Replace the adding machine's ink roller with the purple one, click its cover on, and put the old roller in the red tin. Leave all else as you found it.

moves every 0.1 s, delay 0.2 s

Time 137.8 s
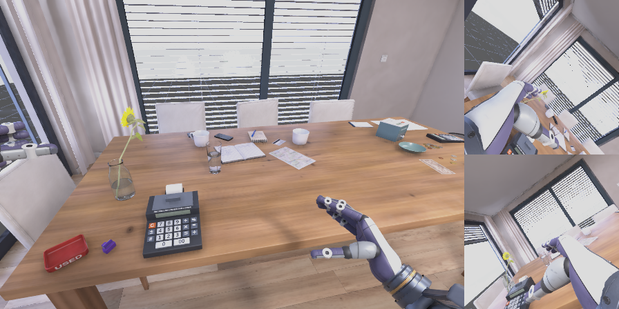C528 R546583329409509540534459585096t515488623i521606624m504606625r487607622l472604602e594629219 L420533328554508584584506446096t515512623i521394624m504394625r487393622l472396602e388609261

hold
B500505500
B500517500
B500534500
B500548500
B500555499
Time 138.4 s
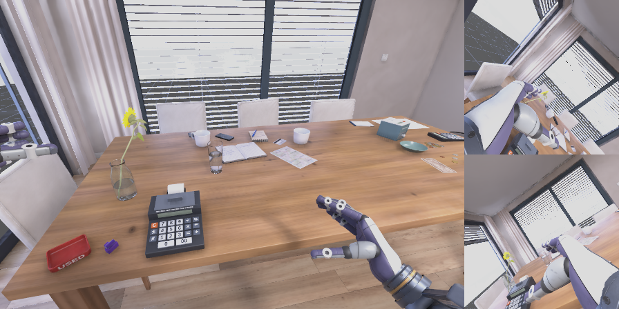C528 R546583329409508540534459585096t515488623i521606624m504606625r487607622l472604602e594629219 L420533327553508584584506446096t515512623i521394624m504394625r487393622l472396602e388609261

B500554499
B500546499
B500532500
B500515500
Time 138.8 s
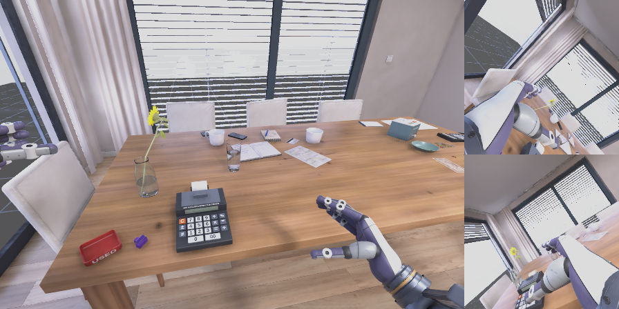C528 R547583329409509540533459585096t515488623i521606624m504606625r487607622l472604602e597630219 L420533328554508584584506446096t515512623i521394624m504394625r487393622l472396602e391609262

hold
hold
hold
hold
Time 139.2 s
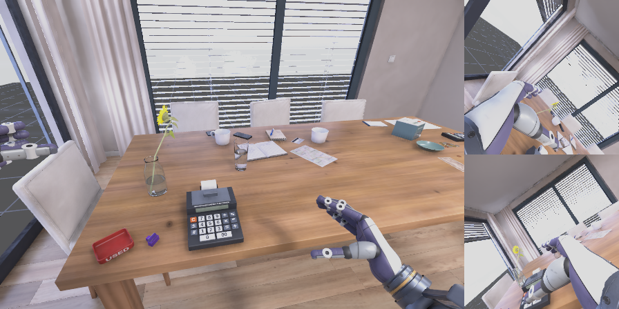C528 R546583329409509540534459585096t515488623i521606624m504606625r487607622l472604602e594630218 L420533328554508584584506446096t515512623i521394624m504394625r487393622l472396602e388609261

hold
hold
hold
hold
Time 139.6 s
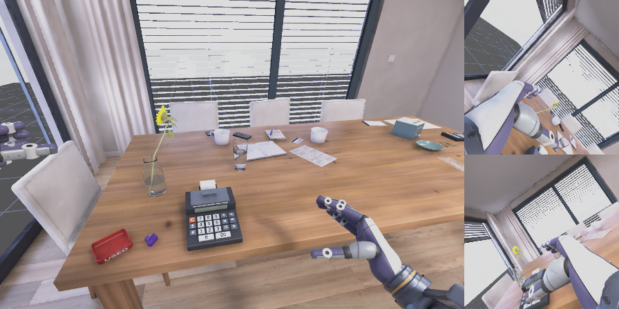C528 R546583329409509540534459585096t515488623i521606624m504606625r487607622l472604602e594629219 L420533328554508584584506446096t515512623i521394624m504394625r487393622l472396602e388609261

hold
hold
Ri499500500m500495500r500499500
Ri497500500m500471496r500482501l500495503
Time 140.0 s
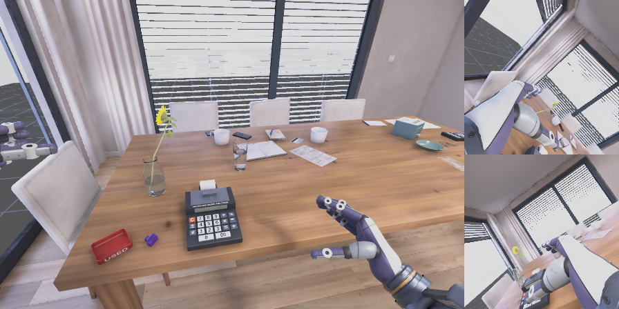C528 R546583329409509540534459585096t515488623i521606624m504606625r487607622l472604602e594629219 L420533328554508584584506446096t515512623i521394624m504394625r487393622l472396602e388609261

Ri495500500m501447477r501452490l503467506
Rm502449460r502438461l507440489
Ri497500500m502470456r502458450l507444460
Rr501484463l502473455
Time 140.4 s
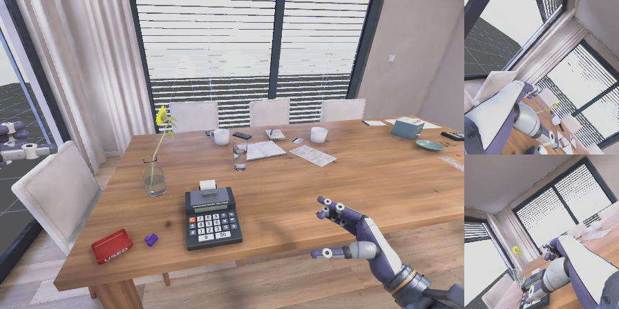C528 R546583329409509540534459585080t515488623i517605624m505562611r488569617l474581609e594629219 L420533328554508584584506446096t515512623i521394624m504394625r487393622l472396602e388609261

Rm500499490r501498482l501495473
Rm500500497l500501490
Rr500500495l501500495
Rr500500498l500501497 Li499500500m500505500r500501500
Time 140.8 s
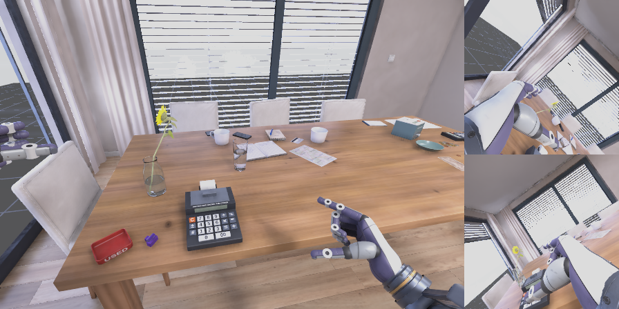C528 R546583329409509540534459585072t515488623i515605624m506544576r490540571l478539564e594629219 L420533328554508584584506446096t515512623i521394624m504394625r487393622l472396602e388609261

Rr500501499 Li497500500m500529496r500518501l500505503
Li496500500m501553477r501547490l503533506
Li495500500m502551460r502562461l507560489
Lm502529456r502542450l507556460
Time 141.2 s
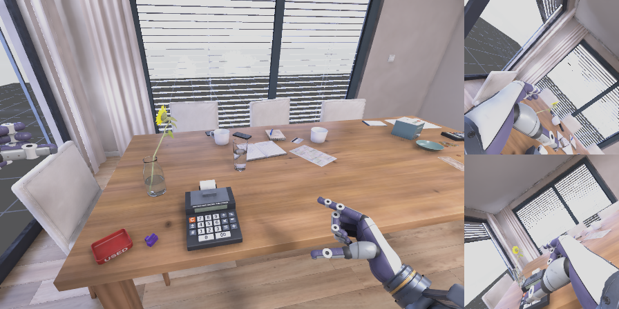C528 R546583329409509540534459585072t515488623i515605624m506544575r490540566l478539560e594629219 L420533328554508584584506446096t515512623i520394624m504405625r487399622l472397603e388609261

Lm501510473r501516459l502527455
Ll501505473
Lm500501497l500499490
Lr501500498l501500496
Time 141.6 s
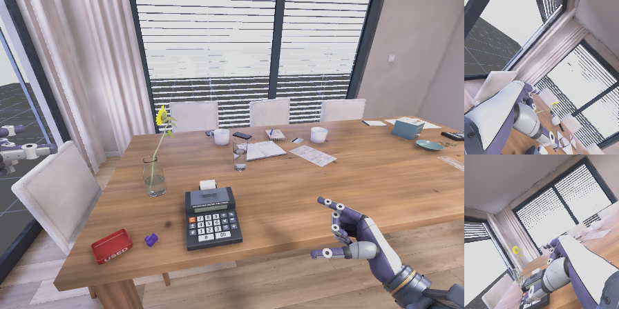C528 R546583329409509540534459585072t515488623i515605624m506544575r490540566l478539560e594629219 L420533328554508584584506446072t515512623i515395624m506456576r490459570l478462566e388609261

hold
hold
R494503509499499498500t500510501i500485501 L506507507499501501500t500490502i500516502l500500499
R487507520497498497500t500512501i500484501 L513516515498503503500t500488502i500517502
R479512535495496494500t500514501i500486501 L521527527496506505500t500486501i500514501
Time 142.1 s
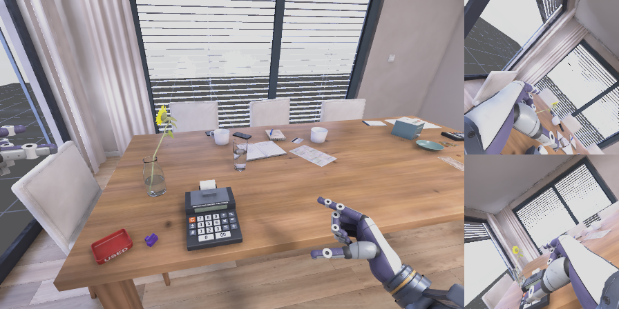C528 R546583329409509540534459585072t515488623i515605624m506544575r490540566l478539560e594629219 L420533328554508584584506446072t515512623i515395624m506457575r490460567l479461560e388609261

R474515544493494492500t500512500i500487500 L526533534495508506500t500490500i500511500
R471516549492493489500t500513500i500487500e503505570 L529537538494510508500t500491500i500510500
R470516550491492488500t500512500i500489500e500500571 L531538539493511509500t500491500i500510500
R469516550490492487500t500511500i500488500e499494572 L530538539492512510500t500491500i500511500
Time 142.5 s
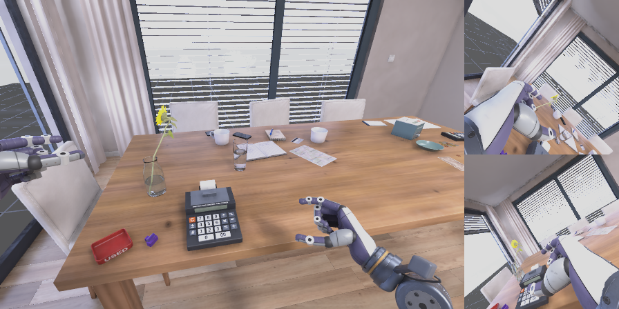C528 R539587340408517535527462588046t515504625i515585626m506544574r490540566l478539560e596632234 L427542336558515580580508440046t515497625i515414626m506457575r490460567l479461560e392613261

R469516550490491486500t500510500i500495500e499488572 L531538538492512510500t500492500i500512500
R469516551489491486500t500509500i500494500 L531538539492513511500t500491499i500506499
R468516551489491486500t500498500i500498500 L531537539491514511500t500491499i500505499
R468516551489491486500t501511497i502483496m500500498r500500498l501500499 L531537540491514511500i500501500
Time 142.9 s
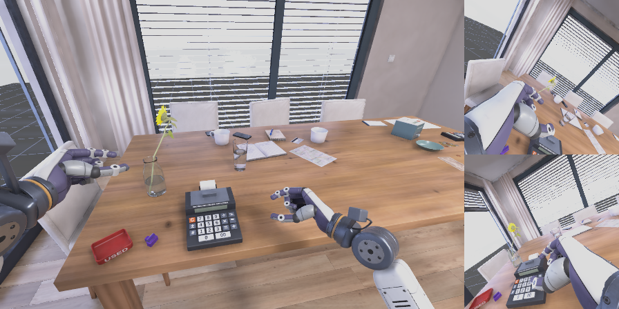C528 R528594358409535522511470595024t515518624i515571626m506544574r490540566l478539560e596630261 L439557350567530568569510428029t515486625i515428626m506457574r490460567l479461560e395615262

R468517551490491486500t500504500i500498500m500499500r500500499l501500500 L531537540491514511500t501490498i502514497m500500499r500500498l500499499
R468517551490492487500m500500501 L532538540491514512500t500498500i500501500m500499500r500500499l500499500
R467517550490492488500t500505499i500498499m500500501 L531537540491513511500t499498501
R467516549491493489500t499501500i499502500r500500501 L531537540492513511500t500487497i501510497m500500499r500500499l500500499
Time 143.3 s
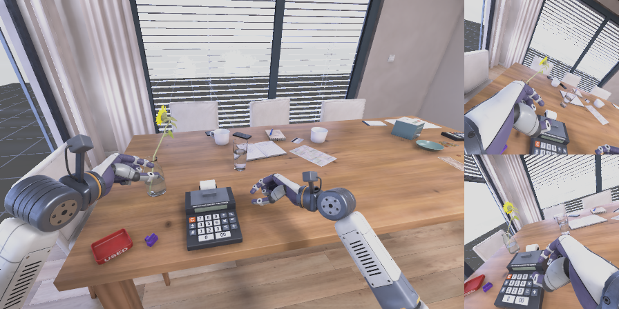C528 R516600377415553505495483598010t516527623i516561624m506543573r490540565l479539559e591622287 L451572364572547551553510416015t516476624i516435625m506457574r490460566l479461559e398612269

R469515545493494490500 L532537540492512511500t499499500i499498500m500501500r500500501l500501500
R476513536495496493500t500498501 L532537539493512510500t500502501i499495501
R483509524497497496500 L532537539493511509500m500500501
R491505512 L531537538494510508500
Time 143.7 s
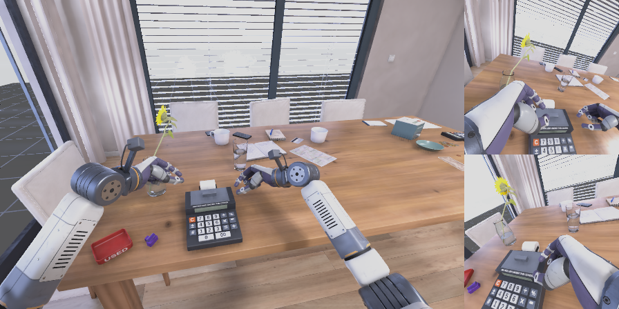C528 R506606393423563491485495599011t515528624i516564625m506543574r490540566l479539560e577610307 L462585377572560535538507408004t515468623i516441623m506456574r491460565l478461559e405607280

L530534536494508508500
L523527528496506506500
R500500500 L516518519498504504500
L508509509
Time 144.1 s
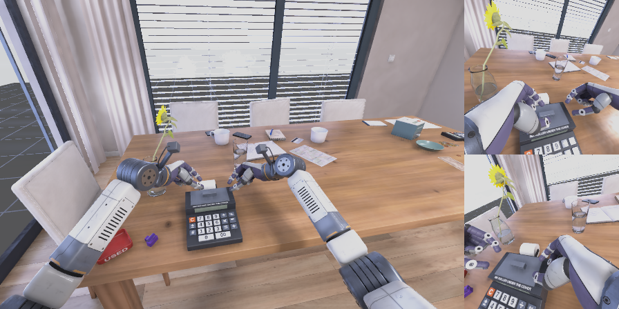C528 R500610401427567486481500598013t515527624i515567625m506544574r490540566l479539560e571605312 L475601392568572517523502403014t515474625i515433625m506457575r491460566l478461559e416600290

R499499500500500499500 L503502504
hold
hold
hold
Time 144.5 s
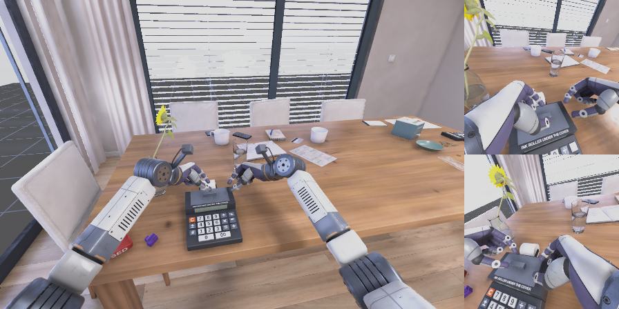C528 R500610402427567486481500598013t515527624i515567625m506544574r490540566l479539560e571605312 L479606397566574513519500402014t515474625i515433625m506457575r491460566l478461559e422598294

R500509501 L500508501499500500500
R500517501 L499517501
R500522501 L500522501
R500520501 L500520501
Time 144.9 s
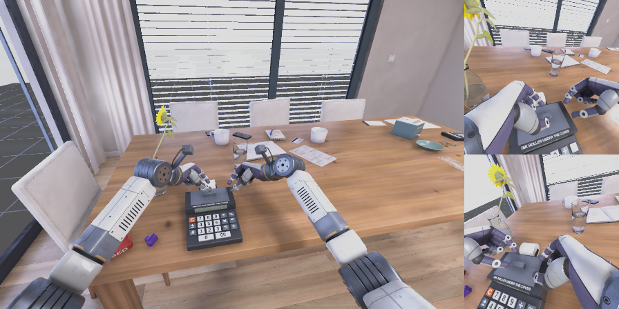C528 R500611402427567486481500598013t515527624i515567625m506544574r490540566l479539560e571605313 L479608398566574513519500402014t515474625i515433625m506457575r491460566l478461559e422598294

R500517501 L500517500
R500515500 L500515499
R500512500500500500500 L500510500
R500512499t497500500i499502501
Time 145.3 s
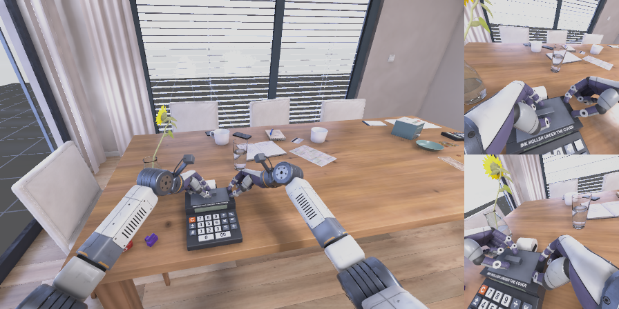C528 R500617402427567486481500598013t516526624i515566625m506544574r490540566l479539560e570608311 L479615398566574512519500402014t515474625i515433625m506457575r491460566l478461559e423600293

L500504502
Rt496499500
Ri498502500
Rt495499500 L500502502t499493500i500504500
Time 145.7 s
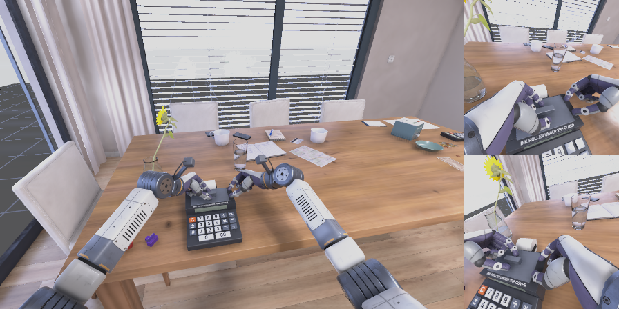C528 R500618403426566487481498598013t518527624i516566625m506543574r490540566l479539560e570608311 L479616398566574513519500402014t516474625i515433625m506457575r491460566l478461559e423602293

Ri498503500 L500499502
Rt494499500 L500498502i500505500
Rt494498500 Lt499494499i500505500
Rt493498500 Lt500495500i501505500
Ri498503501 Lt500495500i500500499
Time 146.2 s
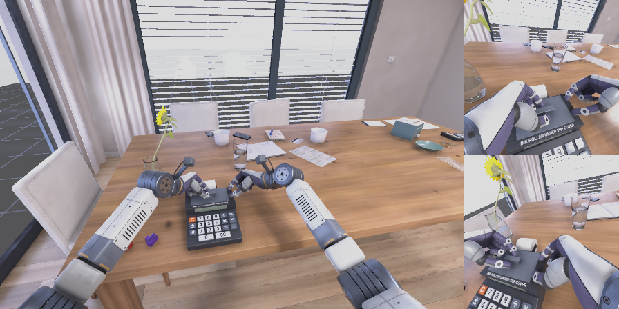C528 R500618403426566487481498598013t517527624i516566625m506543574r490540566l479539560e570608311 L479616398566574513519500402006t515467625i515437625m506457575r491460566l478461559e423601293

Rt492498500i497503501 Lt500500499i500503499
Lt501487495i502516495m500500498r500500498l501499499
R500512500t492498500i497504501 Lt503475489i505528489m500500497r500500497l501499497
Rt492498500 Lt504467483i507536482m500500497
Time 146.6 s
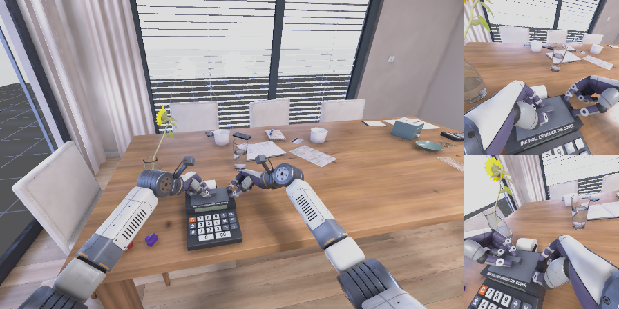C528 R500617403426566487481498598013t517527624i515566625m506543574r490540566l479539560e570608311 L479616398566574513519500402002t515464624i515438625m506457575r491460566l478461559e423601293

Li507534482m500500497r499500497l501500497
Rt492498500 Li507534482m500500497r499500497
Rt491498499i498505500 Lm500500497r500500497l500500498
Ri498506500 Lt505468483m500500497r500500497l500500498
hold
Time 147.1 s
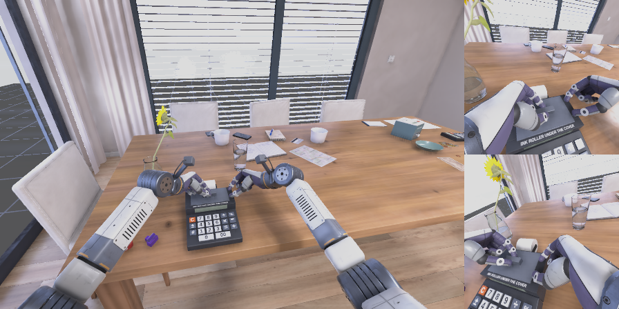C528 R500617403426566487481498598013t516527625i515566626m506543574r490540566l479539560e570608311 L479616398566574513519500402000t515462624i516440625m506456570r490460561l479460555e423601293

Lm500500497r500499497l500499498
Rt494499500i499503501
Rt498506499i501495499m500500499r500500498l500500499 L500501502m500500497r500499498l500499498
Rt500512497i502489497m500500497r500500497l500500497
Rt500515496i502486496r500500497
Rt499510497i501490497m500500497r500500497l501500497 L501501502m500499498r500499499l500499499
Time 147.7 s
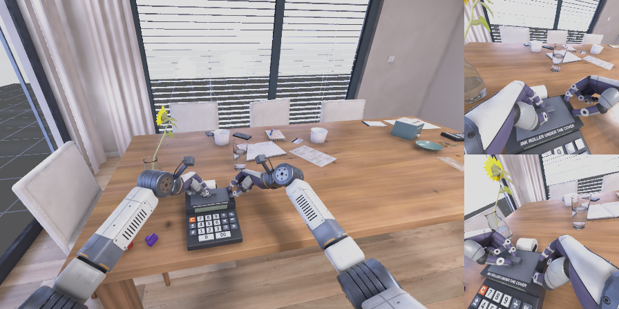C528 R500617403426566487481498598013t517527624i515566625m506544574r490540566l479539559e570608311 L479616398566574513519500402000t515462624i516440625m507456565r490459557l478459552e423601293

Rt497502500i499498500m500500497r500500497
Rt497496502i499505502m500500497r500500497l501500498
Rt497492503i499507503m500500497r500500497l500500498
Rt497491503i498509503m500500497r500501498 L500495502
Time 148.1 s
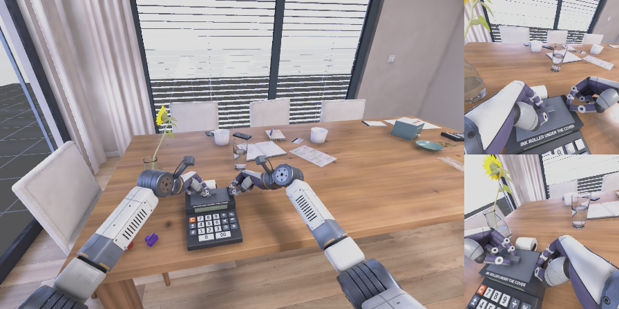C528 R500618403426566487481499598000t519540621i518554621m506544571r490540562l479540556e570608311 L479616398566574513519500402000t515463624i516441625m507455563r490458556l478459551e424601293

Rt496490502l500501499 L500489502e496493503
Rt496491502i498510503m500500501r499501501l500501501 L501482502
Rm500500502r499500502l500500502 L500476502
Rt496493502m500500503r500500503 L500489500
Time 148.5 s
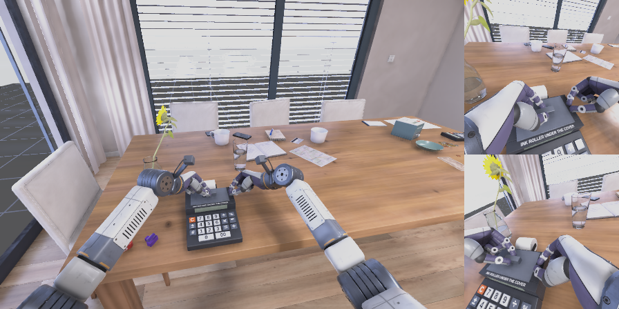C528 R500618402426566487481499598000t519537622i517555622m506544567r490541559l479540554e570608311 L479615398565575512519499402000t514463624i516441625m507455562r490458556l478458551e423600293

Rm500500503l500499502
Ri498509502r500500502
Rt496494501m500500502
Rr500500501l501500501
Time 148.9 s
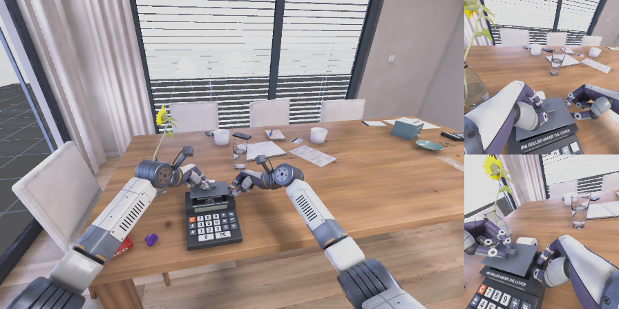C528 R500618403426566487481499598001t519534623i517557623m507544569r490541562l479540556e570608311 L479608398566574513519500402000t515463624i516441625m507455562r490458556l478458551e422598295

hold
Rr500500501
Rm500500501
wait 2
R500501501500500500500
Rl500500501
Ri499507502
hold
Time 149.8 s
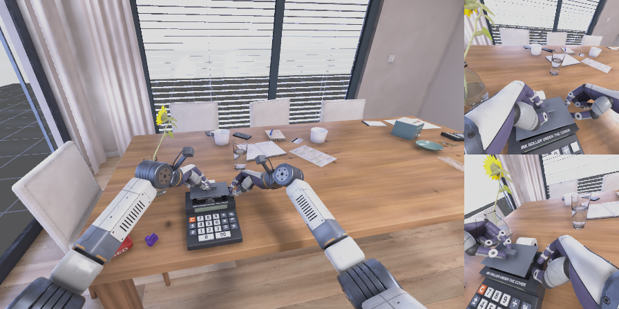C528 R500618403426566487481499598004t518532623i516559623m507543572r490541564l479539558e570608311 L479609398566574513519500402000t515463624i516441625m507455562r490458556l478458551e422598294

R500503500
R500500500500500500500
hold
hold
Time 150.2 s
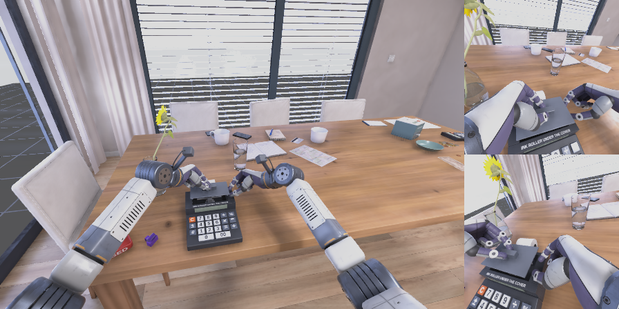C528 R500617402426566487481498598009t517529624i516564625m507544572r490541564l479539558e570608311 L479609398566574513519500402000t515463624i516441625m507455562r490458556l478458551e422598294

hold
R500500500
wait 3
L496492500
R500499500t499498500i500501500 L490484499t504473488i505528487r499499499
R500495499499500499500t499494501i500505501m500500501r500500501 L475480498t504477490i505524489
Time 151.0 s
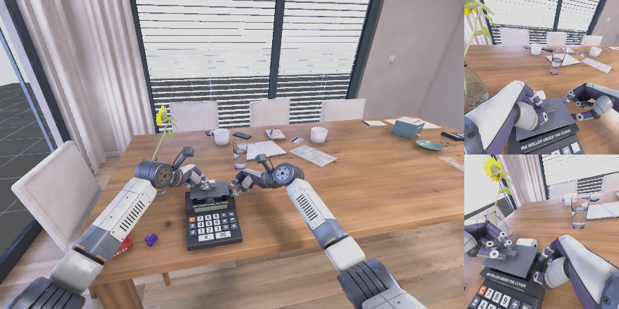C528 R500617402426566487481498598011t516528624i516566625m507544572r490541564l479539558e570608310 L479609398566574513519500402000t515463624i516441625m507455562r490458556l478458551e422598294

R499490499500499498500t499491501i500508501m500500502r500500502l500500501 L460485497t503480492i503521491
R495486498505494495500t499492500i499508500 L448492496t502483494i503519493
R491486497512488491500 L445501495t502484494i503517494
R487488496519482487500 L445511495t502485495i503516495
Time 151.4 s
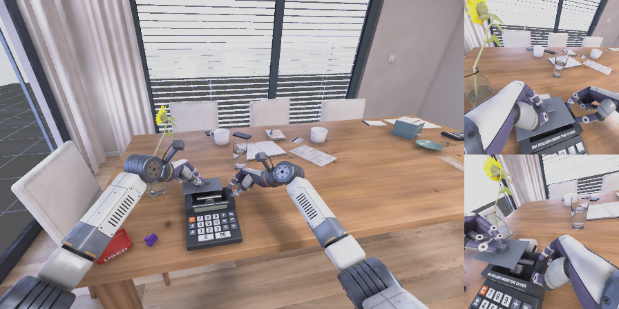C528 R500616402427567486481499598019t515523625i516571626m507544573r490540565l479539559e570607311 L471603397565575513519500402000t516463624i515440625m507455562r490457555l478458551e417596293

R486491495522478485500 L447518496t502486495i502515495
R485494495524476484500 L451527496i502514495
R485496495524476484500 L456534497t502487496
R485497494525477484500 L465542497
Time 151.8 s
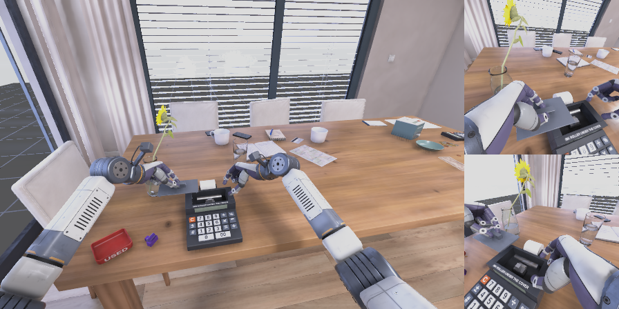C528 R497612401438577487464486592026t515519624i515575625m507544574r490541566l478539559e569603314 L453604396566574513519500402001t515464624i516440626m507455562r490457555l478458551e408597288

R486498493524477484500 L473546498
R487498493525476484500 L484544498i502512496
R488499493524476484500 L492536499
R487500493524476484500 L498526499
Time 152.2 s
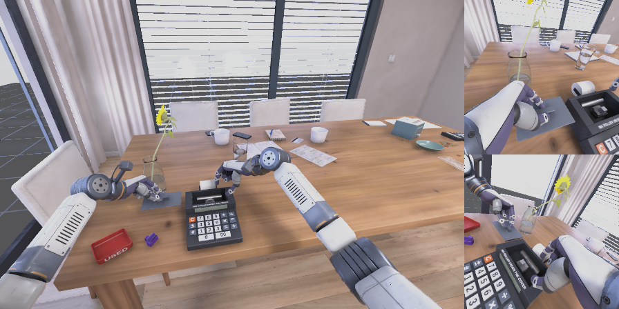C528 R492611399461592501431470565026t515519624i515576625m507544574r490541566l478539559e567599317 L436620395566574512519500402001t515464624i516440625m507455562r490457555l478458551e405601284

R487500493524477484500 L499518500
R487501493525476484500 L500510500
R487501492525476484500
R487503492524476483500
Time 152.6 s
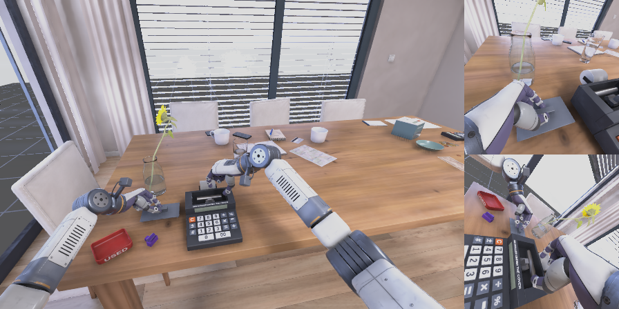C528 R488611397476595518411471535026t515518624i515576625m507544574r490541566l478539559e565597318 L434631394566574513519500402001t516464624i516440626m507455562r490457555l478458551e406605282

R486504493523478484500
R488503494519481487500
R490502495514486491500
R495501498508492495500
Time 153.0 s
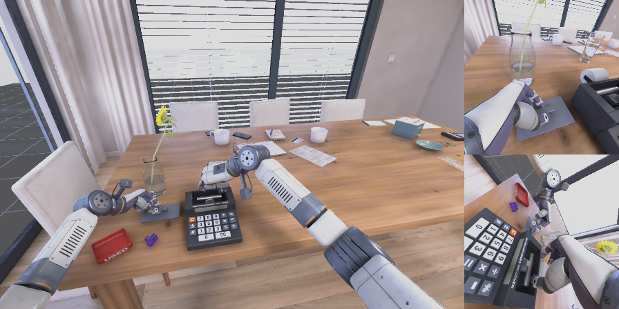C528 R483611395488588546401490494026t515518624i515576625m507544574r490541566l478539559e564595320 L434632395566574513519500402001t516464624i516440626m507455562r490457555l478458551e406605282

hold
hold
hold
hold
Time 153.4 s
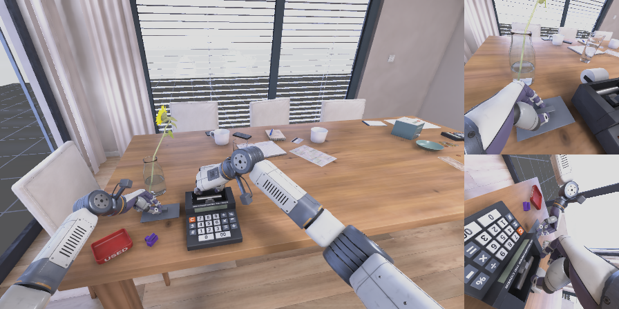C528 R481611394489582556402500480026t515518624i515576625m507544574r490541566l478539559e563595320 L434632395566574513519500402001t516464624i516440626m507455562r490457555l478458551e406605282

hold
Lt501488496
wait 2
R500509502t500505500i500495500 Lt500494498i501506498
R501516502 L500502500t500499500i500500501
R501521502t500505500i500495500 L500501500t500502500i500498500
R500520501t500504500i500495500 L500500500t500504500i499496500
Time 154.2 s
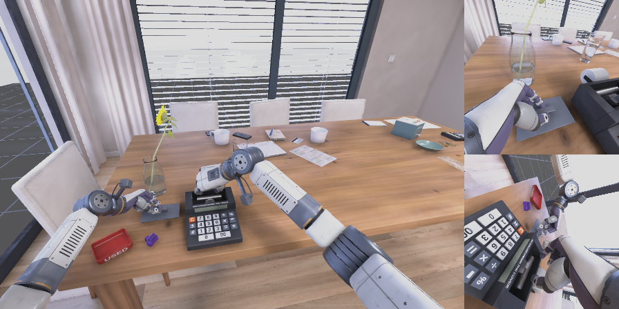C528 R481612395489582556402500481024t515519624i515575625m507544574r490541566l478539559e563595320 L434632395566574513519500402002t516464624i516440626m507455562r490457555l478458551e406605282

R500518500t500503500i500495500 L500499500t499511500i499491499m500500502r500501502l500501501
R500514500t500503500i500495500 L500497500m500501507r500502506l501502505
R500508500t500503500i500495500 L500493500i500495500m500501505r500501504l500501504
Rt500504500i500495500 L500489500t500502500i500499500m500501507r501502504l501502504
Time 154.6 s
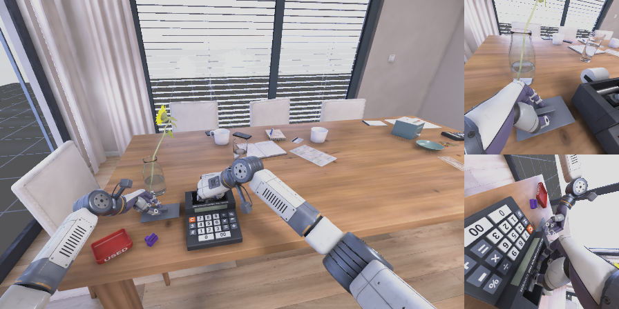C528 R481620395489582556402500480015t515526624i515567625m507544574r490541566l478539559e563598318 L434632394566574513519500402013t515472625i515433626m507455564r490458557l478459551e406605282

Rt500504500i501495500 L500486500m499500505r500501505l501501504e494494501
Rt500504500i501495500 L500486500m499500505l501501504
Rt500504500i501495500 L500487500r500499503
Rt500504500i500495500 L500490500m500500502r500500502
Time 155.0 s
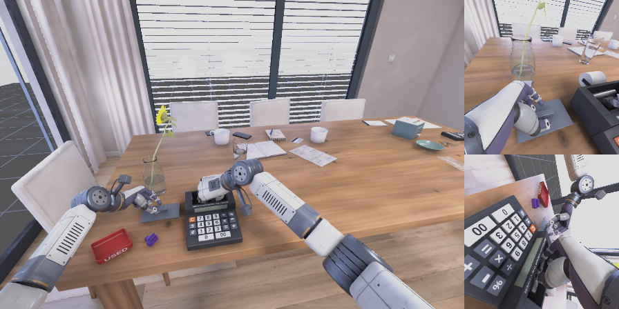C528 R481622395489582556402500480007t515530624i516561626m507544574r490541566l478539559e563599317 L434628394566574513519500402018t515476625i515430625m506457572r490460564l479461557e405604282

Rt500504500i500499500 Lr500500501l500500501
Rt500506498i501492497m500500499
Rt502519493i504479491m500500497r500500497l500500498
Rt503530486i506469483l501500497
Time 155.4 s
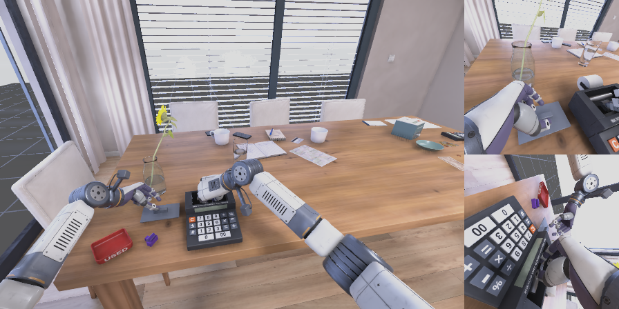C528 R481621395489582556402500480003t515533625i516559626m507544574r490541566l478539559e563599318 L434624394566574513519500402018t515476625i515430625m506457574r490460566l479461559e404602283

Rt504532485i506467482m500500497r500500497
R501501499500500499500t503532485i505467482m500500497r500500497l501501498
Rm500500497r500500497l501500498
Rm500500497r500500497l500500498
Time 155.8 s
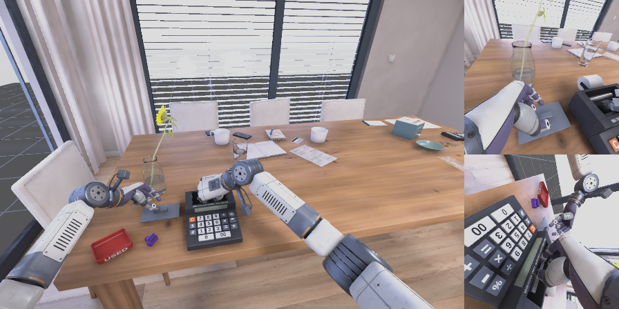C528 R481622395488582556402500481001t515535624i516557625m507544571r490540563l479539557e563599317 L434624394566574513519500402018t515476625i515430625m506457574r490460566l479461560e404602283

R500500500m500500497r500500497l500500498
hold
Rm500500497r500501497l500501498 L501498499
hold
L500498499
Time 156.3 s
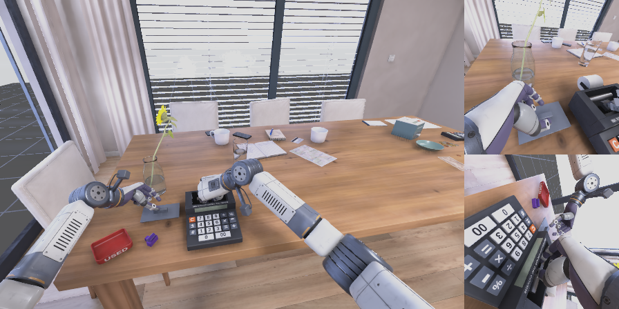C528 R481622395489582556402500481001t515535624i516557625m507544566r490540559l479540553e563599318 L434624394566574513519500402018t515476625i515430625m506457574r490460566l479461560e404602283

Rm500501498r499501499l500501499
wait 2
R500494500r500501499
R500487500
R500480500
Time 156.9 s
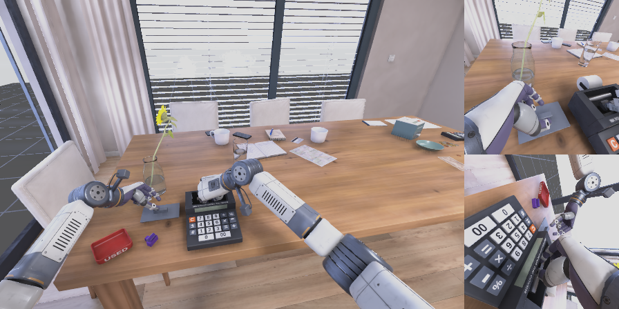C528 R481622395489582556402500481001t515535624i516557625m507545563r490542556l478542551e563599318 L434624394566574513519500402018t515476625i515430625m506457574r490460566l479461560e404602283

R500475500
R501485499
R500495500
hold
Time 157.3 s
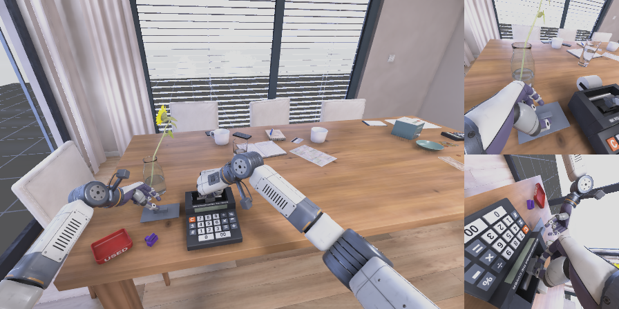C528 R481615395489582556402500481001t515535624i516557625m507545563r490543556l478542551e563597319 L434624394566574513519500402018t515476625i515430625m506457574r490460566l479461560e404602283

hold
hold
hold
R500489500t505529487i506470485 L501500495504507503500t500506500i500495500
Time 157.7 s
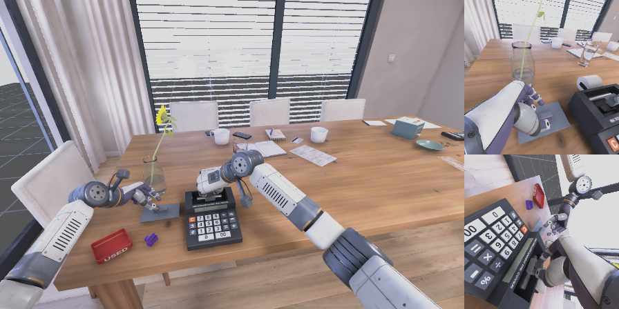C528 R481614395489582556402500481001t515535624i516557625m507545563r490543556l478542551e563596319 L434624394566574513519500402018t515476625i515430625m506457574r490460566l479461560e404602282

R502478499t504524490i505475488l500500499 L501500489508516507500t500515500i500485500
R510471495502501501500t504521492i504478490 L501500484513524510500
R522477488503502501500t503518494i504480492r500501500 L502499483515529512500
R536491481504503501500t502516494i503482493 L503500484516531513500
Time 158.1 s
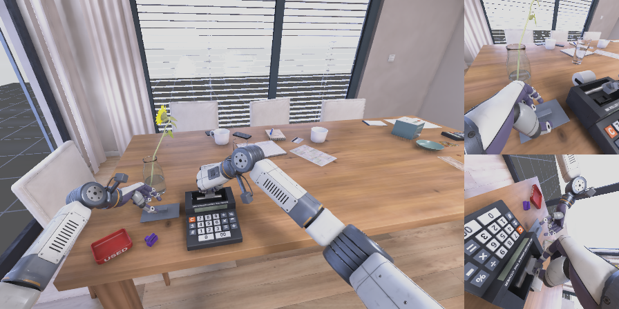C528 R481609394489582556402500481001t515534624i516557625m507545563r490543556l478542551e563595320 L434624391563577509506507400032t515485625i515420626m506457574r490460566l479461560e403602282

R546503475505503501500t502515495i499483493 L504499485517532514500
R551513472507503501500t505514495i497485493e559518470 L504499485517532514500
R551518472507503501500t505514496i502486495 L503499485517532514500
R548521474507503501500t504514496i502487495 L503499485516532514500
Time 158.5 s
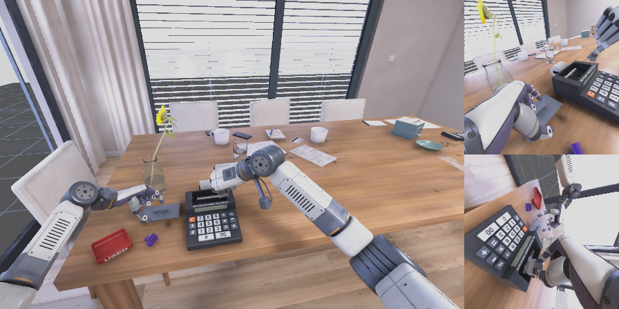C528 R495606387490578562401500484002t514533624i516557625m507545563r490543556l478542550e576597316 L435624385551586504465525410040t515491625i515415625m506457574r490460566l479461560e402602282

R544523476506503500500t502513496 L503500485516532514500
R535521481504502500500 L503500486516532513500
R525516486502502500500 L502501485517532513500
R513509493501501500500i502487495 L502500485517532513500
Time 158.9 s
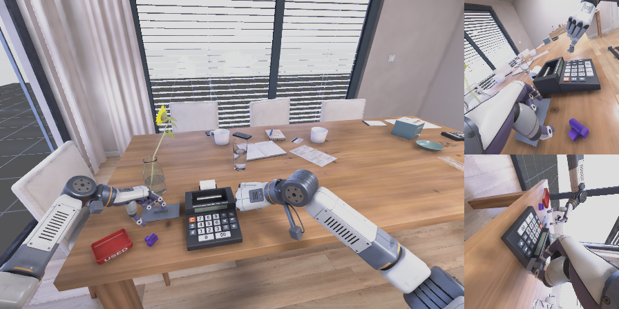C528 R513614378492572569401500488003t516533624i516557625m507545563r490543556l478542550e597603302 L435624379537593505427532439040t515491625i515415625m506457574r490460566l479461560e403598284

L502501484517532514500
L502500483516532514500
Rt501512496 L502501482516532514500
L502501481516532514500
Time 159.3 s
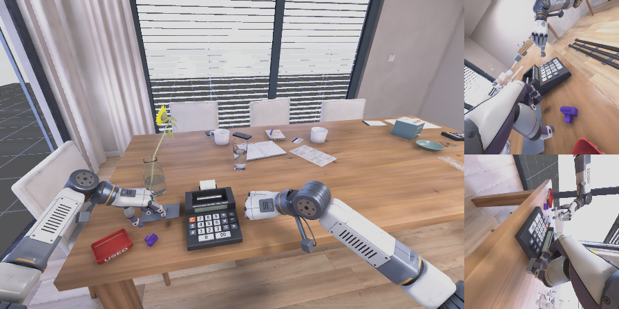C528 R518617375493571570401500489003t516533624i516557625m507545563r490543556l478542550e604604295 L436625374524596514405526482040t515491625i515415625m506457574r490460566l479461560e404596287

L502502480516531513500
L501501482513526511500e491500494
L501501485510519508500e490500494
L500500492505510505500
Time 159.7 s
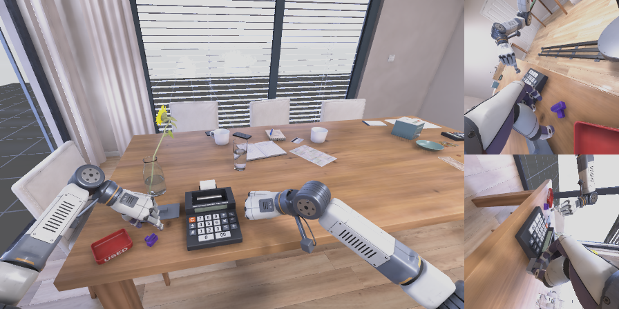C528 R518617375493571570401500489003t516533624i516557625m507545563r490543556l478542550e604604295 L436625368515595526403510521040t515491625i515415625m506457574r490460566l479461560e402595286

hold
L500501500500501500500
hold
L500500500
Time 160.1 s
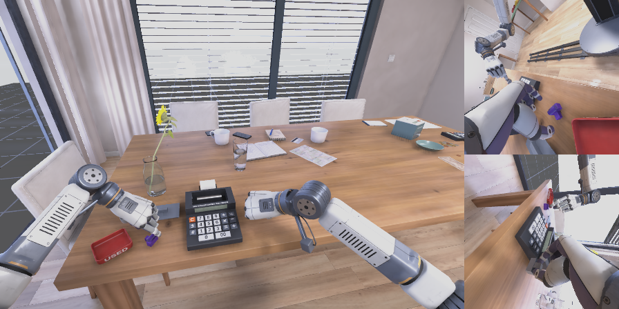C528 R518617375493571570401500489003t516533624i516557625m507545563r490543556l478542550e604604295 L436625364513594532408499538040t515491625i515415625m506457574r490460566l479461560e399595284

hold
hold
L500507499t500495500i500505500
L499514499
L499519498t500495500i500505500
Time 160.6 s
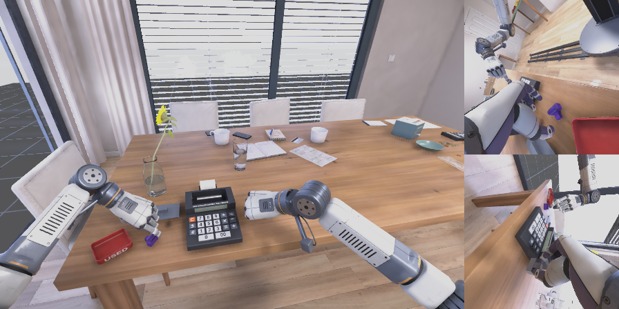C528 R518617375493571570401500489003t516533624i516557625m507545563r490543556l478542550e604604295 L436625364513594532408500539040t515491625i515415625m506457574r490460566l479461560e400595284

L499518499t500497500i500505500
L500516499t500497500i500505500
L500514500t500497500i500505500
L500508500t500496500i500505500
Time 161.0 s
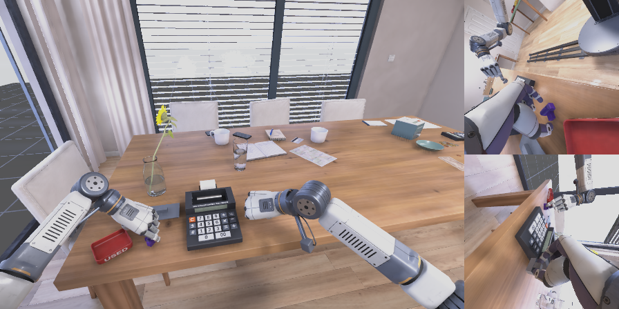C528 R518617375493571570401500489003t516533624i516557625m507545563r490543556l478542550e604604295 L436631364513594532408500539032t515486625i515421626m506457574r490460566l479461560e400597283

Lt500496500i500505500
L500500500t500496500i500506500
Lt500495500i500506500
Lt500495500i500506500
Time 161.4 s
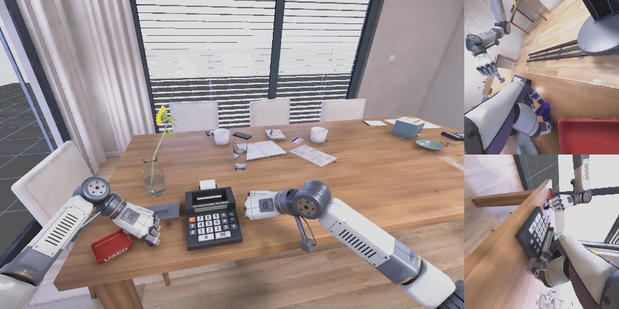C528 R518617375493571570401500489003t516533624i516557625m507545563r490543556l478542550e604604295 L436634364513594532408500539024t515481625i515428626m506457574r490460566l479461560e400598283

Lt500495500i500506500
Lt500498499i500503499
Lt501493499i501508498m500500499r500500499l500500499
Lt501488497i502512496m500500497r500500497l501500497
hold
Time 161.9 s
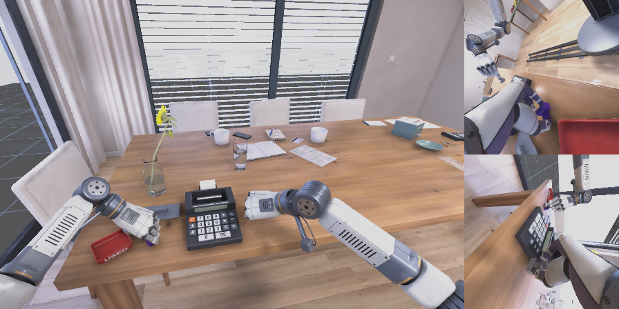C528 R518617375493571570401500489003t516533624i516557625m507545563r490543556l478542550e604604295 L436634364513594532408500539018t515478625i515433626m506457574r490460566l479461560e400598283

Lm500500497r500500497l501499497
L500496500500498500500t500494499i500505499m500500497r500500497l501499497
Rt500513496i502488496 L500488500500493500500m500500497
L502484501500484500500m500500497r500499497l500499498
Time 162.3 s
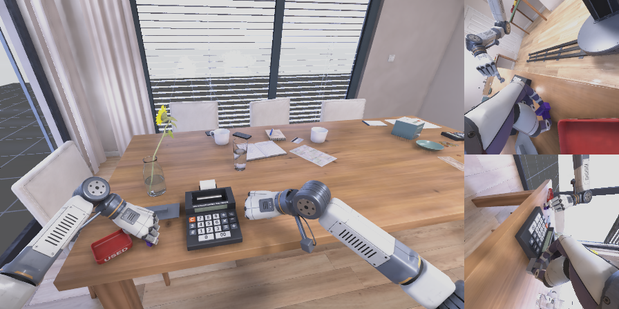C528 R518617375493571570401500489003t516533624i516557625m507545563r490543556l478542550e604604295 L436634364513594532408500539017t515477624i516434625m506457571r490460563l479461557e400598283

L505487501500473500500m500500497
L508493502500465500500
L509497502500461499500
L510499503500461499500
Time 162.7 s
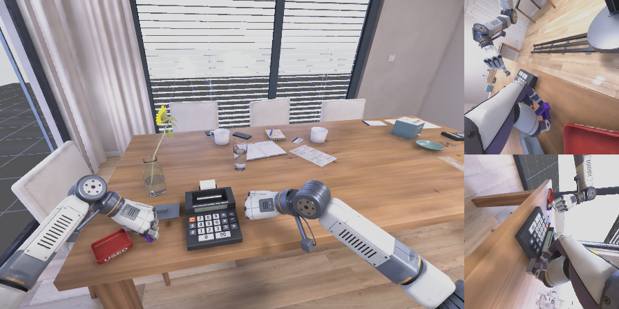C528 R518617375493571570401500489003t515533624i516557626m507545563r490543556l478542550e604604295 L436630364509594533403500526017t515477624i515433625m506457568r490459560l479460554e398600279

L509500503500461500500
L509500504501461500500
L509500504501460500500
L510501504500460499500
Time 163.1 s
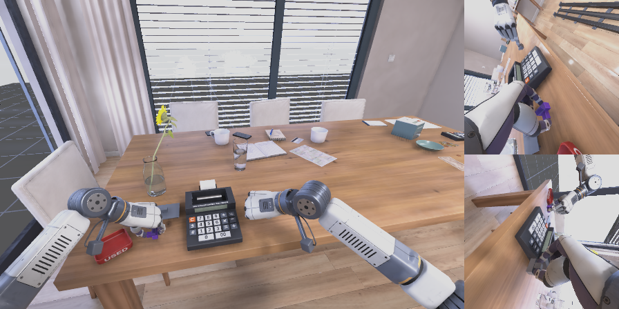C528 R518617375493571570401500489003t514533624i516557626m507545563r490543556l478542550e604604295 L439629365490594532404500471017t515477624i515433625m506457566r490459559l479459553e395606272

L509501505500460499500
L508502505500461500500m500499500r500499499
L507503505500461501500t501493499i501507499
L507504505500461501500t500492498i501509498m500499499l500499499
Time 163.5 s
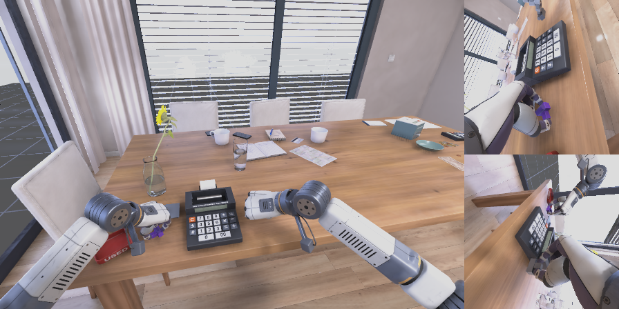C528 R518617375493571570401501489003t514533624i516557626m507545563r490543556l478542550e604604295 L442630366475594523432500427017t515477624i515433625m506457566r490459559l479459553e399610272

L505506504500462500500t501491498i502510497m500499498r499499498l500499498
L504508503500470500500t501489498i502511497
L501510502500480500500t501488498i502512497m500500498
L500510500500491501500t501489498i501510498r500499499l500500499
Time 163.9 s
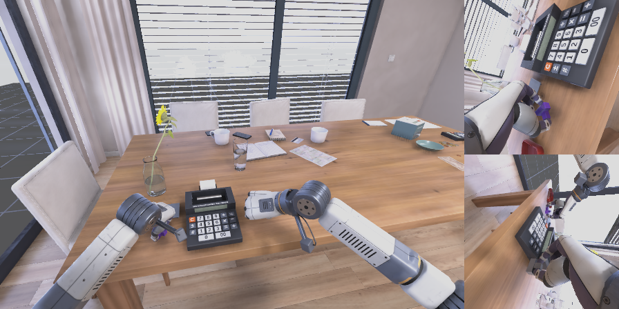C528 R518617375493571570401501489003t514533624i516557626m507545563r490543556l478542550e604604295 L444631368467594508475500403018t515477624i515434625m506455565r490458558l479459552e410614276

Lt500493499i500506499
Rt503512496 Lt500495499i500505499m500500501l500500501
Lm500500502r500501501
L500500500500500500500r500501502l501501502
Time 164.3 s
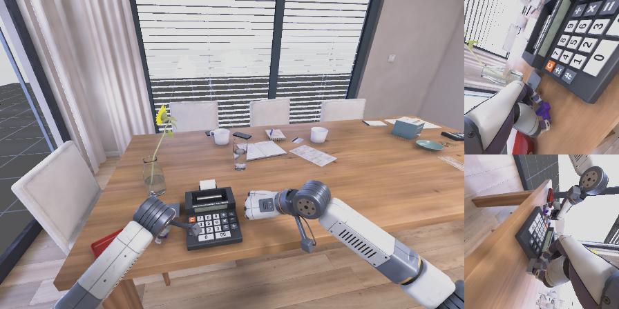C528 R518617375493571570401500489003t514533624i516557626m507545563r490543556l478542550e604604295 L444634368466594502493500400018t515477624i515433626m506455563r490457556l478458551e415615278

hold
hold
Lt500497499i500503499
L500499500t500501500i500501500r500500499l500499499
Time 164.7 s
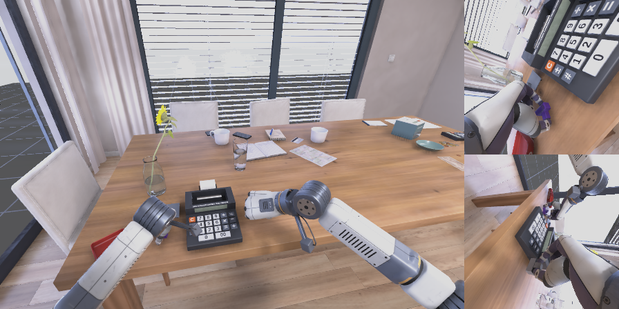C528 R518617375493571570401500489003t516533624i516557626m507545563r490543556l478542550e604604295 L444634368466594502493500400018t515477624i515433626m506455565r490458558l478459553e415615278

L500498500t500502500i500498500
Lt500504500i500496500
Lt500505500i500492500m500500502r500500502l500501502
Lt500502500i500494500m500499503r500501504l500502504
Li500497500m500500506l500500503
Lt500498500r500500503l500500503
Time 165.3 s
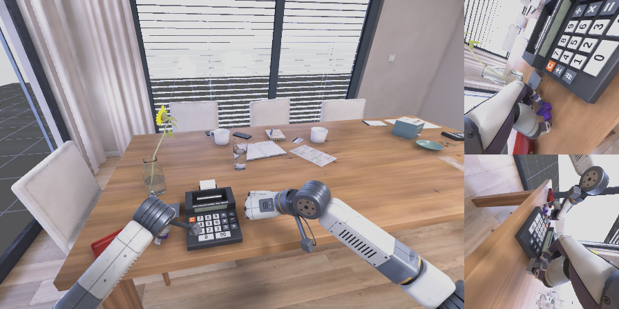C528 R518617375493571570401500489003t516533624i516557626m507545563r490543556l478542550e604604295 L444634368466594502493500400025t515481624i515428626m506455565r490458558l478459553e415615278

Lm500501505r500500503
L500495500500501500500t501500500m500501503
L500486500500503500500t500501500r500500502l501500501
L500482500500511500500m500500501r500500502l501500501
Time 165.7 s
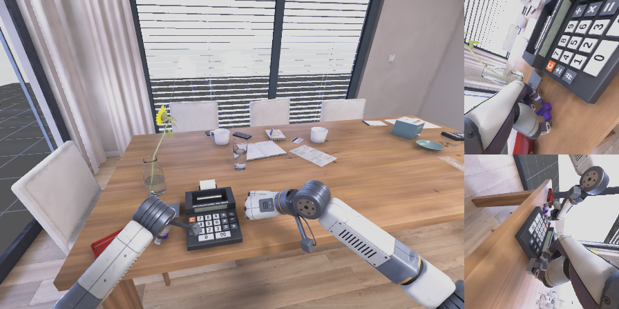C528 R518617375493571570401500489003t516533624i516557626m507545563r490543556l478542550e604604295 L444634368466594502493500400025t515481624i515425626m506456572r490459563l478460557e415615278

L500486499501522501500
L499492497501531501500r500501501l500501501
L498496496501535501500r500501501
L499496496501537501500
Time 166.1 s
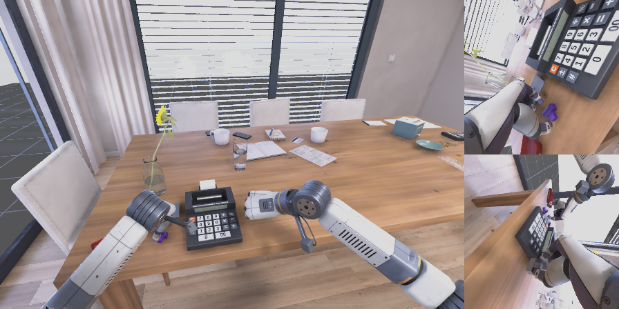C528 R518617375493571570401500489003t516533624i516557626m507545563r490543556l478542550e604604295 L445629368466594507480500402026t515482624i515425626m506456574r490459565l479460558e412613278

Rt500512496i502487495 L499497496502537501500l501500501
L499497496502536500500
L498498496501536500500
L497498496501536501500
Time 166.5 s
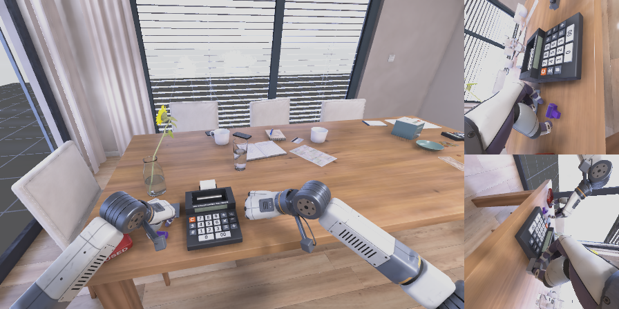C528 R518617375493571570401500489003t515533624i516557626m507545563r490543556l478542550e604604295 L445627367472593524437501422026t515482624i515425626m506456574r490460566l478461559e402611273

L497498496501536501500
L497498496501536501500
L498498496501536501500
Rt502513497 L497497497501532501500
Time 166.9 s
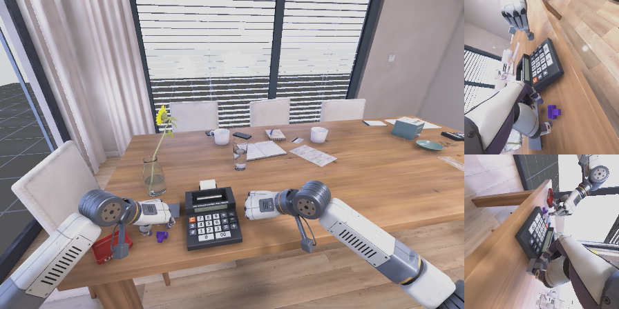C528 R518617375493571570401500489003t514533624i516557625m507545563r490543556l478542550e604604295 L444626366485592536409501459026t515482624i515425626m506456574r490460566l479461560e395606272

L498498497501525500500
L499498498500516500500
L500500498500508500500
hold
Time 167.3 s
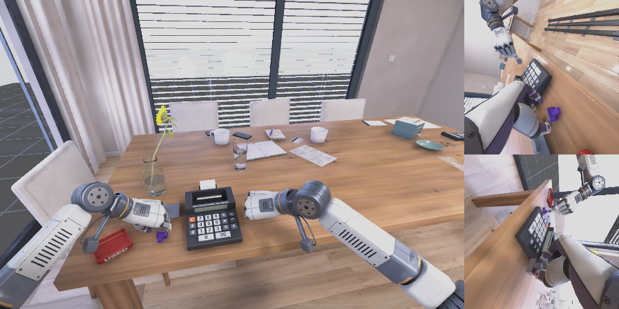C528 R518617375493571570401501489003t514533624i516557625m507545563r490543556l478542550e604604295 L444625365500591541400500500026t515482624i515425626m506456574r490460566l479461560e395602275

hold
hold
hold
L500507499509500500500t500495500i500506500
L500514496519500499500
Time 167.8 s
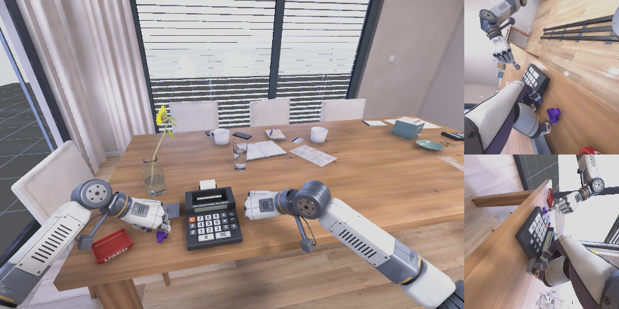C528 R518617375493571570401500489003t514533624i516557625m507545563r490543556l478542550e604604295 L444625364503591541400500507026t515482624i515425626m506456574r490460566l479461560e395602276

Rt503513496i502488496 L499521494528500498500i500506500
L499521494530499498500t500496500i500506500
L499520496523499499500i500506500
L500516498513500500500t500496500i500506500
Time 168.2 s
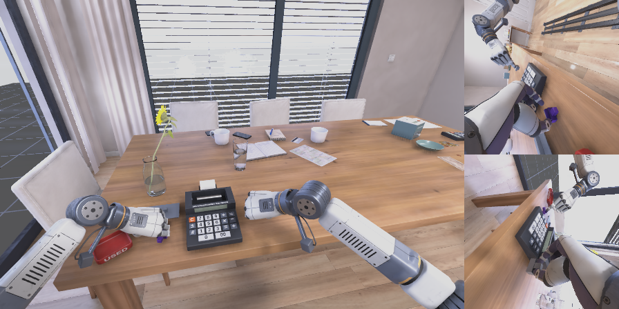C528 R518617375493571570401500489003t515533624i516557625m507545563r490543556l478542550e604604295 L444629364504581558400500507019t515477624i515431626m506456574r490460566l479461560e392608267

L500510500505500500500t500496500i501507500
Lt500496500i501507500
Lt500496500i501507500
Lt500496500i501507500
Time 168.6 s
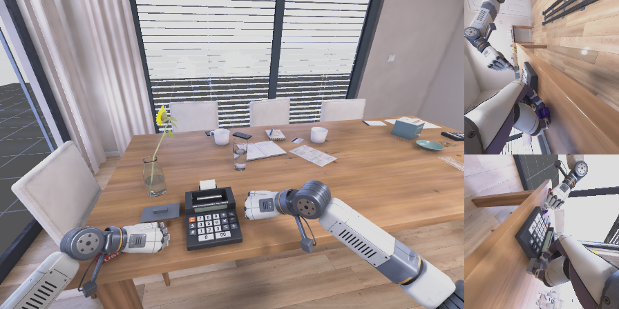C528 R518617375493571570401500489003t515533624i516557626m507545563r490543556l478542550e604604295 L444634363504567574400499506012t515474624i515437626m506456574r490460566l479461560e391615257

Lt500496500i501507499
Lt500497499i501505498
Lt500491497i501509496m500500498r500500498l500500498
Lt501486496i502512495m500500497r500500497
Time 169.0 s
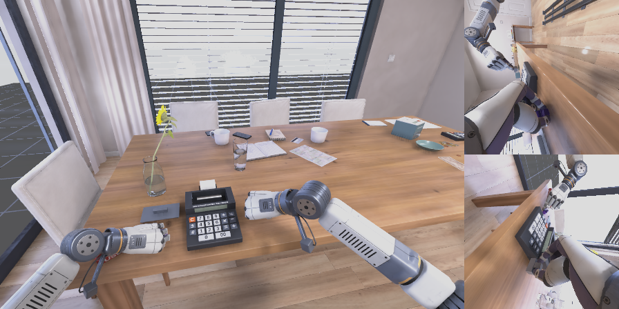C528 R518617375493571570401500489003t515533624i516557626m507545563r490543556l478542550e604604295 L444635363504567574400500506005t515470625i516445627m506456574r490460566l479461560e392615257

Li502512495m500500497r500500497l501500497
Lt502486496i502513495m500500497r500500497
Lm500500497r500500497l501500498
Lm500500497r500500497l500500498
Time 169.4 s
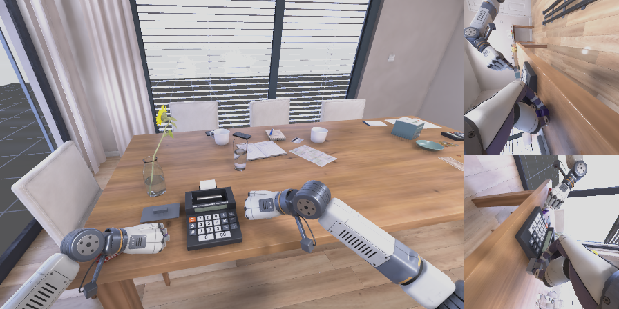C528 R518617375493571570401500489003t515533624i516557626m507545563r490543556l478542550e604604295 L444635363504567574400500506004t515469624i517445626m506456571r490460564l479461557e392615257

hold
L500495500498499500500m500500497r500500497l500500498
L500487501494496500500
L501482502487491500500m500500497r500499497l500499498
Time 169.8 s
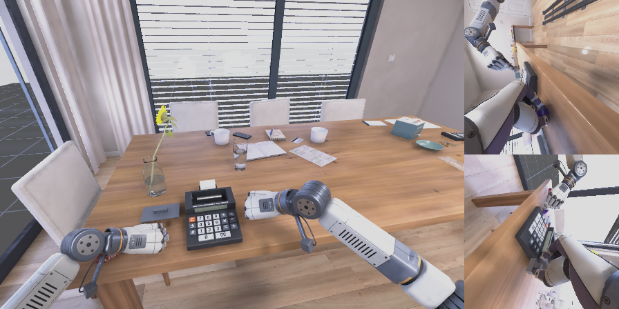C528 R518617375493571570401500489003t515533624i516557626m507545563r490543556l478542550e604604295 L444635363504567574400500506003t515469624i516445626m507456568r490460560l479460555e392615257

L502484504478486499500
L503488505471481498500m500499498l500499498
L501490506468479496500m500499498r499499499l500499499
L501491506468479494500
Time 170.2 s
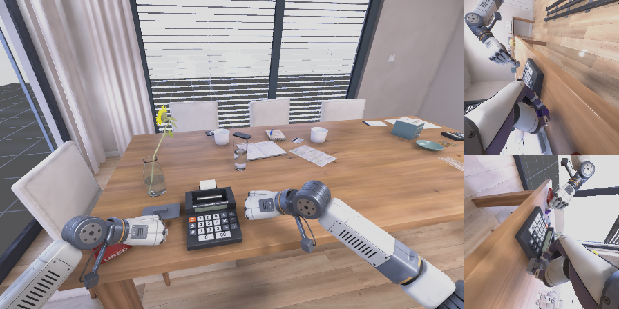C528 R518617375493571570401501489003t515533624i516557626m507545563r490543556l478542550e604604296 L444630364498577563400500496004t515469624i516445626m507456565r490459557l479460552e392611263

L500492506469479491500
L499493506469478489500r500498499
L498494506470478487500
L497495505472479485500
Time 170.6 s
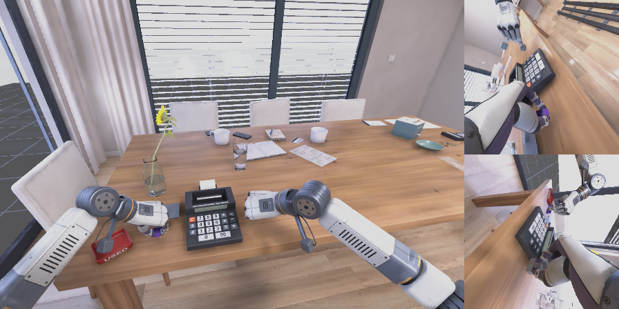C528 R518617375493571570401501489003t515533624i516557626m507545563r490543556l478542550e604604295 L444628364492597525405500469004t515469624i516445626m507455563r490459556l478459551e397604276

L496498505473479484500
L496502504474479482500
L495506504475479480500
L495509503478479478500
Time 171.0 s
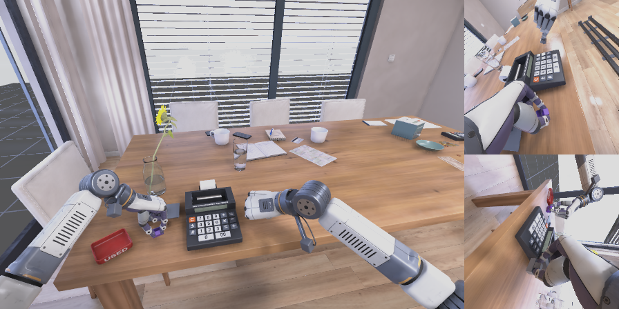C528 R518617375493571570401501489003t515533624i516557626m507545563r490543556l478542550e604604295 L444626365510599486417500444004t515469624i516445626m507455563r490457556l478459551e403600283

L495510502480479477500
L496511501484483481500
L497512500490490488500
L499510500496495494500
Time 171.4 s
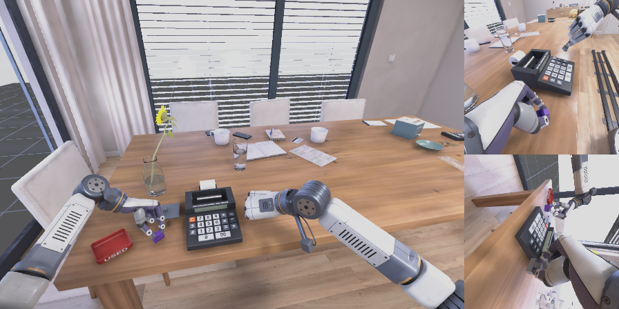C528 R518617375493571570401500489003t515533624i516557626m507545563r490543556l478542550e604604295 L443627365538586466434500425004t515469624i516445626m507455563r490457556l478459551e406601285

L500506500
hold
hold
hold
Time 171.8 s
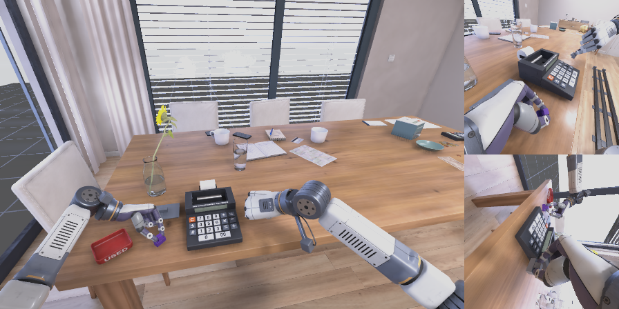C528 R518617375493571570401500489003t515533624i516557626m507545563r490543556l478542550e604604296 L443631365556574463444500417004t516469624i516445626m507455563r490457556l478459551e407603284

L500501500t500494499i501507498
Lt499500500i500499500
L500500500t500502500i500498500
Lt500504500i499496500
L500499500t500505500i499491500m500500502r500501502l500501502
Lm500502506r500503503l500501504
Lt500499500m500501504r500502506l500501503
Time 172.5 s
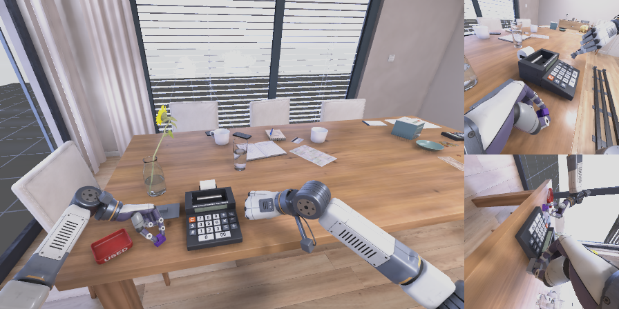C528 R518617375493571570401500489003t515533624i516557626m507545563r490543556l478542550e604604295 L443631365556574463444500417008t516472624i516443626m507455563r490457556l478459551e407603284

Lt500497500m500501506r500501503l501501505
Lm500500505r500500502
L501498500502500504500t500504500i500495499m500500505r500500502l501501504
L502495499507500511500l500500502
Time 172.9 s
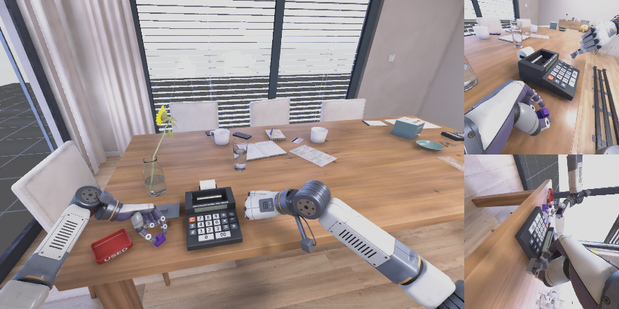C528 R518617375493571570401500489003t515533624i516557626m507545563r490543556l478542550e604604295 L443630365556574463444500417013t515473624i515435626m507456568r490460561l478460556e407603284

L503493498513500520500i500496500m499500502r500500502
L504493496518500527500r500500502
L506494496521500531500r500500502
L507494496522501532500r500500502
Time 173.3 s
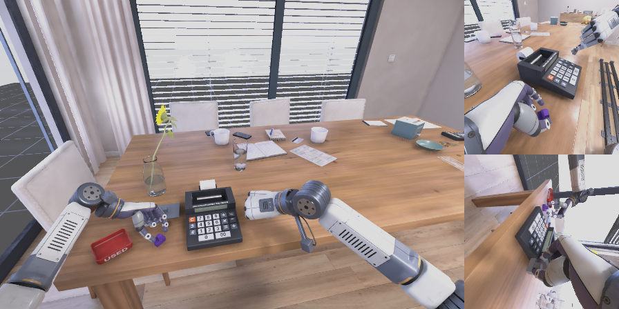C528 R518617375493571570401500489003t515533624i516557626m507545563r490543556l478542550e604604295 L443629365545584469444500417018t515477624i515430625m506456573r490460563l478461559e404604281

L507496495522501533500
L506498495522500533500
L506500494523500533500
L506501494523500532500
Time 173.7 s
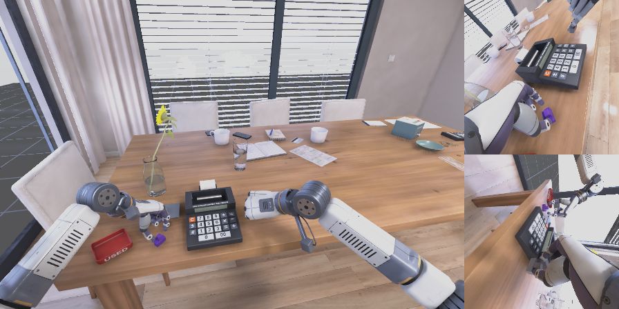C528 R518617375493571570401500489003t515533624i516557626m507545563r490543556l478542550e604604295 L444628365506600495444499417019t515477624i515429626m506456574r490460566l478461559e398605276

L506502494520501529500
L504501495516500524500
L502501497511500517500
hold
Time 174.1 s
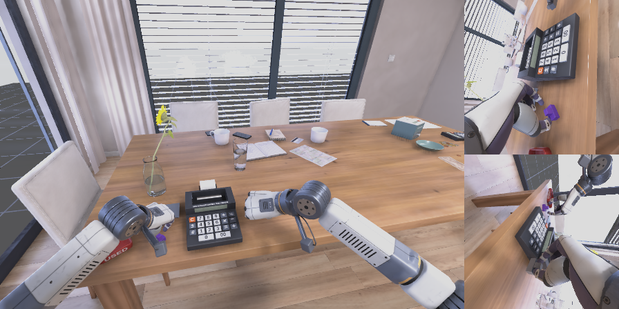C528 R518617375493571570401500489003t515533624i516557626m507545563r490543556l478542550e604604295 L445628364469593521444500417019t515477624i515429626m506456574r490460566l478461559e397607273

hold
L500500500
hold
hold
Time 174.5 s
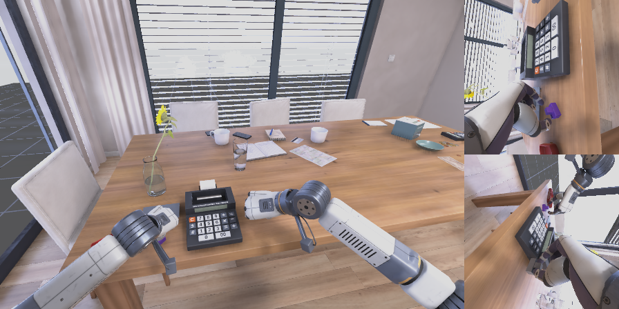C528 R518617375493571570401500489003t515533624i516557626m507545563r490543556l478542550e604604295 L445628363452582532444500417019t515477624i515429626m506456574r490460566l478461559e397608272

L500505500500501500500t500495500i500506500
L499509500
L499509500500501500500i500506500
Lt500496500i500506500
Lt499496500i500506500
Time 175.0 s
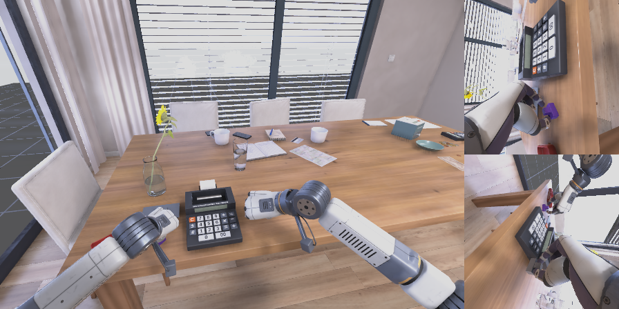C528 R518617375493571570401500489003t515533624i516557626m507545563r490543556l478542550e604604295 L445629363453582532443500418014t515473624i516433626m506456574r490460566l478461559e397609272

Lt499496500i500506500
Lt500496500i501506500
Lt500496500i501507500
Lt500498500i500504499
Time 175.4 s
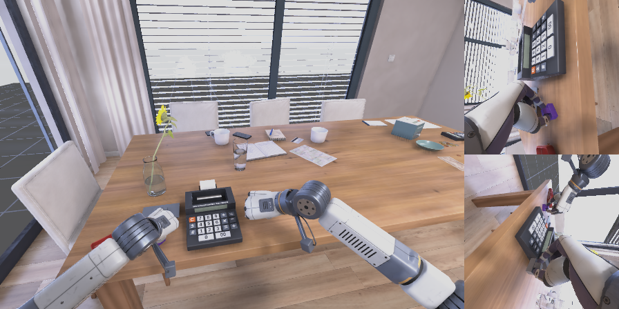C528 R518617375493571570401500489003t515533624i516557626m507545563r490543556l478542550e604604295 L445630363453582533443500418005t515469624i516441626m506456574r490460566l478461559e397609271

Lt501493498i501508497m500500499r500500499l501500499
Lt501487496i502512495m501500497r500500497l501500497
Lt501486495i502512495
Lt501485495i502514495m500500497r500500497l501500497
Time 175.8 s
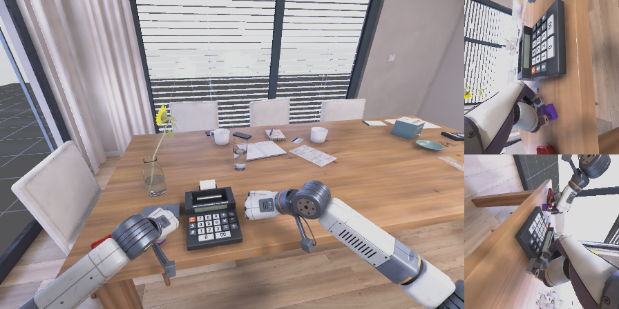C528 R518617375493571570401500489003t515533624i516557626m507545563r490543556l478542550e604604295 L445630363453582533443500418003t515468625i516443626m506456573r490460565l479461559e397609271

Lt502486496m500500497r500500497
Lm500500497l500500498
L500494500500501500500m500500497r500500497l500500498
L500484500500502500500
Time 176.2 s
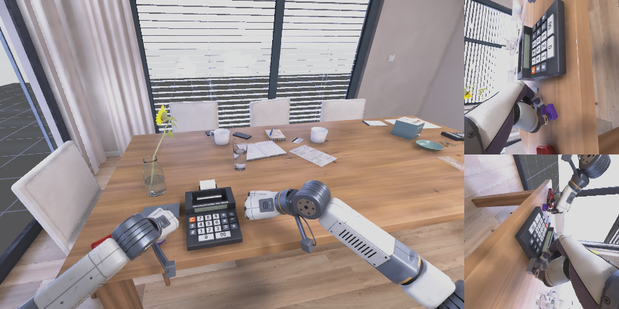C528 R518617375493571570401500489003t515533624i516557626m507545563r490543556l478542550e604604295 L445630363453582533443500418002t515467624i516443626m506456569r490460561l479461555e397609271

L503470503500506500500m500500497r500499497l500499498
L509459508500511500500
L518455516500517500500m500500497l500499498
L527460523500521500500r499499499
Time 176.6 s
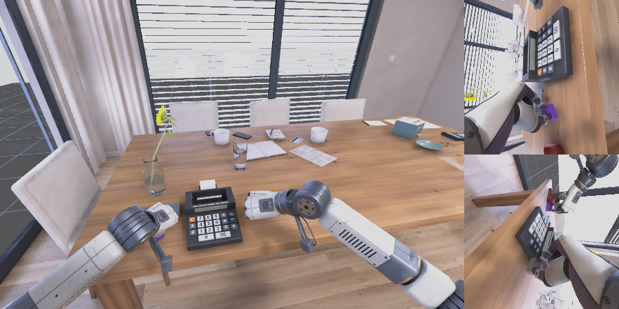C528 R518617375493571570401500489003t515533624i516557626m507545563r490543556l478542550e604604295 L445623364455582535439500421002t515467624i516443626m506456566r490460558l479460553e396607273

L533469529500523500500
L538478533500524500500m500499498r500499499l500499499
L539487535500524500500
Rt501513496 L540495536500524500500
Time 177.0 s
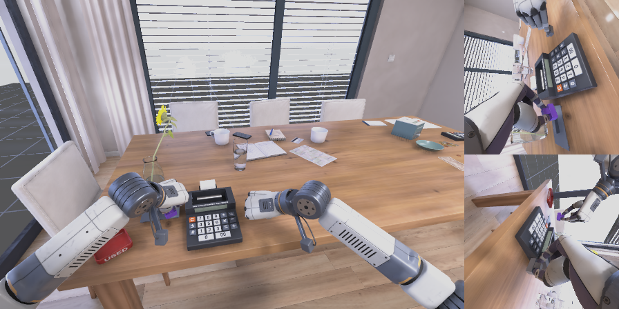C528 R518617375493571570401501489003t515533624i516557626m507545563r490543556l478542550e604604295 L456609373465582546420500440002t515467624i516443626m507456564r490459557l478459551e399598282

L540501537500523500500r499499499
L539506536500521499500
L534509531500517499500
L525510522501511500500
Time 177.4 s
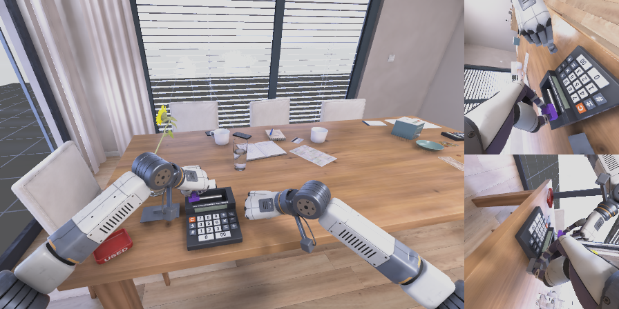C528 R518617375493571570401501489003t515533624i516557626m507545563r490543556l478542550e604604295 L472607387481582554406499467003t515467624i516443626m507455562r490458556l478458551e410591292

L515508513501506500500
hold
hold
L500500500
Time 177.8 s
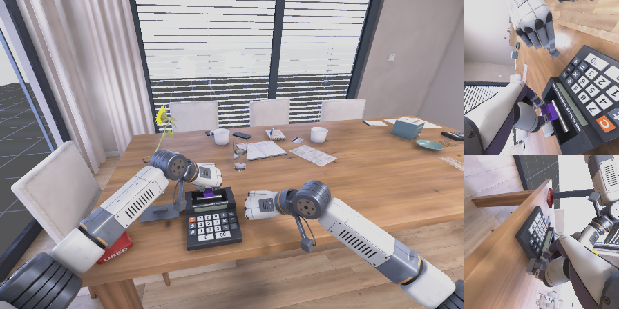C528 R518617375493571570401501489003t515533624i516557626m507545563r490543556l478542550e604604295 L481610395489582556402500481003t515467624i516443626m507455562r489457556l478458551e422588298

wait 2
L501508501499499505500
L502516501498499509500
L503520501498499510500
L501517501499499506500
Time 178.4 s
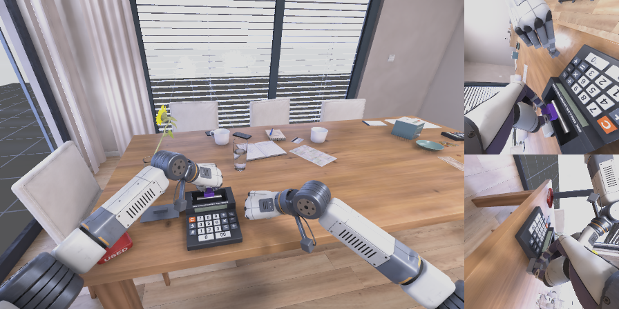C528 R518617375493571570401500489003t515533624i516557626m507545563r490543556l478542550e604604295 L481610395489582556402500481003t515467624i516443626m507455562r489457556l478458551e423588299

L501510500499499503500
hold
hold
hold
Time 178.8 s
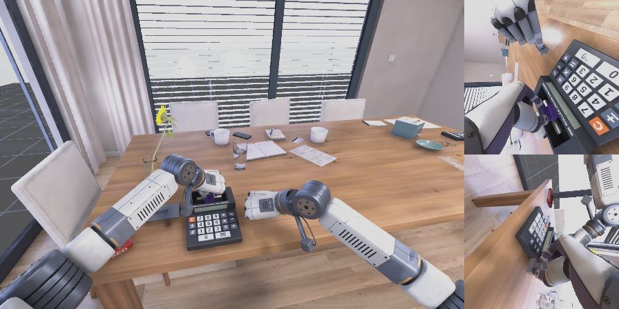C528 R518617375493571570401500489003t515533624i516557626m507545563r490543556l478542550e604604295 L481617396480582554403489479003t515467624i516443626m507455562r489457556l478458551e426588299

L500501500
L499504500
L499505500
L500504499
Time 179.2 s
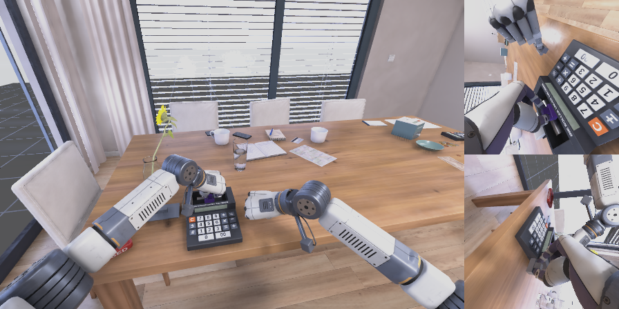C528 R518617375493571570401500489003t515533624i516557626m507545563r490543556l478542550e604604295 L482618396479582554403489479003t515467624i516443626m507455562r489457556l478458551e426588300

L501502498
L501503497
L500503497
L501503498
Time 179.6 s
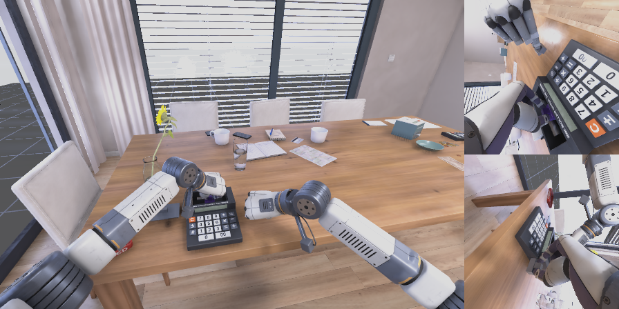C528 R518617375493571570401500489003t515533624i516557626m507545563r490543556l478542550e604604295 L482619395479582554403489479003t515467624i516443626m507455562r489457556l478458551e426588299

L502502500
L503501500500500499500
L502501500501500497500
L499501500501500494500
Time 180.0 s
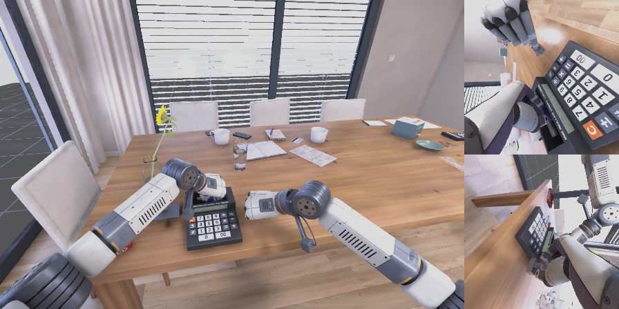C528 R518617375493571570401500489003t515533624i516557626m507545563r490543556l478542550e604604295 L482620395479582553403489479003t515467624i516443626m507455562r489457556l478458551e426589299

L497502500502501493500
L497503500502501492500
L497504500501500493500
L498505500
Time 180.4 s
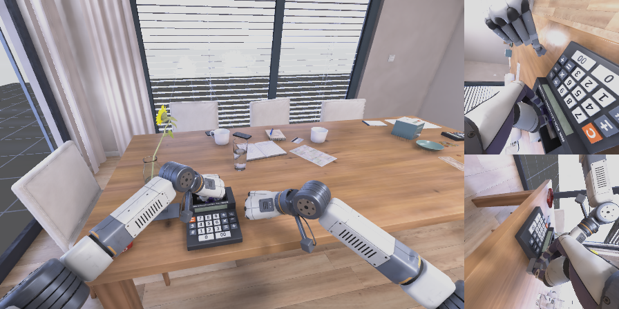C528 R518617375493571570401500489003t515533624i516557626m507545563r490543556l478542550e604604295 L482620395485582555402496479003t515467624i516444626m507455562r489457556l478458551e424591298

L499505500
L500505500500500500500
Rt503513496
L500501500
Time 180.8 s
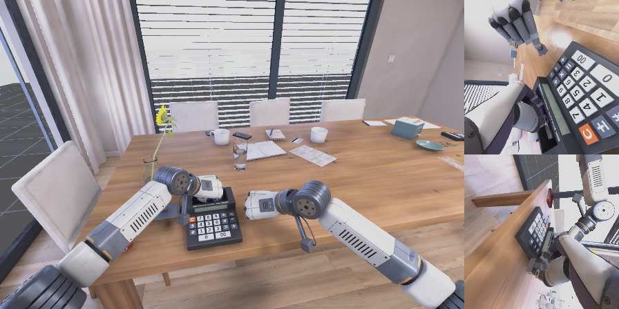C528 R518617375493571570401500489003t515533624i516557626m507545563r490543556l478542550e604604296 L482621395489582556402501479003t514467624i516444626m507455562r489457556l478458551e423594296

hold
hold
hold
L500501500
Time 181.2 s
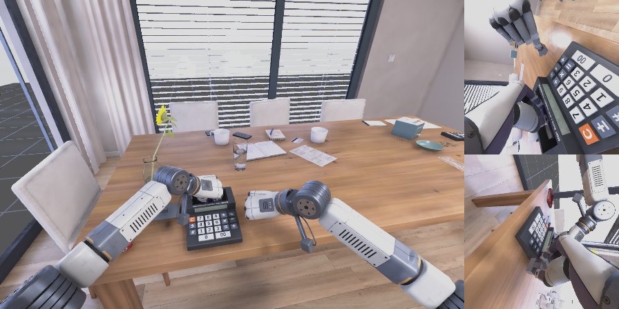C528 R518617375493571570401500489003t515533624i516557626m507545563r490543556l478542550e604604295 L482621395489582556402501479003t514467624i516444626m507455562r489457556l478458551e423594296

hold
L500502500
L500508500
L500514500
L500518500
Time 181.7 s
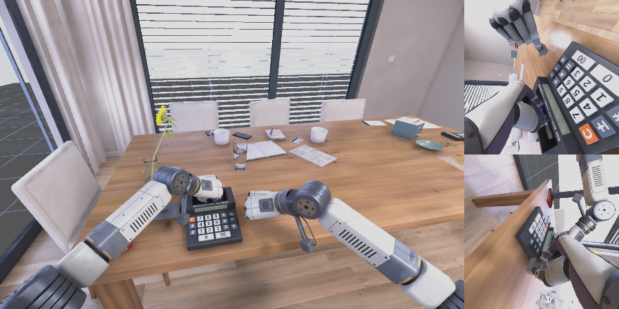C528 R518617375493571570401500489003t515533624i516557626m507545563r490543556l478542550e604604295 L481621395489582556402501479003t514467624i516444626m507455562r489457556l478458551e423594296

L500521500t505486496r500499500
L500523501t503487496
L500524500
hold
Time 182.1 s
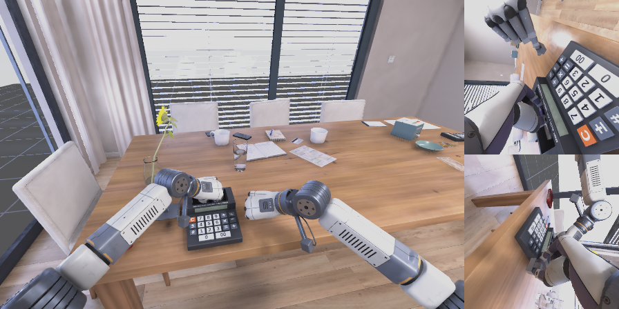C528 R518617375493571570401501489003t515533624i516557626m507545563r490543556l478542550e604604296 L482622396490581557402502479003t513467624i516444626m507455562r489457556l478458551e423595297

L499524500
hold
hold
L499513500
L499504500
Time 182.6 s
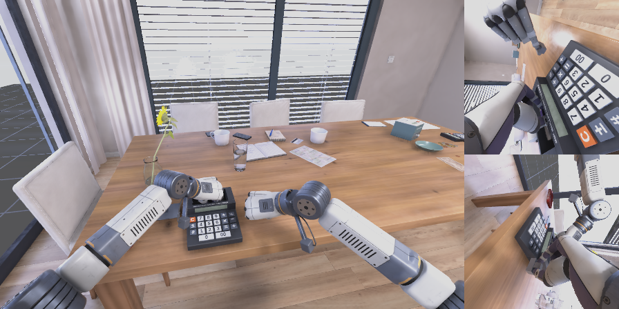C528 R518617376493571570401501489003t515533624i516557626m507545563r490543556l478542550e604604297 L482622396490580559402503479004t513469624i516445625m507455562r490457556l478458551e423595297

L500500501
L500497500
hold
hold
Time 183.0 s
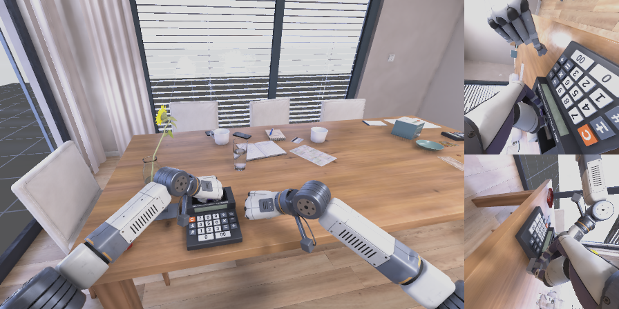C528 R518617375493571570401500489003t515533624i516557626m507545563r490543556l478542550e604604295 L482622395489582556402502479003t513468624i516445626m507455562r490457556l478458551e423594296

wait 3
L500500500t500493498i501507497
Lt499500500i500500501
Lt500502500i500498500
L500498500t500504500i500496500
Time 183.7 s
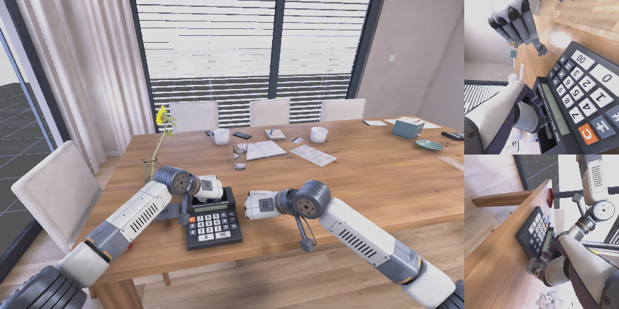C528 R518617375493571570401500489003t515533624i516557626m507545563r490543556l478542550e604604295 L482621395489582556402501479004t514468624i516444626m507455562r490457556l478458551e423594296

Rt501513496 L500488500t501510499i499486498m500500502r500501502l500501501
L498476500499498498500t501514499i499475497m500501506r501504504l501503503
L488470501495491492500t500508500i499483497m500501505r500501505l500501504
L477474501489483485500t500503500i500494499m500501507r500501503l501501503
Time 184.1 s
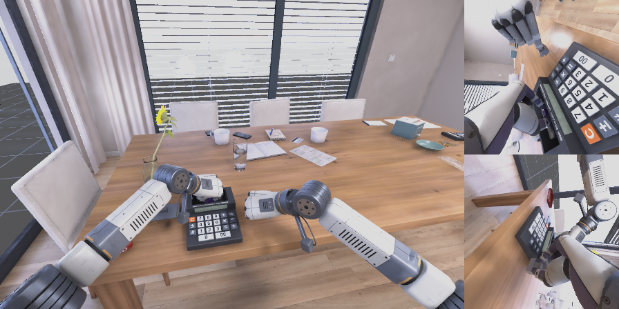C528 R518617375493571570401500489003t515533624i516557626m507545563r490543556l478542550e604604295 L482619395489582556402501479015t515476624i515436627m507455564r490458557l478459551e423593296

L467485502485477479500i500502501m500500506r500500502l501500505
L464495502484475476500i500503501m500500505r500499504
L463503502484474475500r500499504l500500504
L464505502483473475500r500500502l500500502
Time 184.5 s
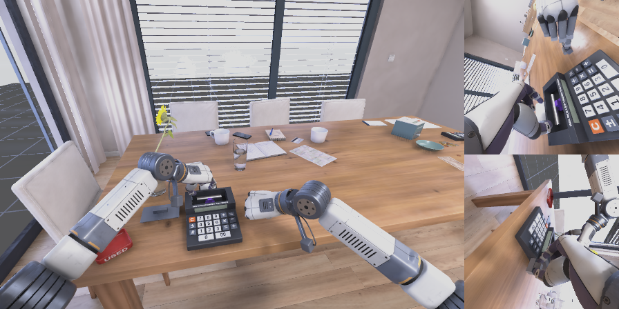C528 R518617375493571570401500489002t515533624i516557626m507545563r490543556l478542550e604604295 L475610395494590544409513461026t515481624i515424625m507456571r490459561l479461556e419591296

L466507502483473475500m500500501r500501501
L466508502483473475500r500501501
L467510501484474475500
L467511501484474476500r500500501
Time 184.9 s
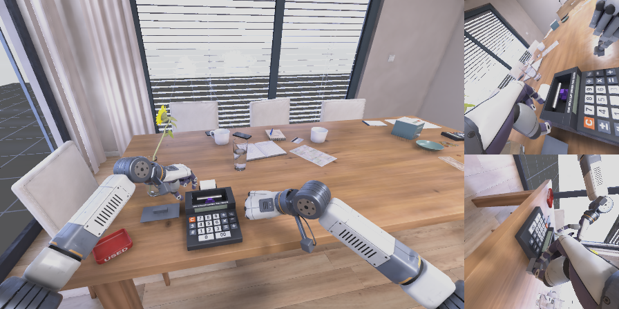C528 R518617375493571570401500489002t515533624i516557626m507545563r490543556l478542550e604604295 L462612395513596525435527429025t515481624i515426626m507456574r490459565l479461559e414595293

L467513500483474476500e488509489
L466513500483473475500
L463516500483473475500
L463517499484474476500
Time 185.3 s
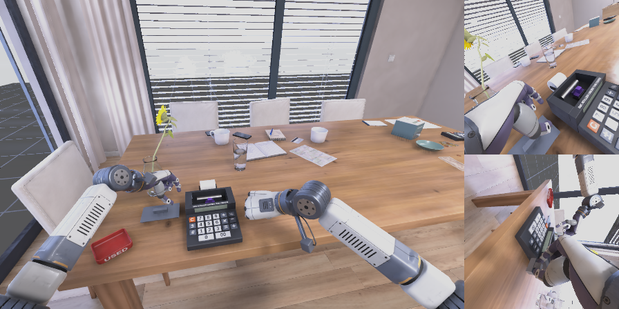C528 R518617375493571570401500489002t515533624i516557626m507545563r490543556l478542550e604604295 L449616394541590512478522405025t515481624i515426626m507456574r490460566l479461560e410599289

L466518499487478480500
L474515499490484485500
L485509499494491492500
hold
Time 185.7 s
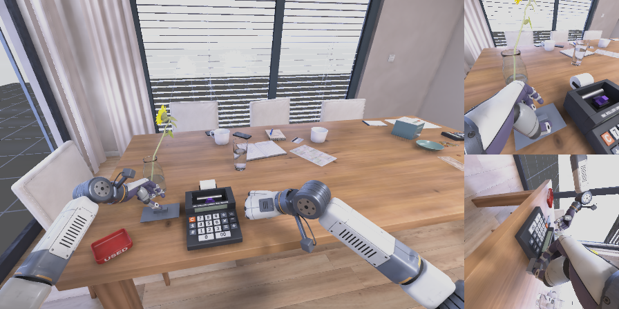C528 R518617375493571570401500489002t515533624i516557626m507545563r490543556l478542550e604604295 L436622394563577512514504401025t515481624i515426626m507456574r490460566l479461560e407603284

hold
hold
hold
L500506501t500496501i500506500
L500512502
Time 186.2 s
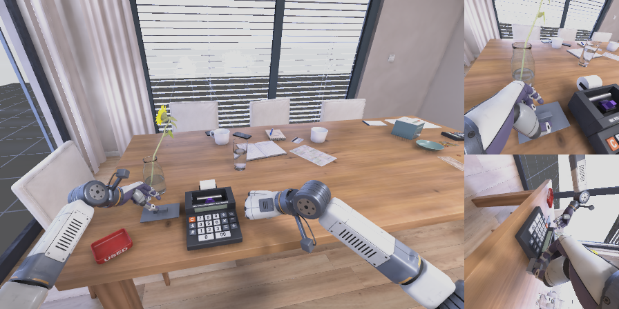C528 R518617375493571570401500489002t515533624i516557626m507545563r490543556l478542550e604604295 L434623394566574512519500402025t515481624i515426626m507456574r490460566l479461560e406604283

L501517502t500496500i500507499
L501516501501499500500t500495500i500507500
L501515500t500495500
L500512500t500495500i500505500
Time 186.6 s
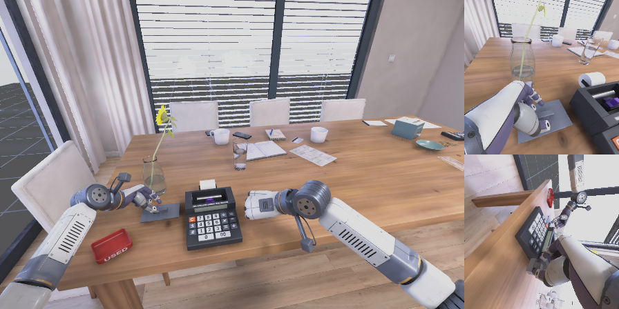C528 R518617375493571570401500489002t515533624i516557626m507545563r490543556l478542550e604604295 L434628394566575512519500402018t515477624i515432625m507456574r490460566l479461560e407604283

L500507500t500495500i501506500
Lt500495500i501506500
Lt500495500i501506500
Lt500495500i501506500
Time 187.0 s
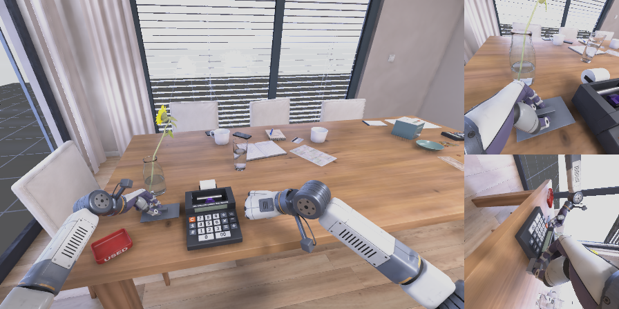C528 R518617375493571570401500489002t515533624i516557626m507545563r490543556l478542550e604604295 L434632395565574514520501402009t515472625i515439626m507456574r490460566l479461560e408606282

Lt500499499i500502499
Lt501494498i501507497m500500499r500500499l500500499
Lt501489496i502511495m500500497r500500497l500500497
Lt501486496i502513495l501500497
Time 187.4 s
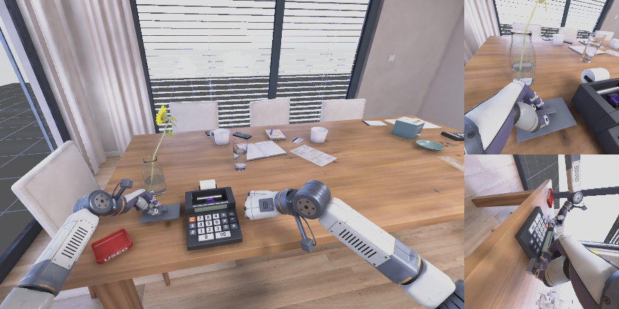C528 R518617375493571570401500489002t515533624i516557626m507545563r490543556l478542550e604604295 L434632394565574514520501402004t515469625i516443626m507456574r490460566l479461559e408606282

Lm500500497r500500497
Lm500500497r500500497l501499498
Lm500500497l500500498
Lm500500497r500500497l500500498
Lm500500497l500500498
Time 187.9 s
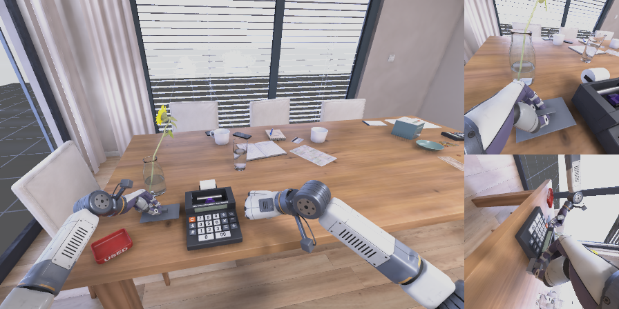C528 R518617375493571570401500489002t515533624i516557626m507545563r490543556l478542550e604604295 L434632394565574514520500402003t515468624i516444625m507456570r490460561l479460556e408606282

L500494500m500500497r500499497l500499498
L500483500
L505469501t502487496m500500497r500499498l500499498
L512457502
L523453502
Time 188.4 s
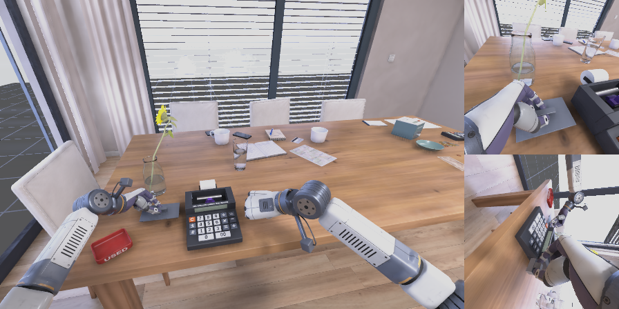C528 R518617375493571570401500489002t515533624i516557626m507545563r490543556l478542550e604604295 L434631394565574513520500402003t515468624i516444625m507456566r490459558l479460553e408606282

L534455503m500499499r499499499l500499499
L544463504
L551472505500501500500
L555481506
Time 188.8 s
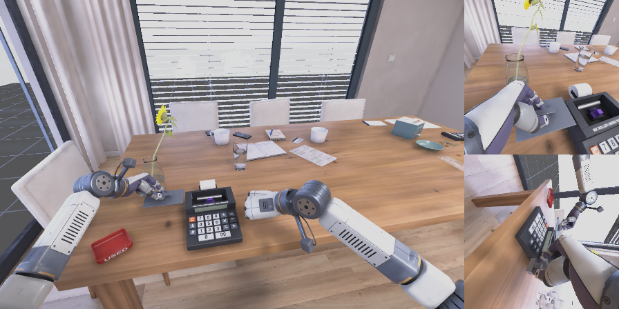C528 R518617375493571570401501489002t515533624i516557626m507545563r490543556l478542550e604604296 L441613395565575514520501402003t515468624i516444625m507456563r490458557l478459551e408601285

L557489506e524494514
L557497505
L553507505
L542515504
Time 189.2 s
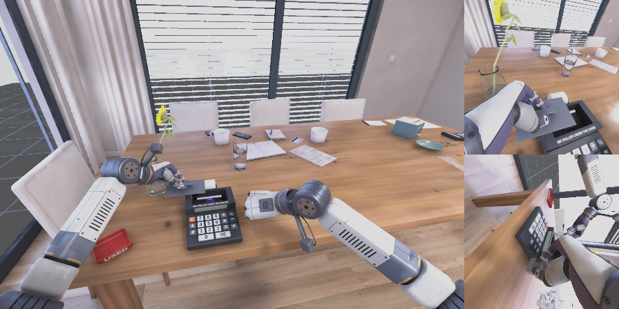C528 R518617375493571570401501489002t515533624i516557626m507545563r490543556l478542550e604604295 L462605397565575513519500402003t515468624i516444625m507455563r490458556l478458551e416599291

L526519503
L510517501
L503510500
hold
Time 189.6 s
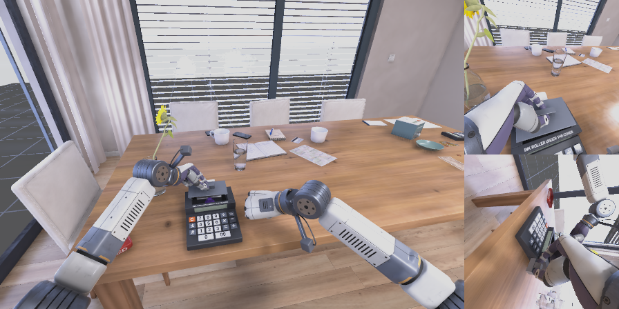C528 R518617375493571570401500489002t515533624i516557626m507545563r490543556l478542550e604604295 L477608399565575513519500402003t515468624i516444625m507455563r490458556l478458551e425599294

hold
hold
hold
hold
hold
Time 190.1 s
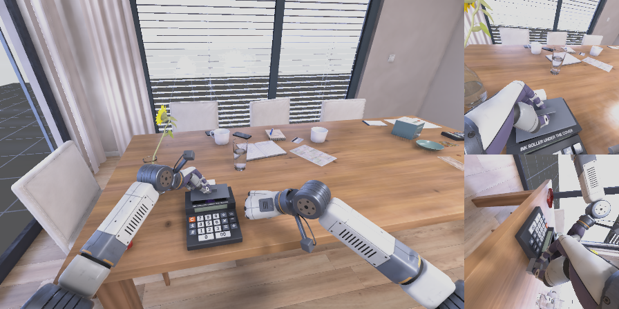C528 R518617375493571570401500489002t515533624i516557626m507545563r490543556l478542550e604604295 L479612399565575513519500402003t515468624i516444625m507455563r490458556l478458551e426601293

L499499500
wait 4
L499502499500498499500
L498505499499497499500
L498506499
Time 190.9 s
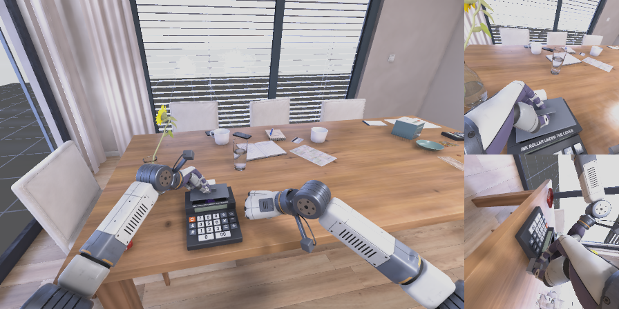C528 R518617375493571570401500489002t515533624i516557626m507545563r490543556l478542550e604604295 L479611399565575513519500402003t515468624i516444625m507455563r490458556l478458551e426600293

L499505500
L500505500
L500506500
L501506500
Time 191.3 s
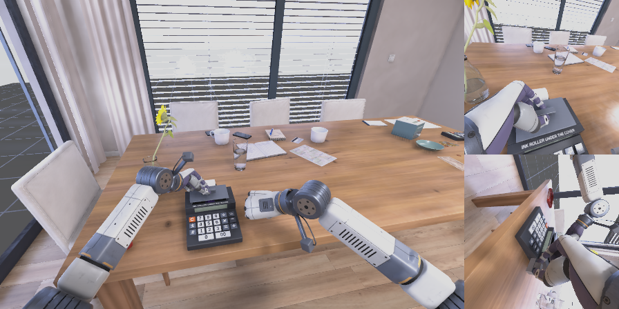C528 R518617375493571570401500489002t515533624i516557626m507545563r490543556l478542550e604604295 L478613399566574514522499402003t515468624i516444625m507455563r490458556l478458551e426602292

L501507500
L500507500
hold
L500500500
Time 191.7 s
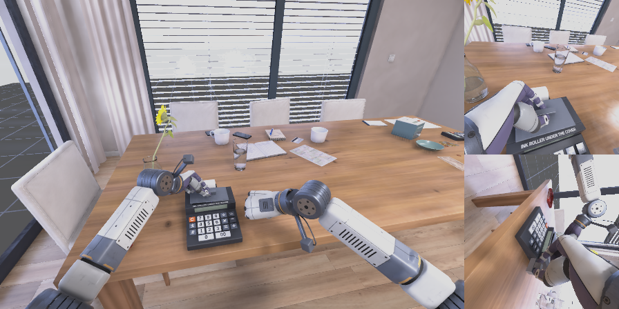C528 R518617375493571570401500489002t515533624i516557626m507545563r490543556l478542550e604604296 L478615399566574514522500402003t515468624i516444625m507455563r490458556l478458551e426602292

hold
hold
hold
hold
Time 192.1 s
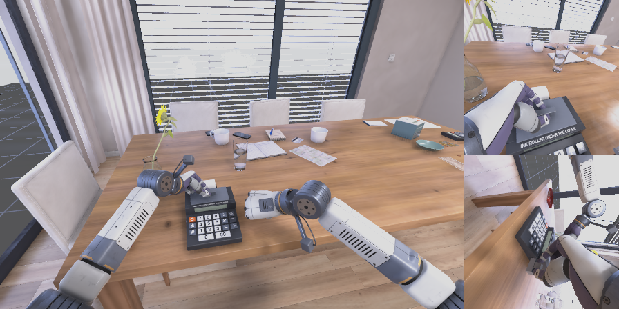C528 R518617375493571570401500489002t515533624i516557626m507545563r490543556l478542550e604604295 L478615399566574514522499402003t515468624i516444625m507455563r490458556l478458551e426603292

hold
L499507500
L499514500
L499519500
L500522500
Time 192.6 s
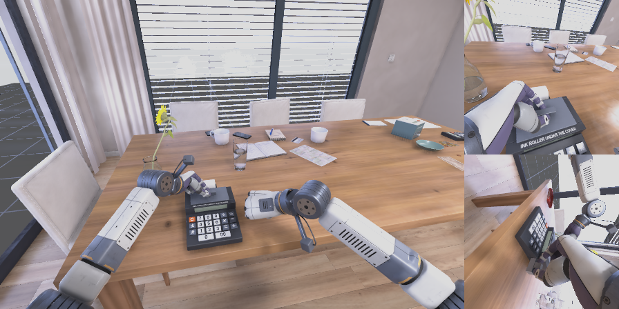C528 R518617375493571570401500489002t515533624i516557626m507545563r490543556l478542550e604604295 L478615399566574514522500402003t515468624i516444625m507455563r490458556l478458551e426603292

L500525500
L500525500
L500526500497499501500
hold
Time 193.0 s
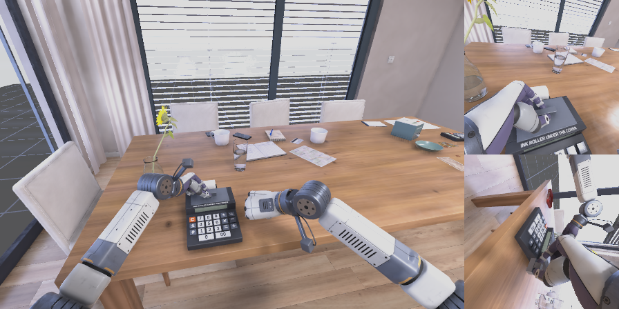C528 R518616376493571570401501489002t515533624i516557626m507545563r490543556l478542550e604604297 L478617400567573516521502402003t518468624i517444625m507455563r490458556l478458551e426604293

hold
L500513501
L500502501
L500497501
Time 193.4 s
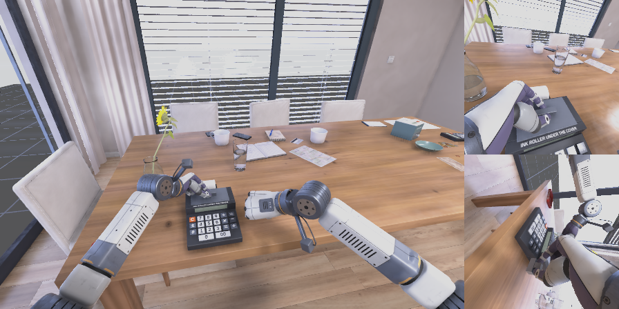C528 R518616376493571570401500489002t515533624i516557626m507545563r490543556l478542550e604604297 L478617400567572516522502402003t518468624i517444625m507455563r490458556l478458551e426604292

L500495500
L500495500
hold
L499496500
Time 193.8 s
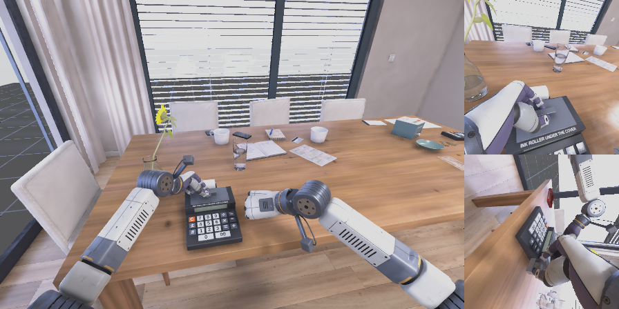C528 R518617375493571570401500489002t515533624i516557626m507545563r490543556l478542550e604604295 L478616398566574514522499402003t515468624i516444625m507455563r490458556l478458551e426603292

hold
Lt503487496r500499500
L499497500t502493498i501506498
L499498500t500499500i500499500r500501500
Lt500502500i500498500r500501500
Lt500503500i499496500
L499495499t500509500i499487500m500500502r500501502l500501501
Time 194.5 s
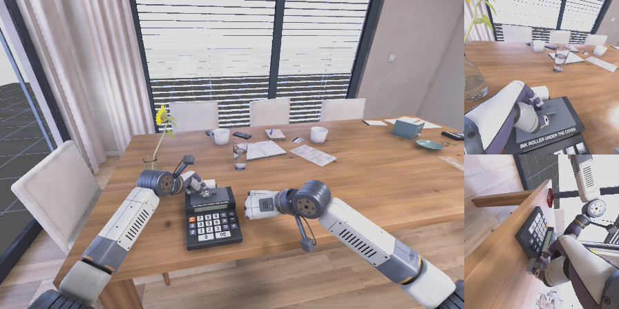C528 R518617375493571570401500489002t515533624i516557626m507545563r490543556l478542550e604604295 L478615399566574515522499403005t515469624i516444625m507455563r490458556l478458551e426603292

L499486499t500513500i499484500m500499504r500501506l501503503
R494498499 L492477496t501508500m500501504l500501504
R484494497 L480476490m499502508l500501503
R469490495 L465480483500500499500m499502507r500500502l500499504
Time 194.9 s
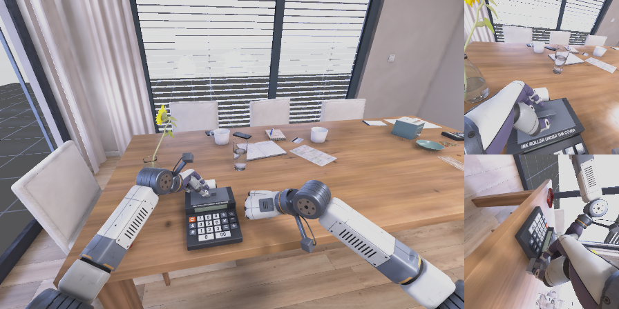C528 R518617375493571570401500489002t515533624i516557626m507545563r490543556l478542550e604604295 L478613399566574515522499403020t514478625i515432625m507455565r490459559l478459552e426602292

R455487493499499500500 L454484479r500500502l501501504
R445485492t503513496i502488496 L448488476500501498500r500500502l501501504e460506479
R442486492499499499500 L447489475m500499501r500500502
R441488491499499499500 L447491475501500498500r500500502
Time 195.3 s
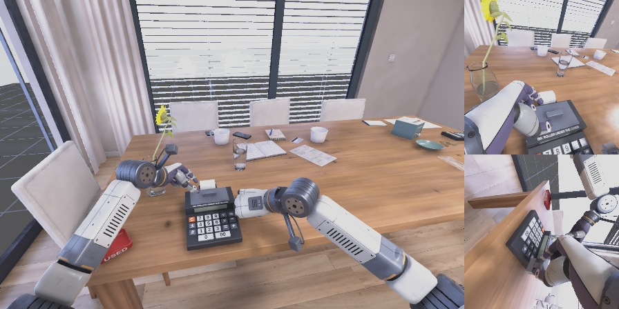C528 R508614373492571570401500489002t515533624i516557626m507545563r490543556l478542550e597605300 L467604393566573515523499403025t515481624i515426625m506457573r490459563l478460557e417602289

R441490491498498500500 L447492475
R441492490 L446493475500500498500
R440494491499498500500 L446493475500501498500
R439496490499498500500 L446494475
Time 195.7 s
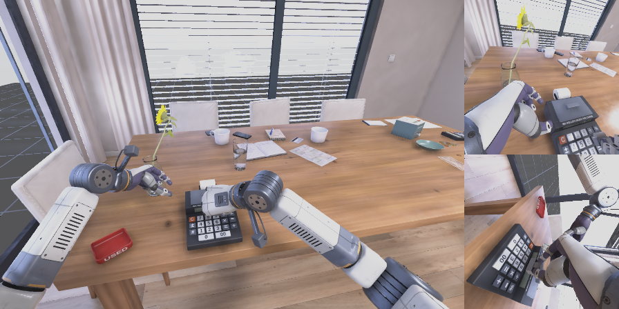C528 R486609370492573568401501487002t516534624i516558626m507545563r490543556l478542550e579606309 L447600384568572516523500403025t515481624i515426625m506456574r490459565l479461560e403604280

R440499491498498500500 L447494474500500498500
R441502491 L447494474500500498500
R441503491499498500500 L447494475500500498500
R440506490499498500500 L446494475501500498500
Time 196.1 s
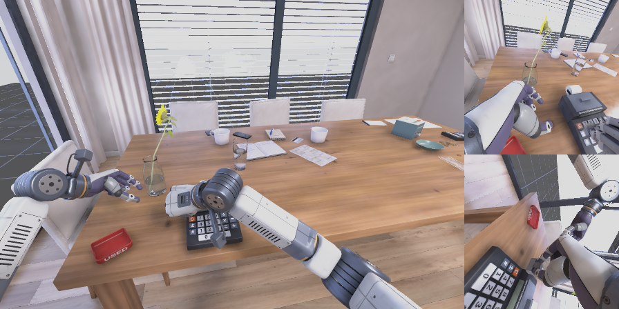C528 R463607367490574566401501485002t516534624i516558626m507545563r490543556l478542550e560604315 L427598374569570516522500402025t515481624i515426625m506456574r490459566l479461560e392604270

R441507491499498500500 L446495475
R441511490499499500500e453488497 L447495475500500498500
R441512491499499500500e458477501 L447495475
R442514491499498500500t501513496e462468504 L447494475500500499500
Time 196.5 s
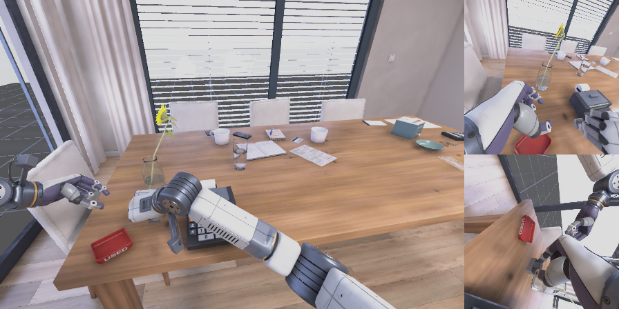C528 R440609363489575565401501483002t516534624i516558626m507545563r490543556l478542550e541602315 L407595365571568517522500403025t515481624i515426625m506456574r490459566l479461560e383603260

R446515492e463465503 L449495476500500499500
R454514493499499501500e467468500 L457495480
R467512495e474476498 L469497486
R481507498e485484499 L483498492
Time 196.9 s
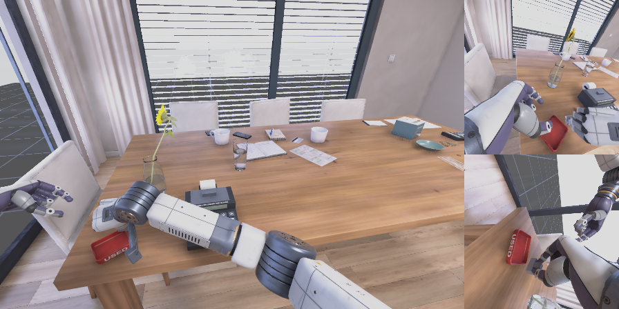C528 R418615360489576564402501481002t516534624i516558626m507545563r490543556l478542550e525591316 L387593355572567517522500403025t515481624i515426625m506456574r490459566l479461560e377599253

L493499497
hold
R500500500
hold
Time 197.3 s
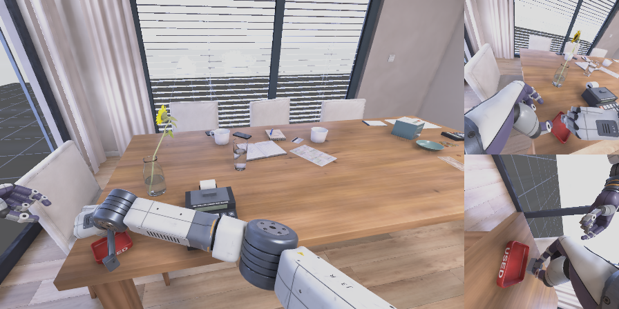C528 R409618358488577563402500481002t515534624i516558626m507545563r490543556l478542550e517584315 L378592351573567517522500403025t515481624i515426625m506456574r490459566l479461560e375597251

hold
hold
hold
L501500500
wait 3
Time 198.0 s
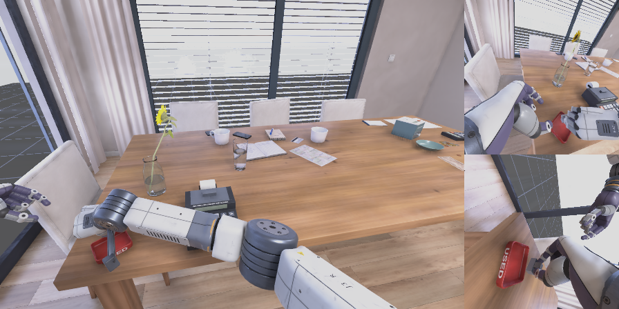C528 R409618358488577563402500481002t515534624i516558626m507545563r490543556l478542550e517584315 L378592351573567516522500403025t515481624i515426625m506456574r490459566l479461560e374597251

R501509499e501499501
R501518499e502498502
R501524500e502497502
R500523500e501498501
R500519500 L500500500
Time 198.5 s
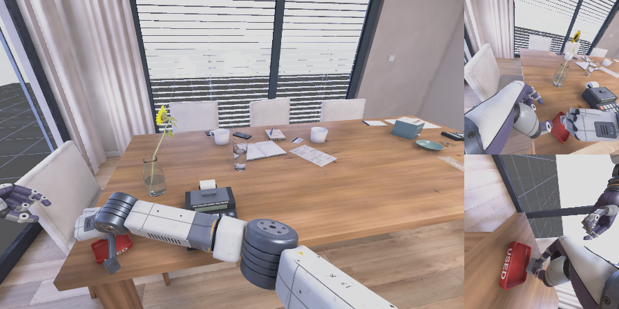C528 R409621358488577563402500481002t515534624i516558626m507545563r490543556l478542550e518584315 L378592351573567516522500403025t515481624i515426625m506456574r490459566l479461560e374597251

R500514500
R500508500
hold
Rt500512496i502487495
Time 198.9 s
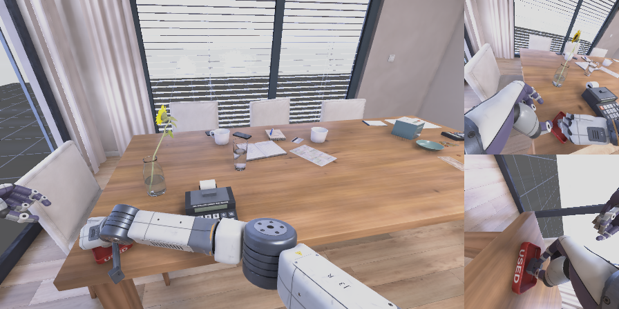C528 R409629358488577563402500481002t515534624i516558626m507545563r490543556l478542550e518584315 L378592351573567516522500403025t515481624i515426625m506456574r490459566l479461560e375597251

hold
hold
hold
hold
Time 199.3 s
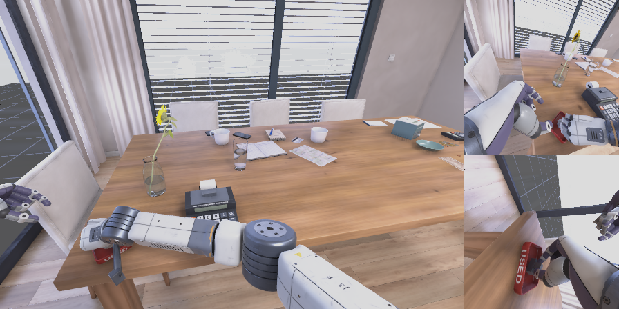C528 R409629358488577563402500481002t515534624i516557626m507545563r490543556l478542550e517585315 L378592351573567516522500403025t515481624i515426625m506456574r490459566l479461560e374597251

hold
R500499499
hold
hold
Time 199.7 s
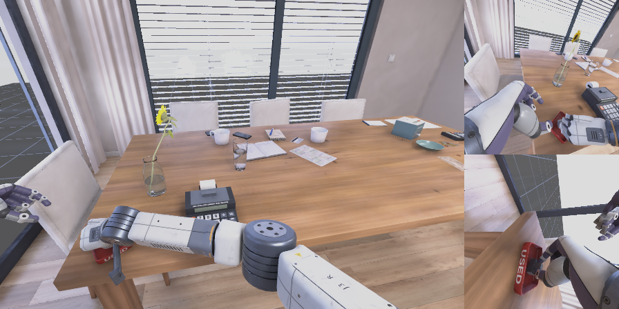C528 R409629358488577563402500481002t514533624i516557625m507545563r490543556l478542550e517585315 L378592351573567516522500403025t515481624i515426625m506456574r490459566l479461560e374597251

Rt502513496i502488496
hold
Rt501507498i501494498
Rt500499500i500499500
R500499500t500498500i500502500
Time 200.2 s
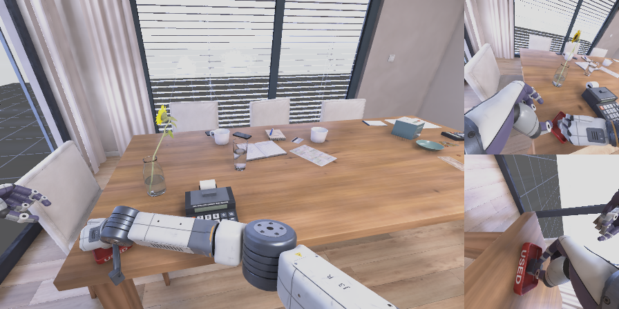C528 R409629358488577563402500481002t514534624i516557626m507545563r490543556l478542550e517585315 L378592351573567516522500403025t515481624i515426625m506456574r490459566l479461560e374597251

R500498500t500496500i500504500
R500492500t500490500i499512499m500500502r500499502l500499501e501490504
R500482500t501488500i499514499m500500504r500498505l501498505e502481507
R503469498501500500500t501493500i500510500m500499504r500499504l501499504e506475511
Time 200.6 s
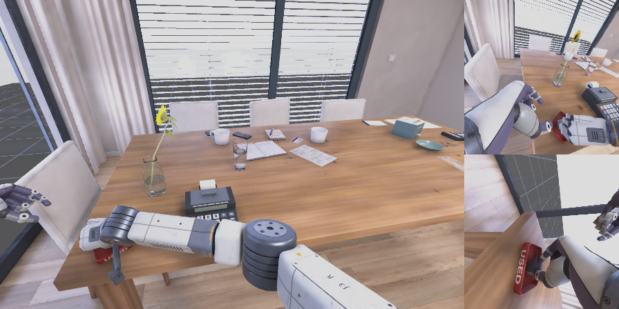C528 R409629358488577563402500481006t514531624i516559626m507545563r490543556l478542550e518585315 L378592351573567516522500403025t515481624i515426625m506456574r490459566l479461560e374597251

R507459493502500500500i500504500m499499508r500497504l501498504e512476512
R514454486503500500500m499499507r500498504l500499504
R521455478504500501500
R527460471505500501500m500500502r500500502l500501503e531475516
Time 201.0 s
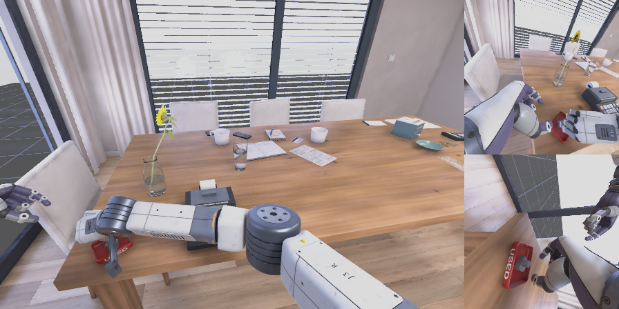C528 R410619357488576564402500481022t515521624i515573625m507544569r490541561l478540555e520577319 L378592351573567516522500403025t515481624i515426625m506456574r490459566l479461560e375597251

R531465467506500501500i500499500r500500502l501500502e533472515
R533470465506500501500m500500501
R533474465505500501500
R528477470r500501501
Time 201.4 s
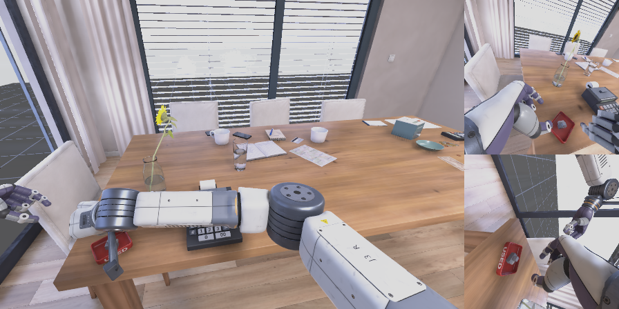C528 R419603347486571569402500480022t515521624i515573625m506543573r490540565l478539559e531568324 L378592351573567516522500403025t515481624i515426625m506456574r490459566l479461560e374597251

R522482477502500500500
R513489486
hold
R501499499
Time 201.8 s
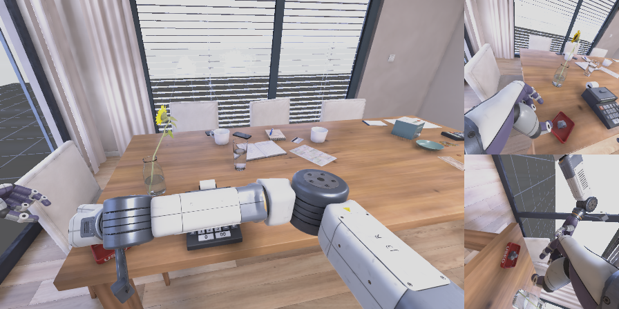C528 R429594337485568572402499480022t515521624i515572625m506543574r490540566l479539560e540564327 L378592351573567516522500403025t515481624i515426625m506456574r490459566l479461560e374597251

hold
hold
hold
hold
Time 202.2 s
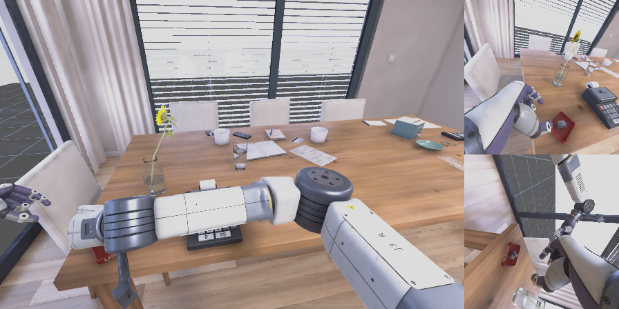C528 R431592334485567573402500480022t515521624i515572625m506543574r490540566l479539560e541563327 L378592351573567516522500403025t515481624i515426625m506456574r490459566l479461560e375597251

hold
hold
hold
hold
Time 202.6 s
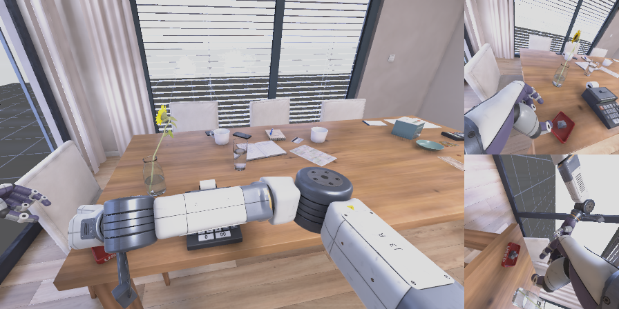C528 R431592334485567573402500480022t515521624i515572625m506543574r490540566l479539560e541563327 L378592351573567516522500403025t515481624i515426625m506456574r490459566l479461560e374597251

hold
hold
hold
hold
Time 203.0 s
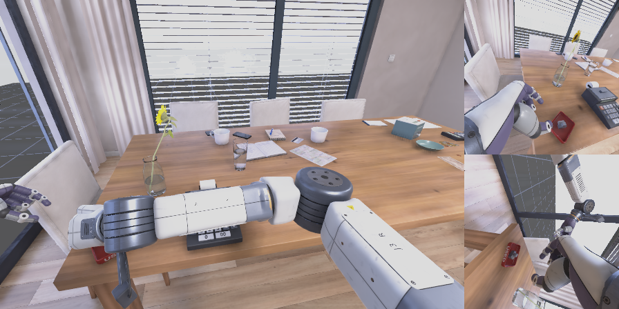C528 R431592334485567573402500480022t515521624i515572625m506543574r490540566l479539560e541563327 L378592351573567516522500403025t515481624i515426625m506456574r490459566l479461560e374597251

done
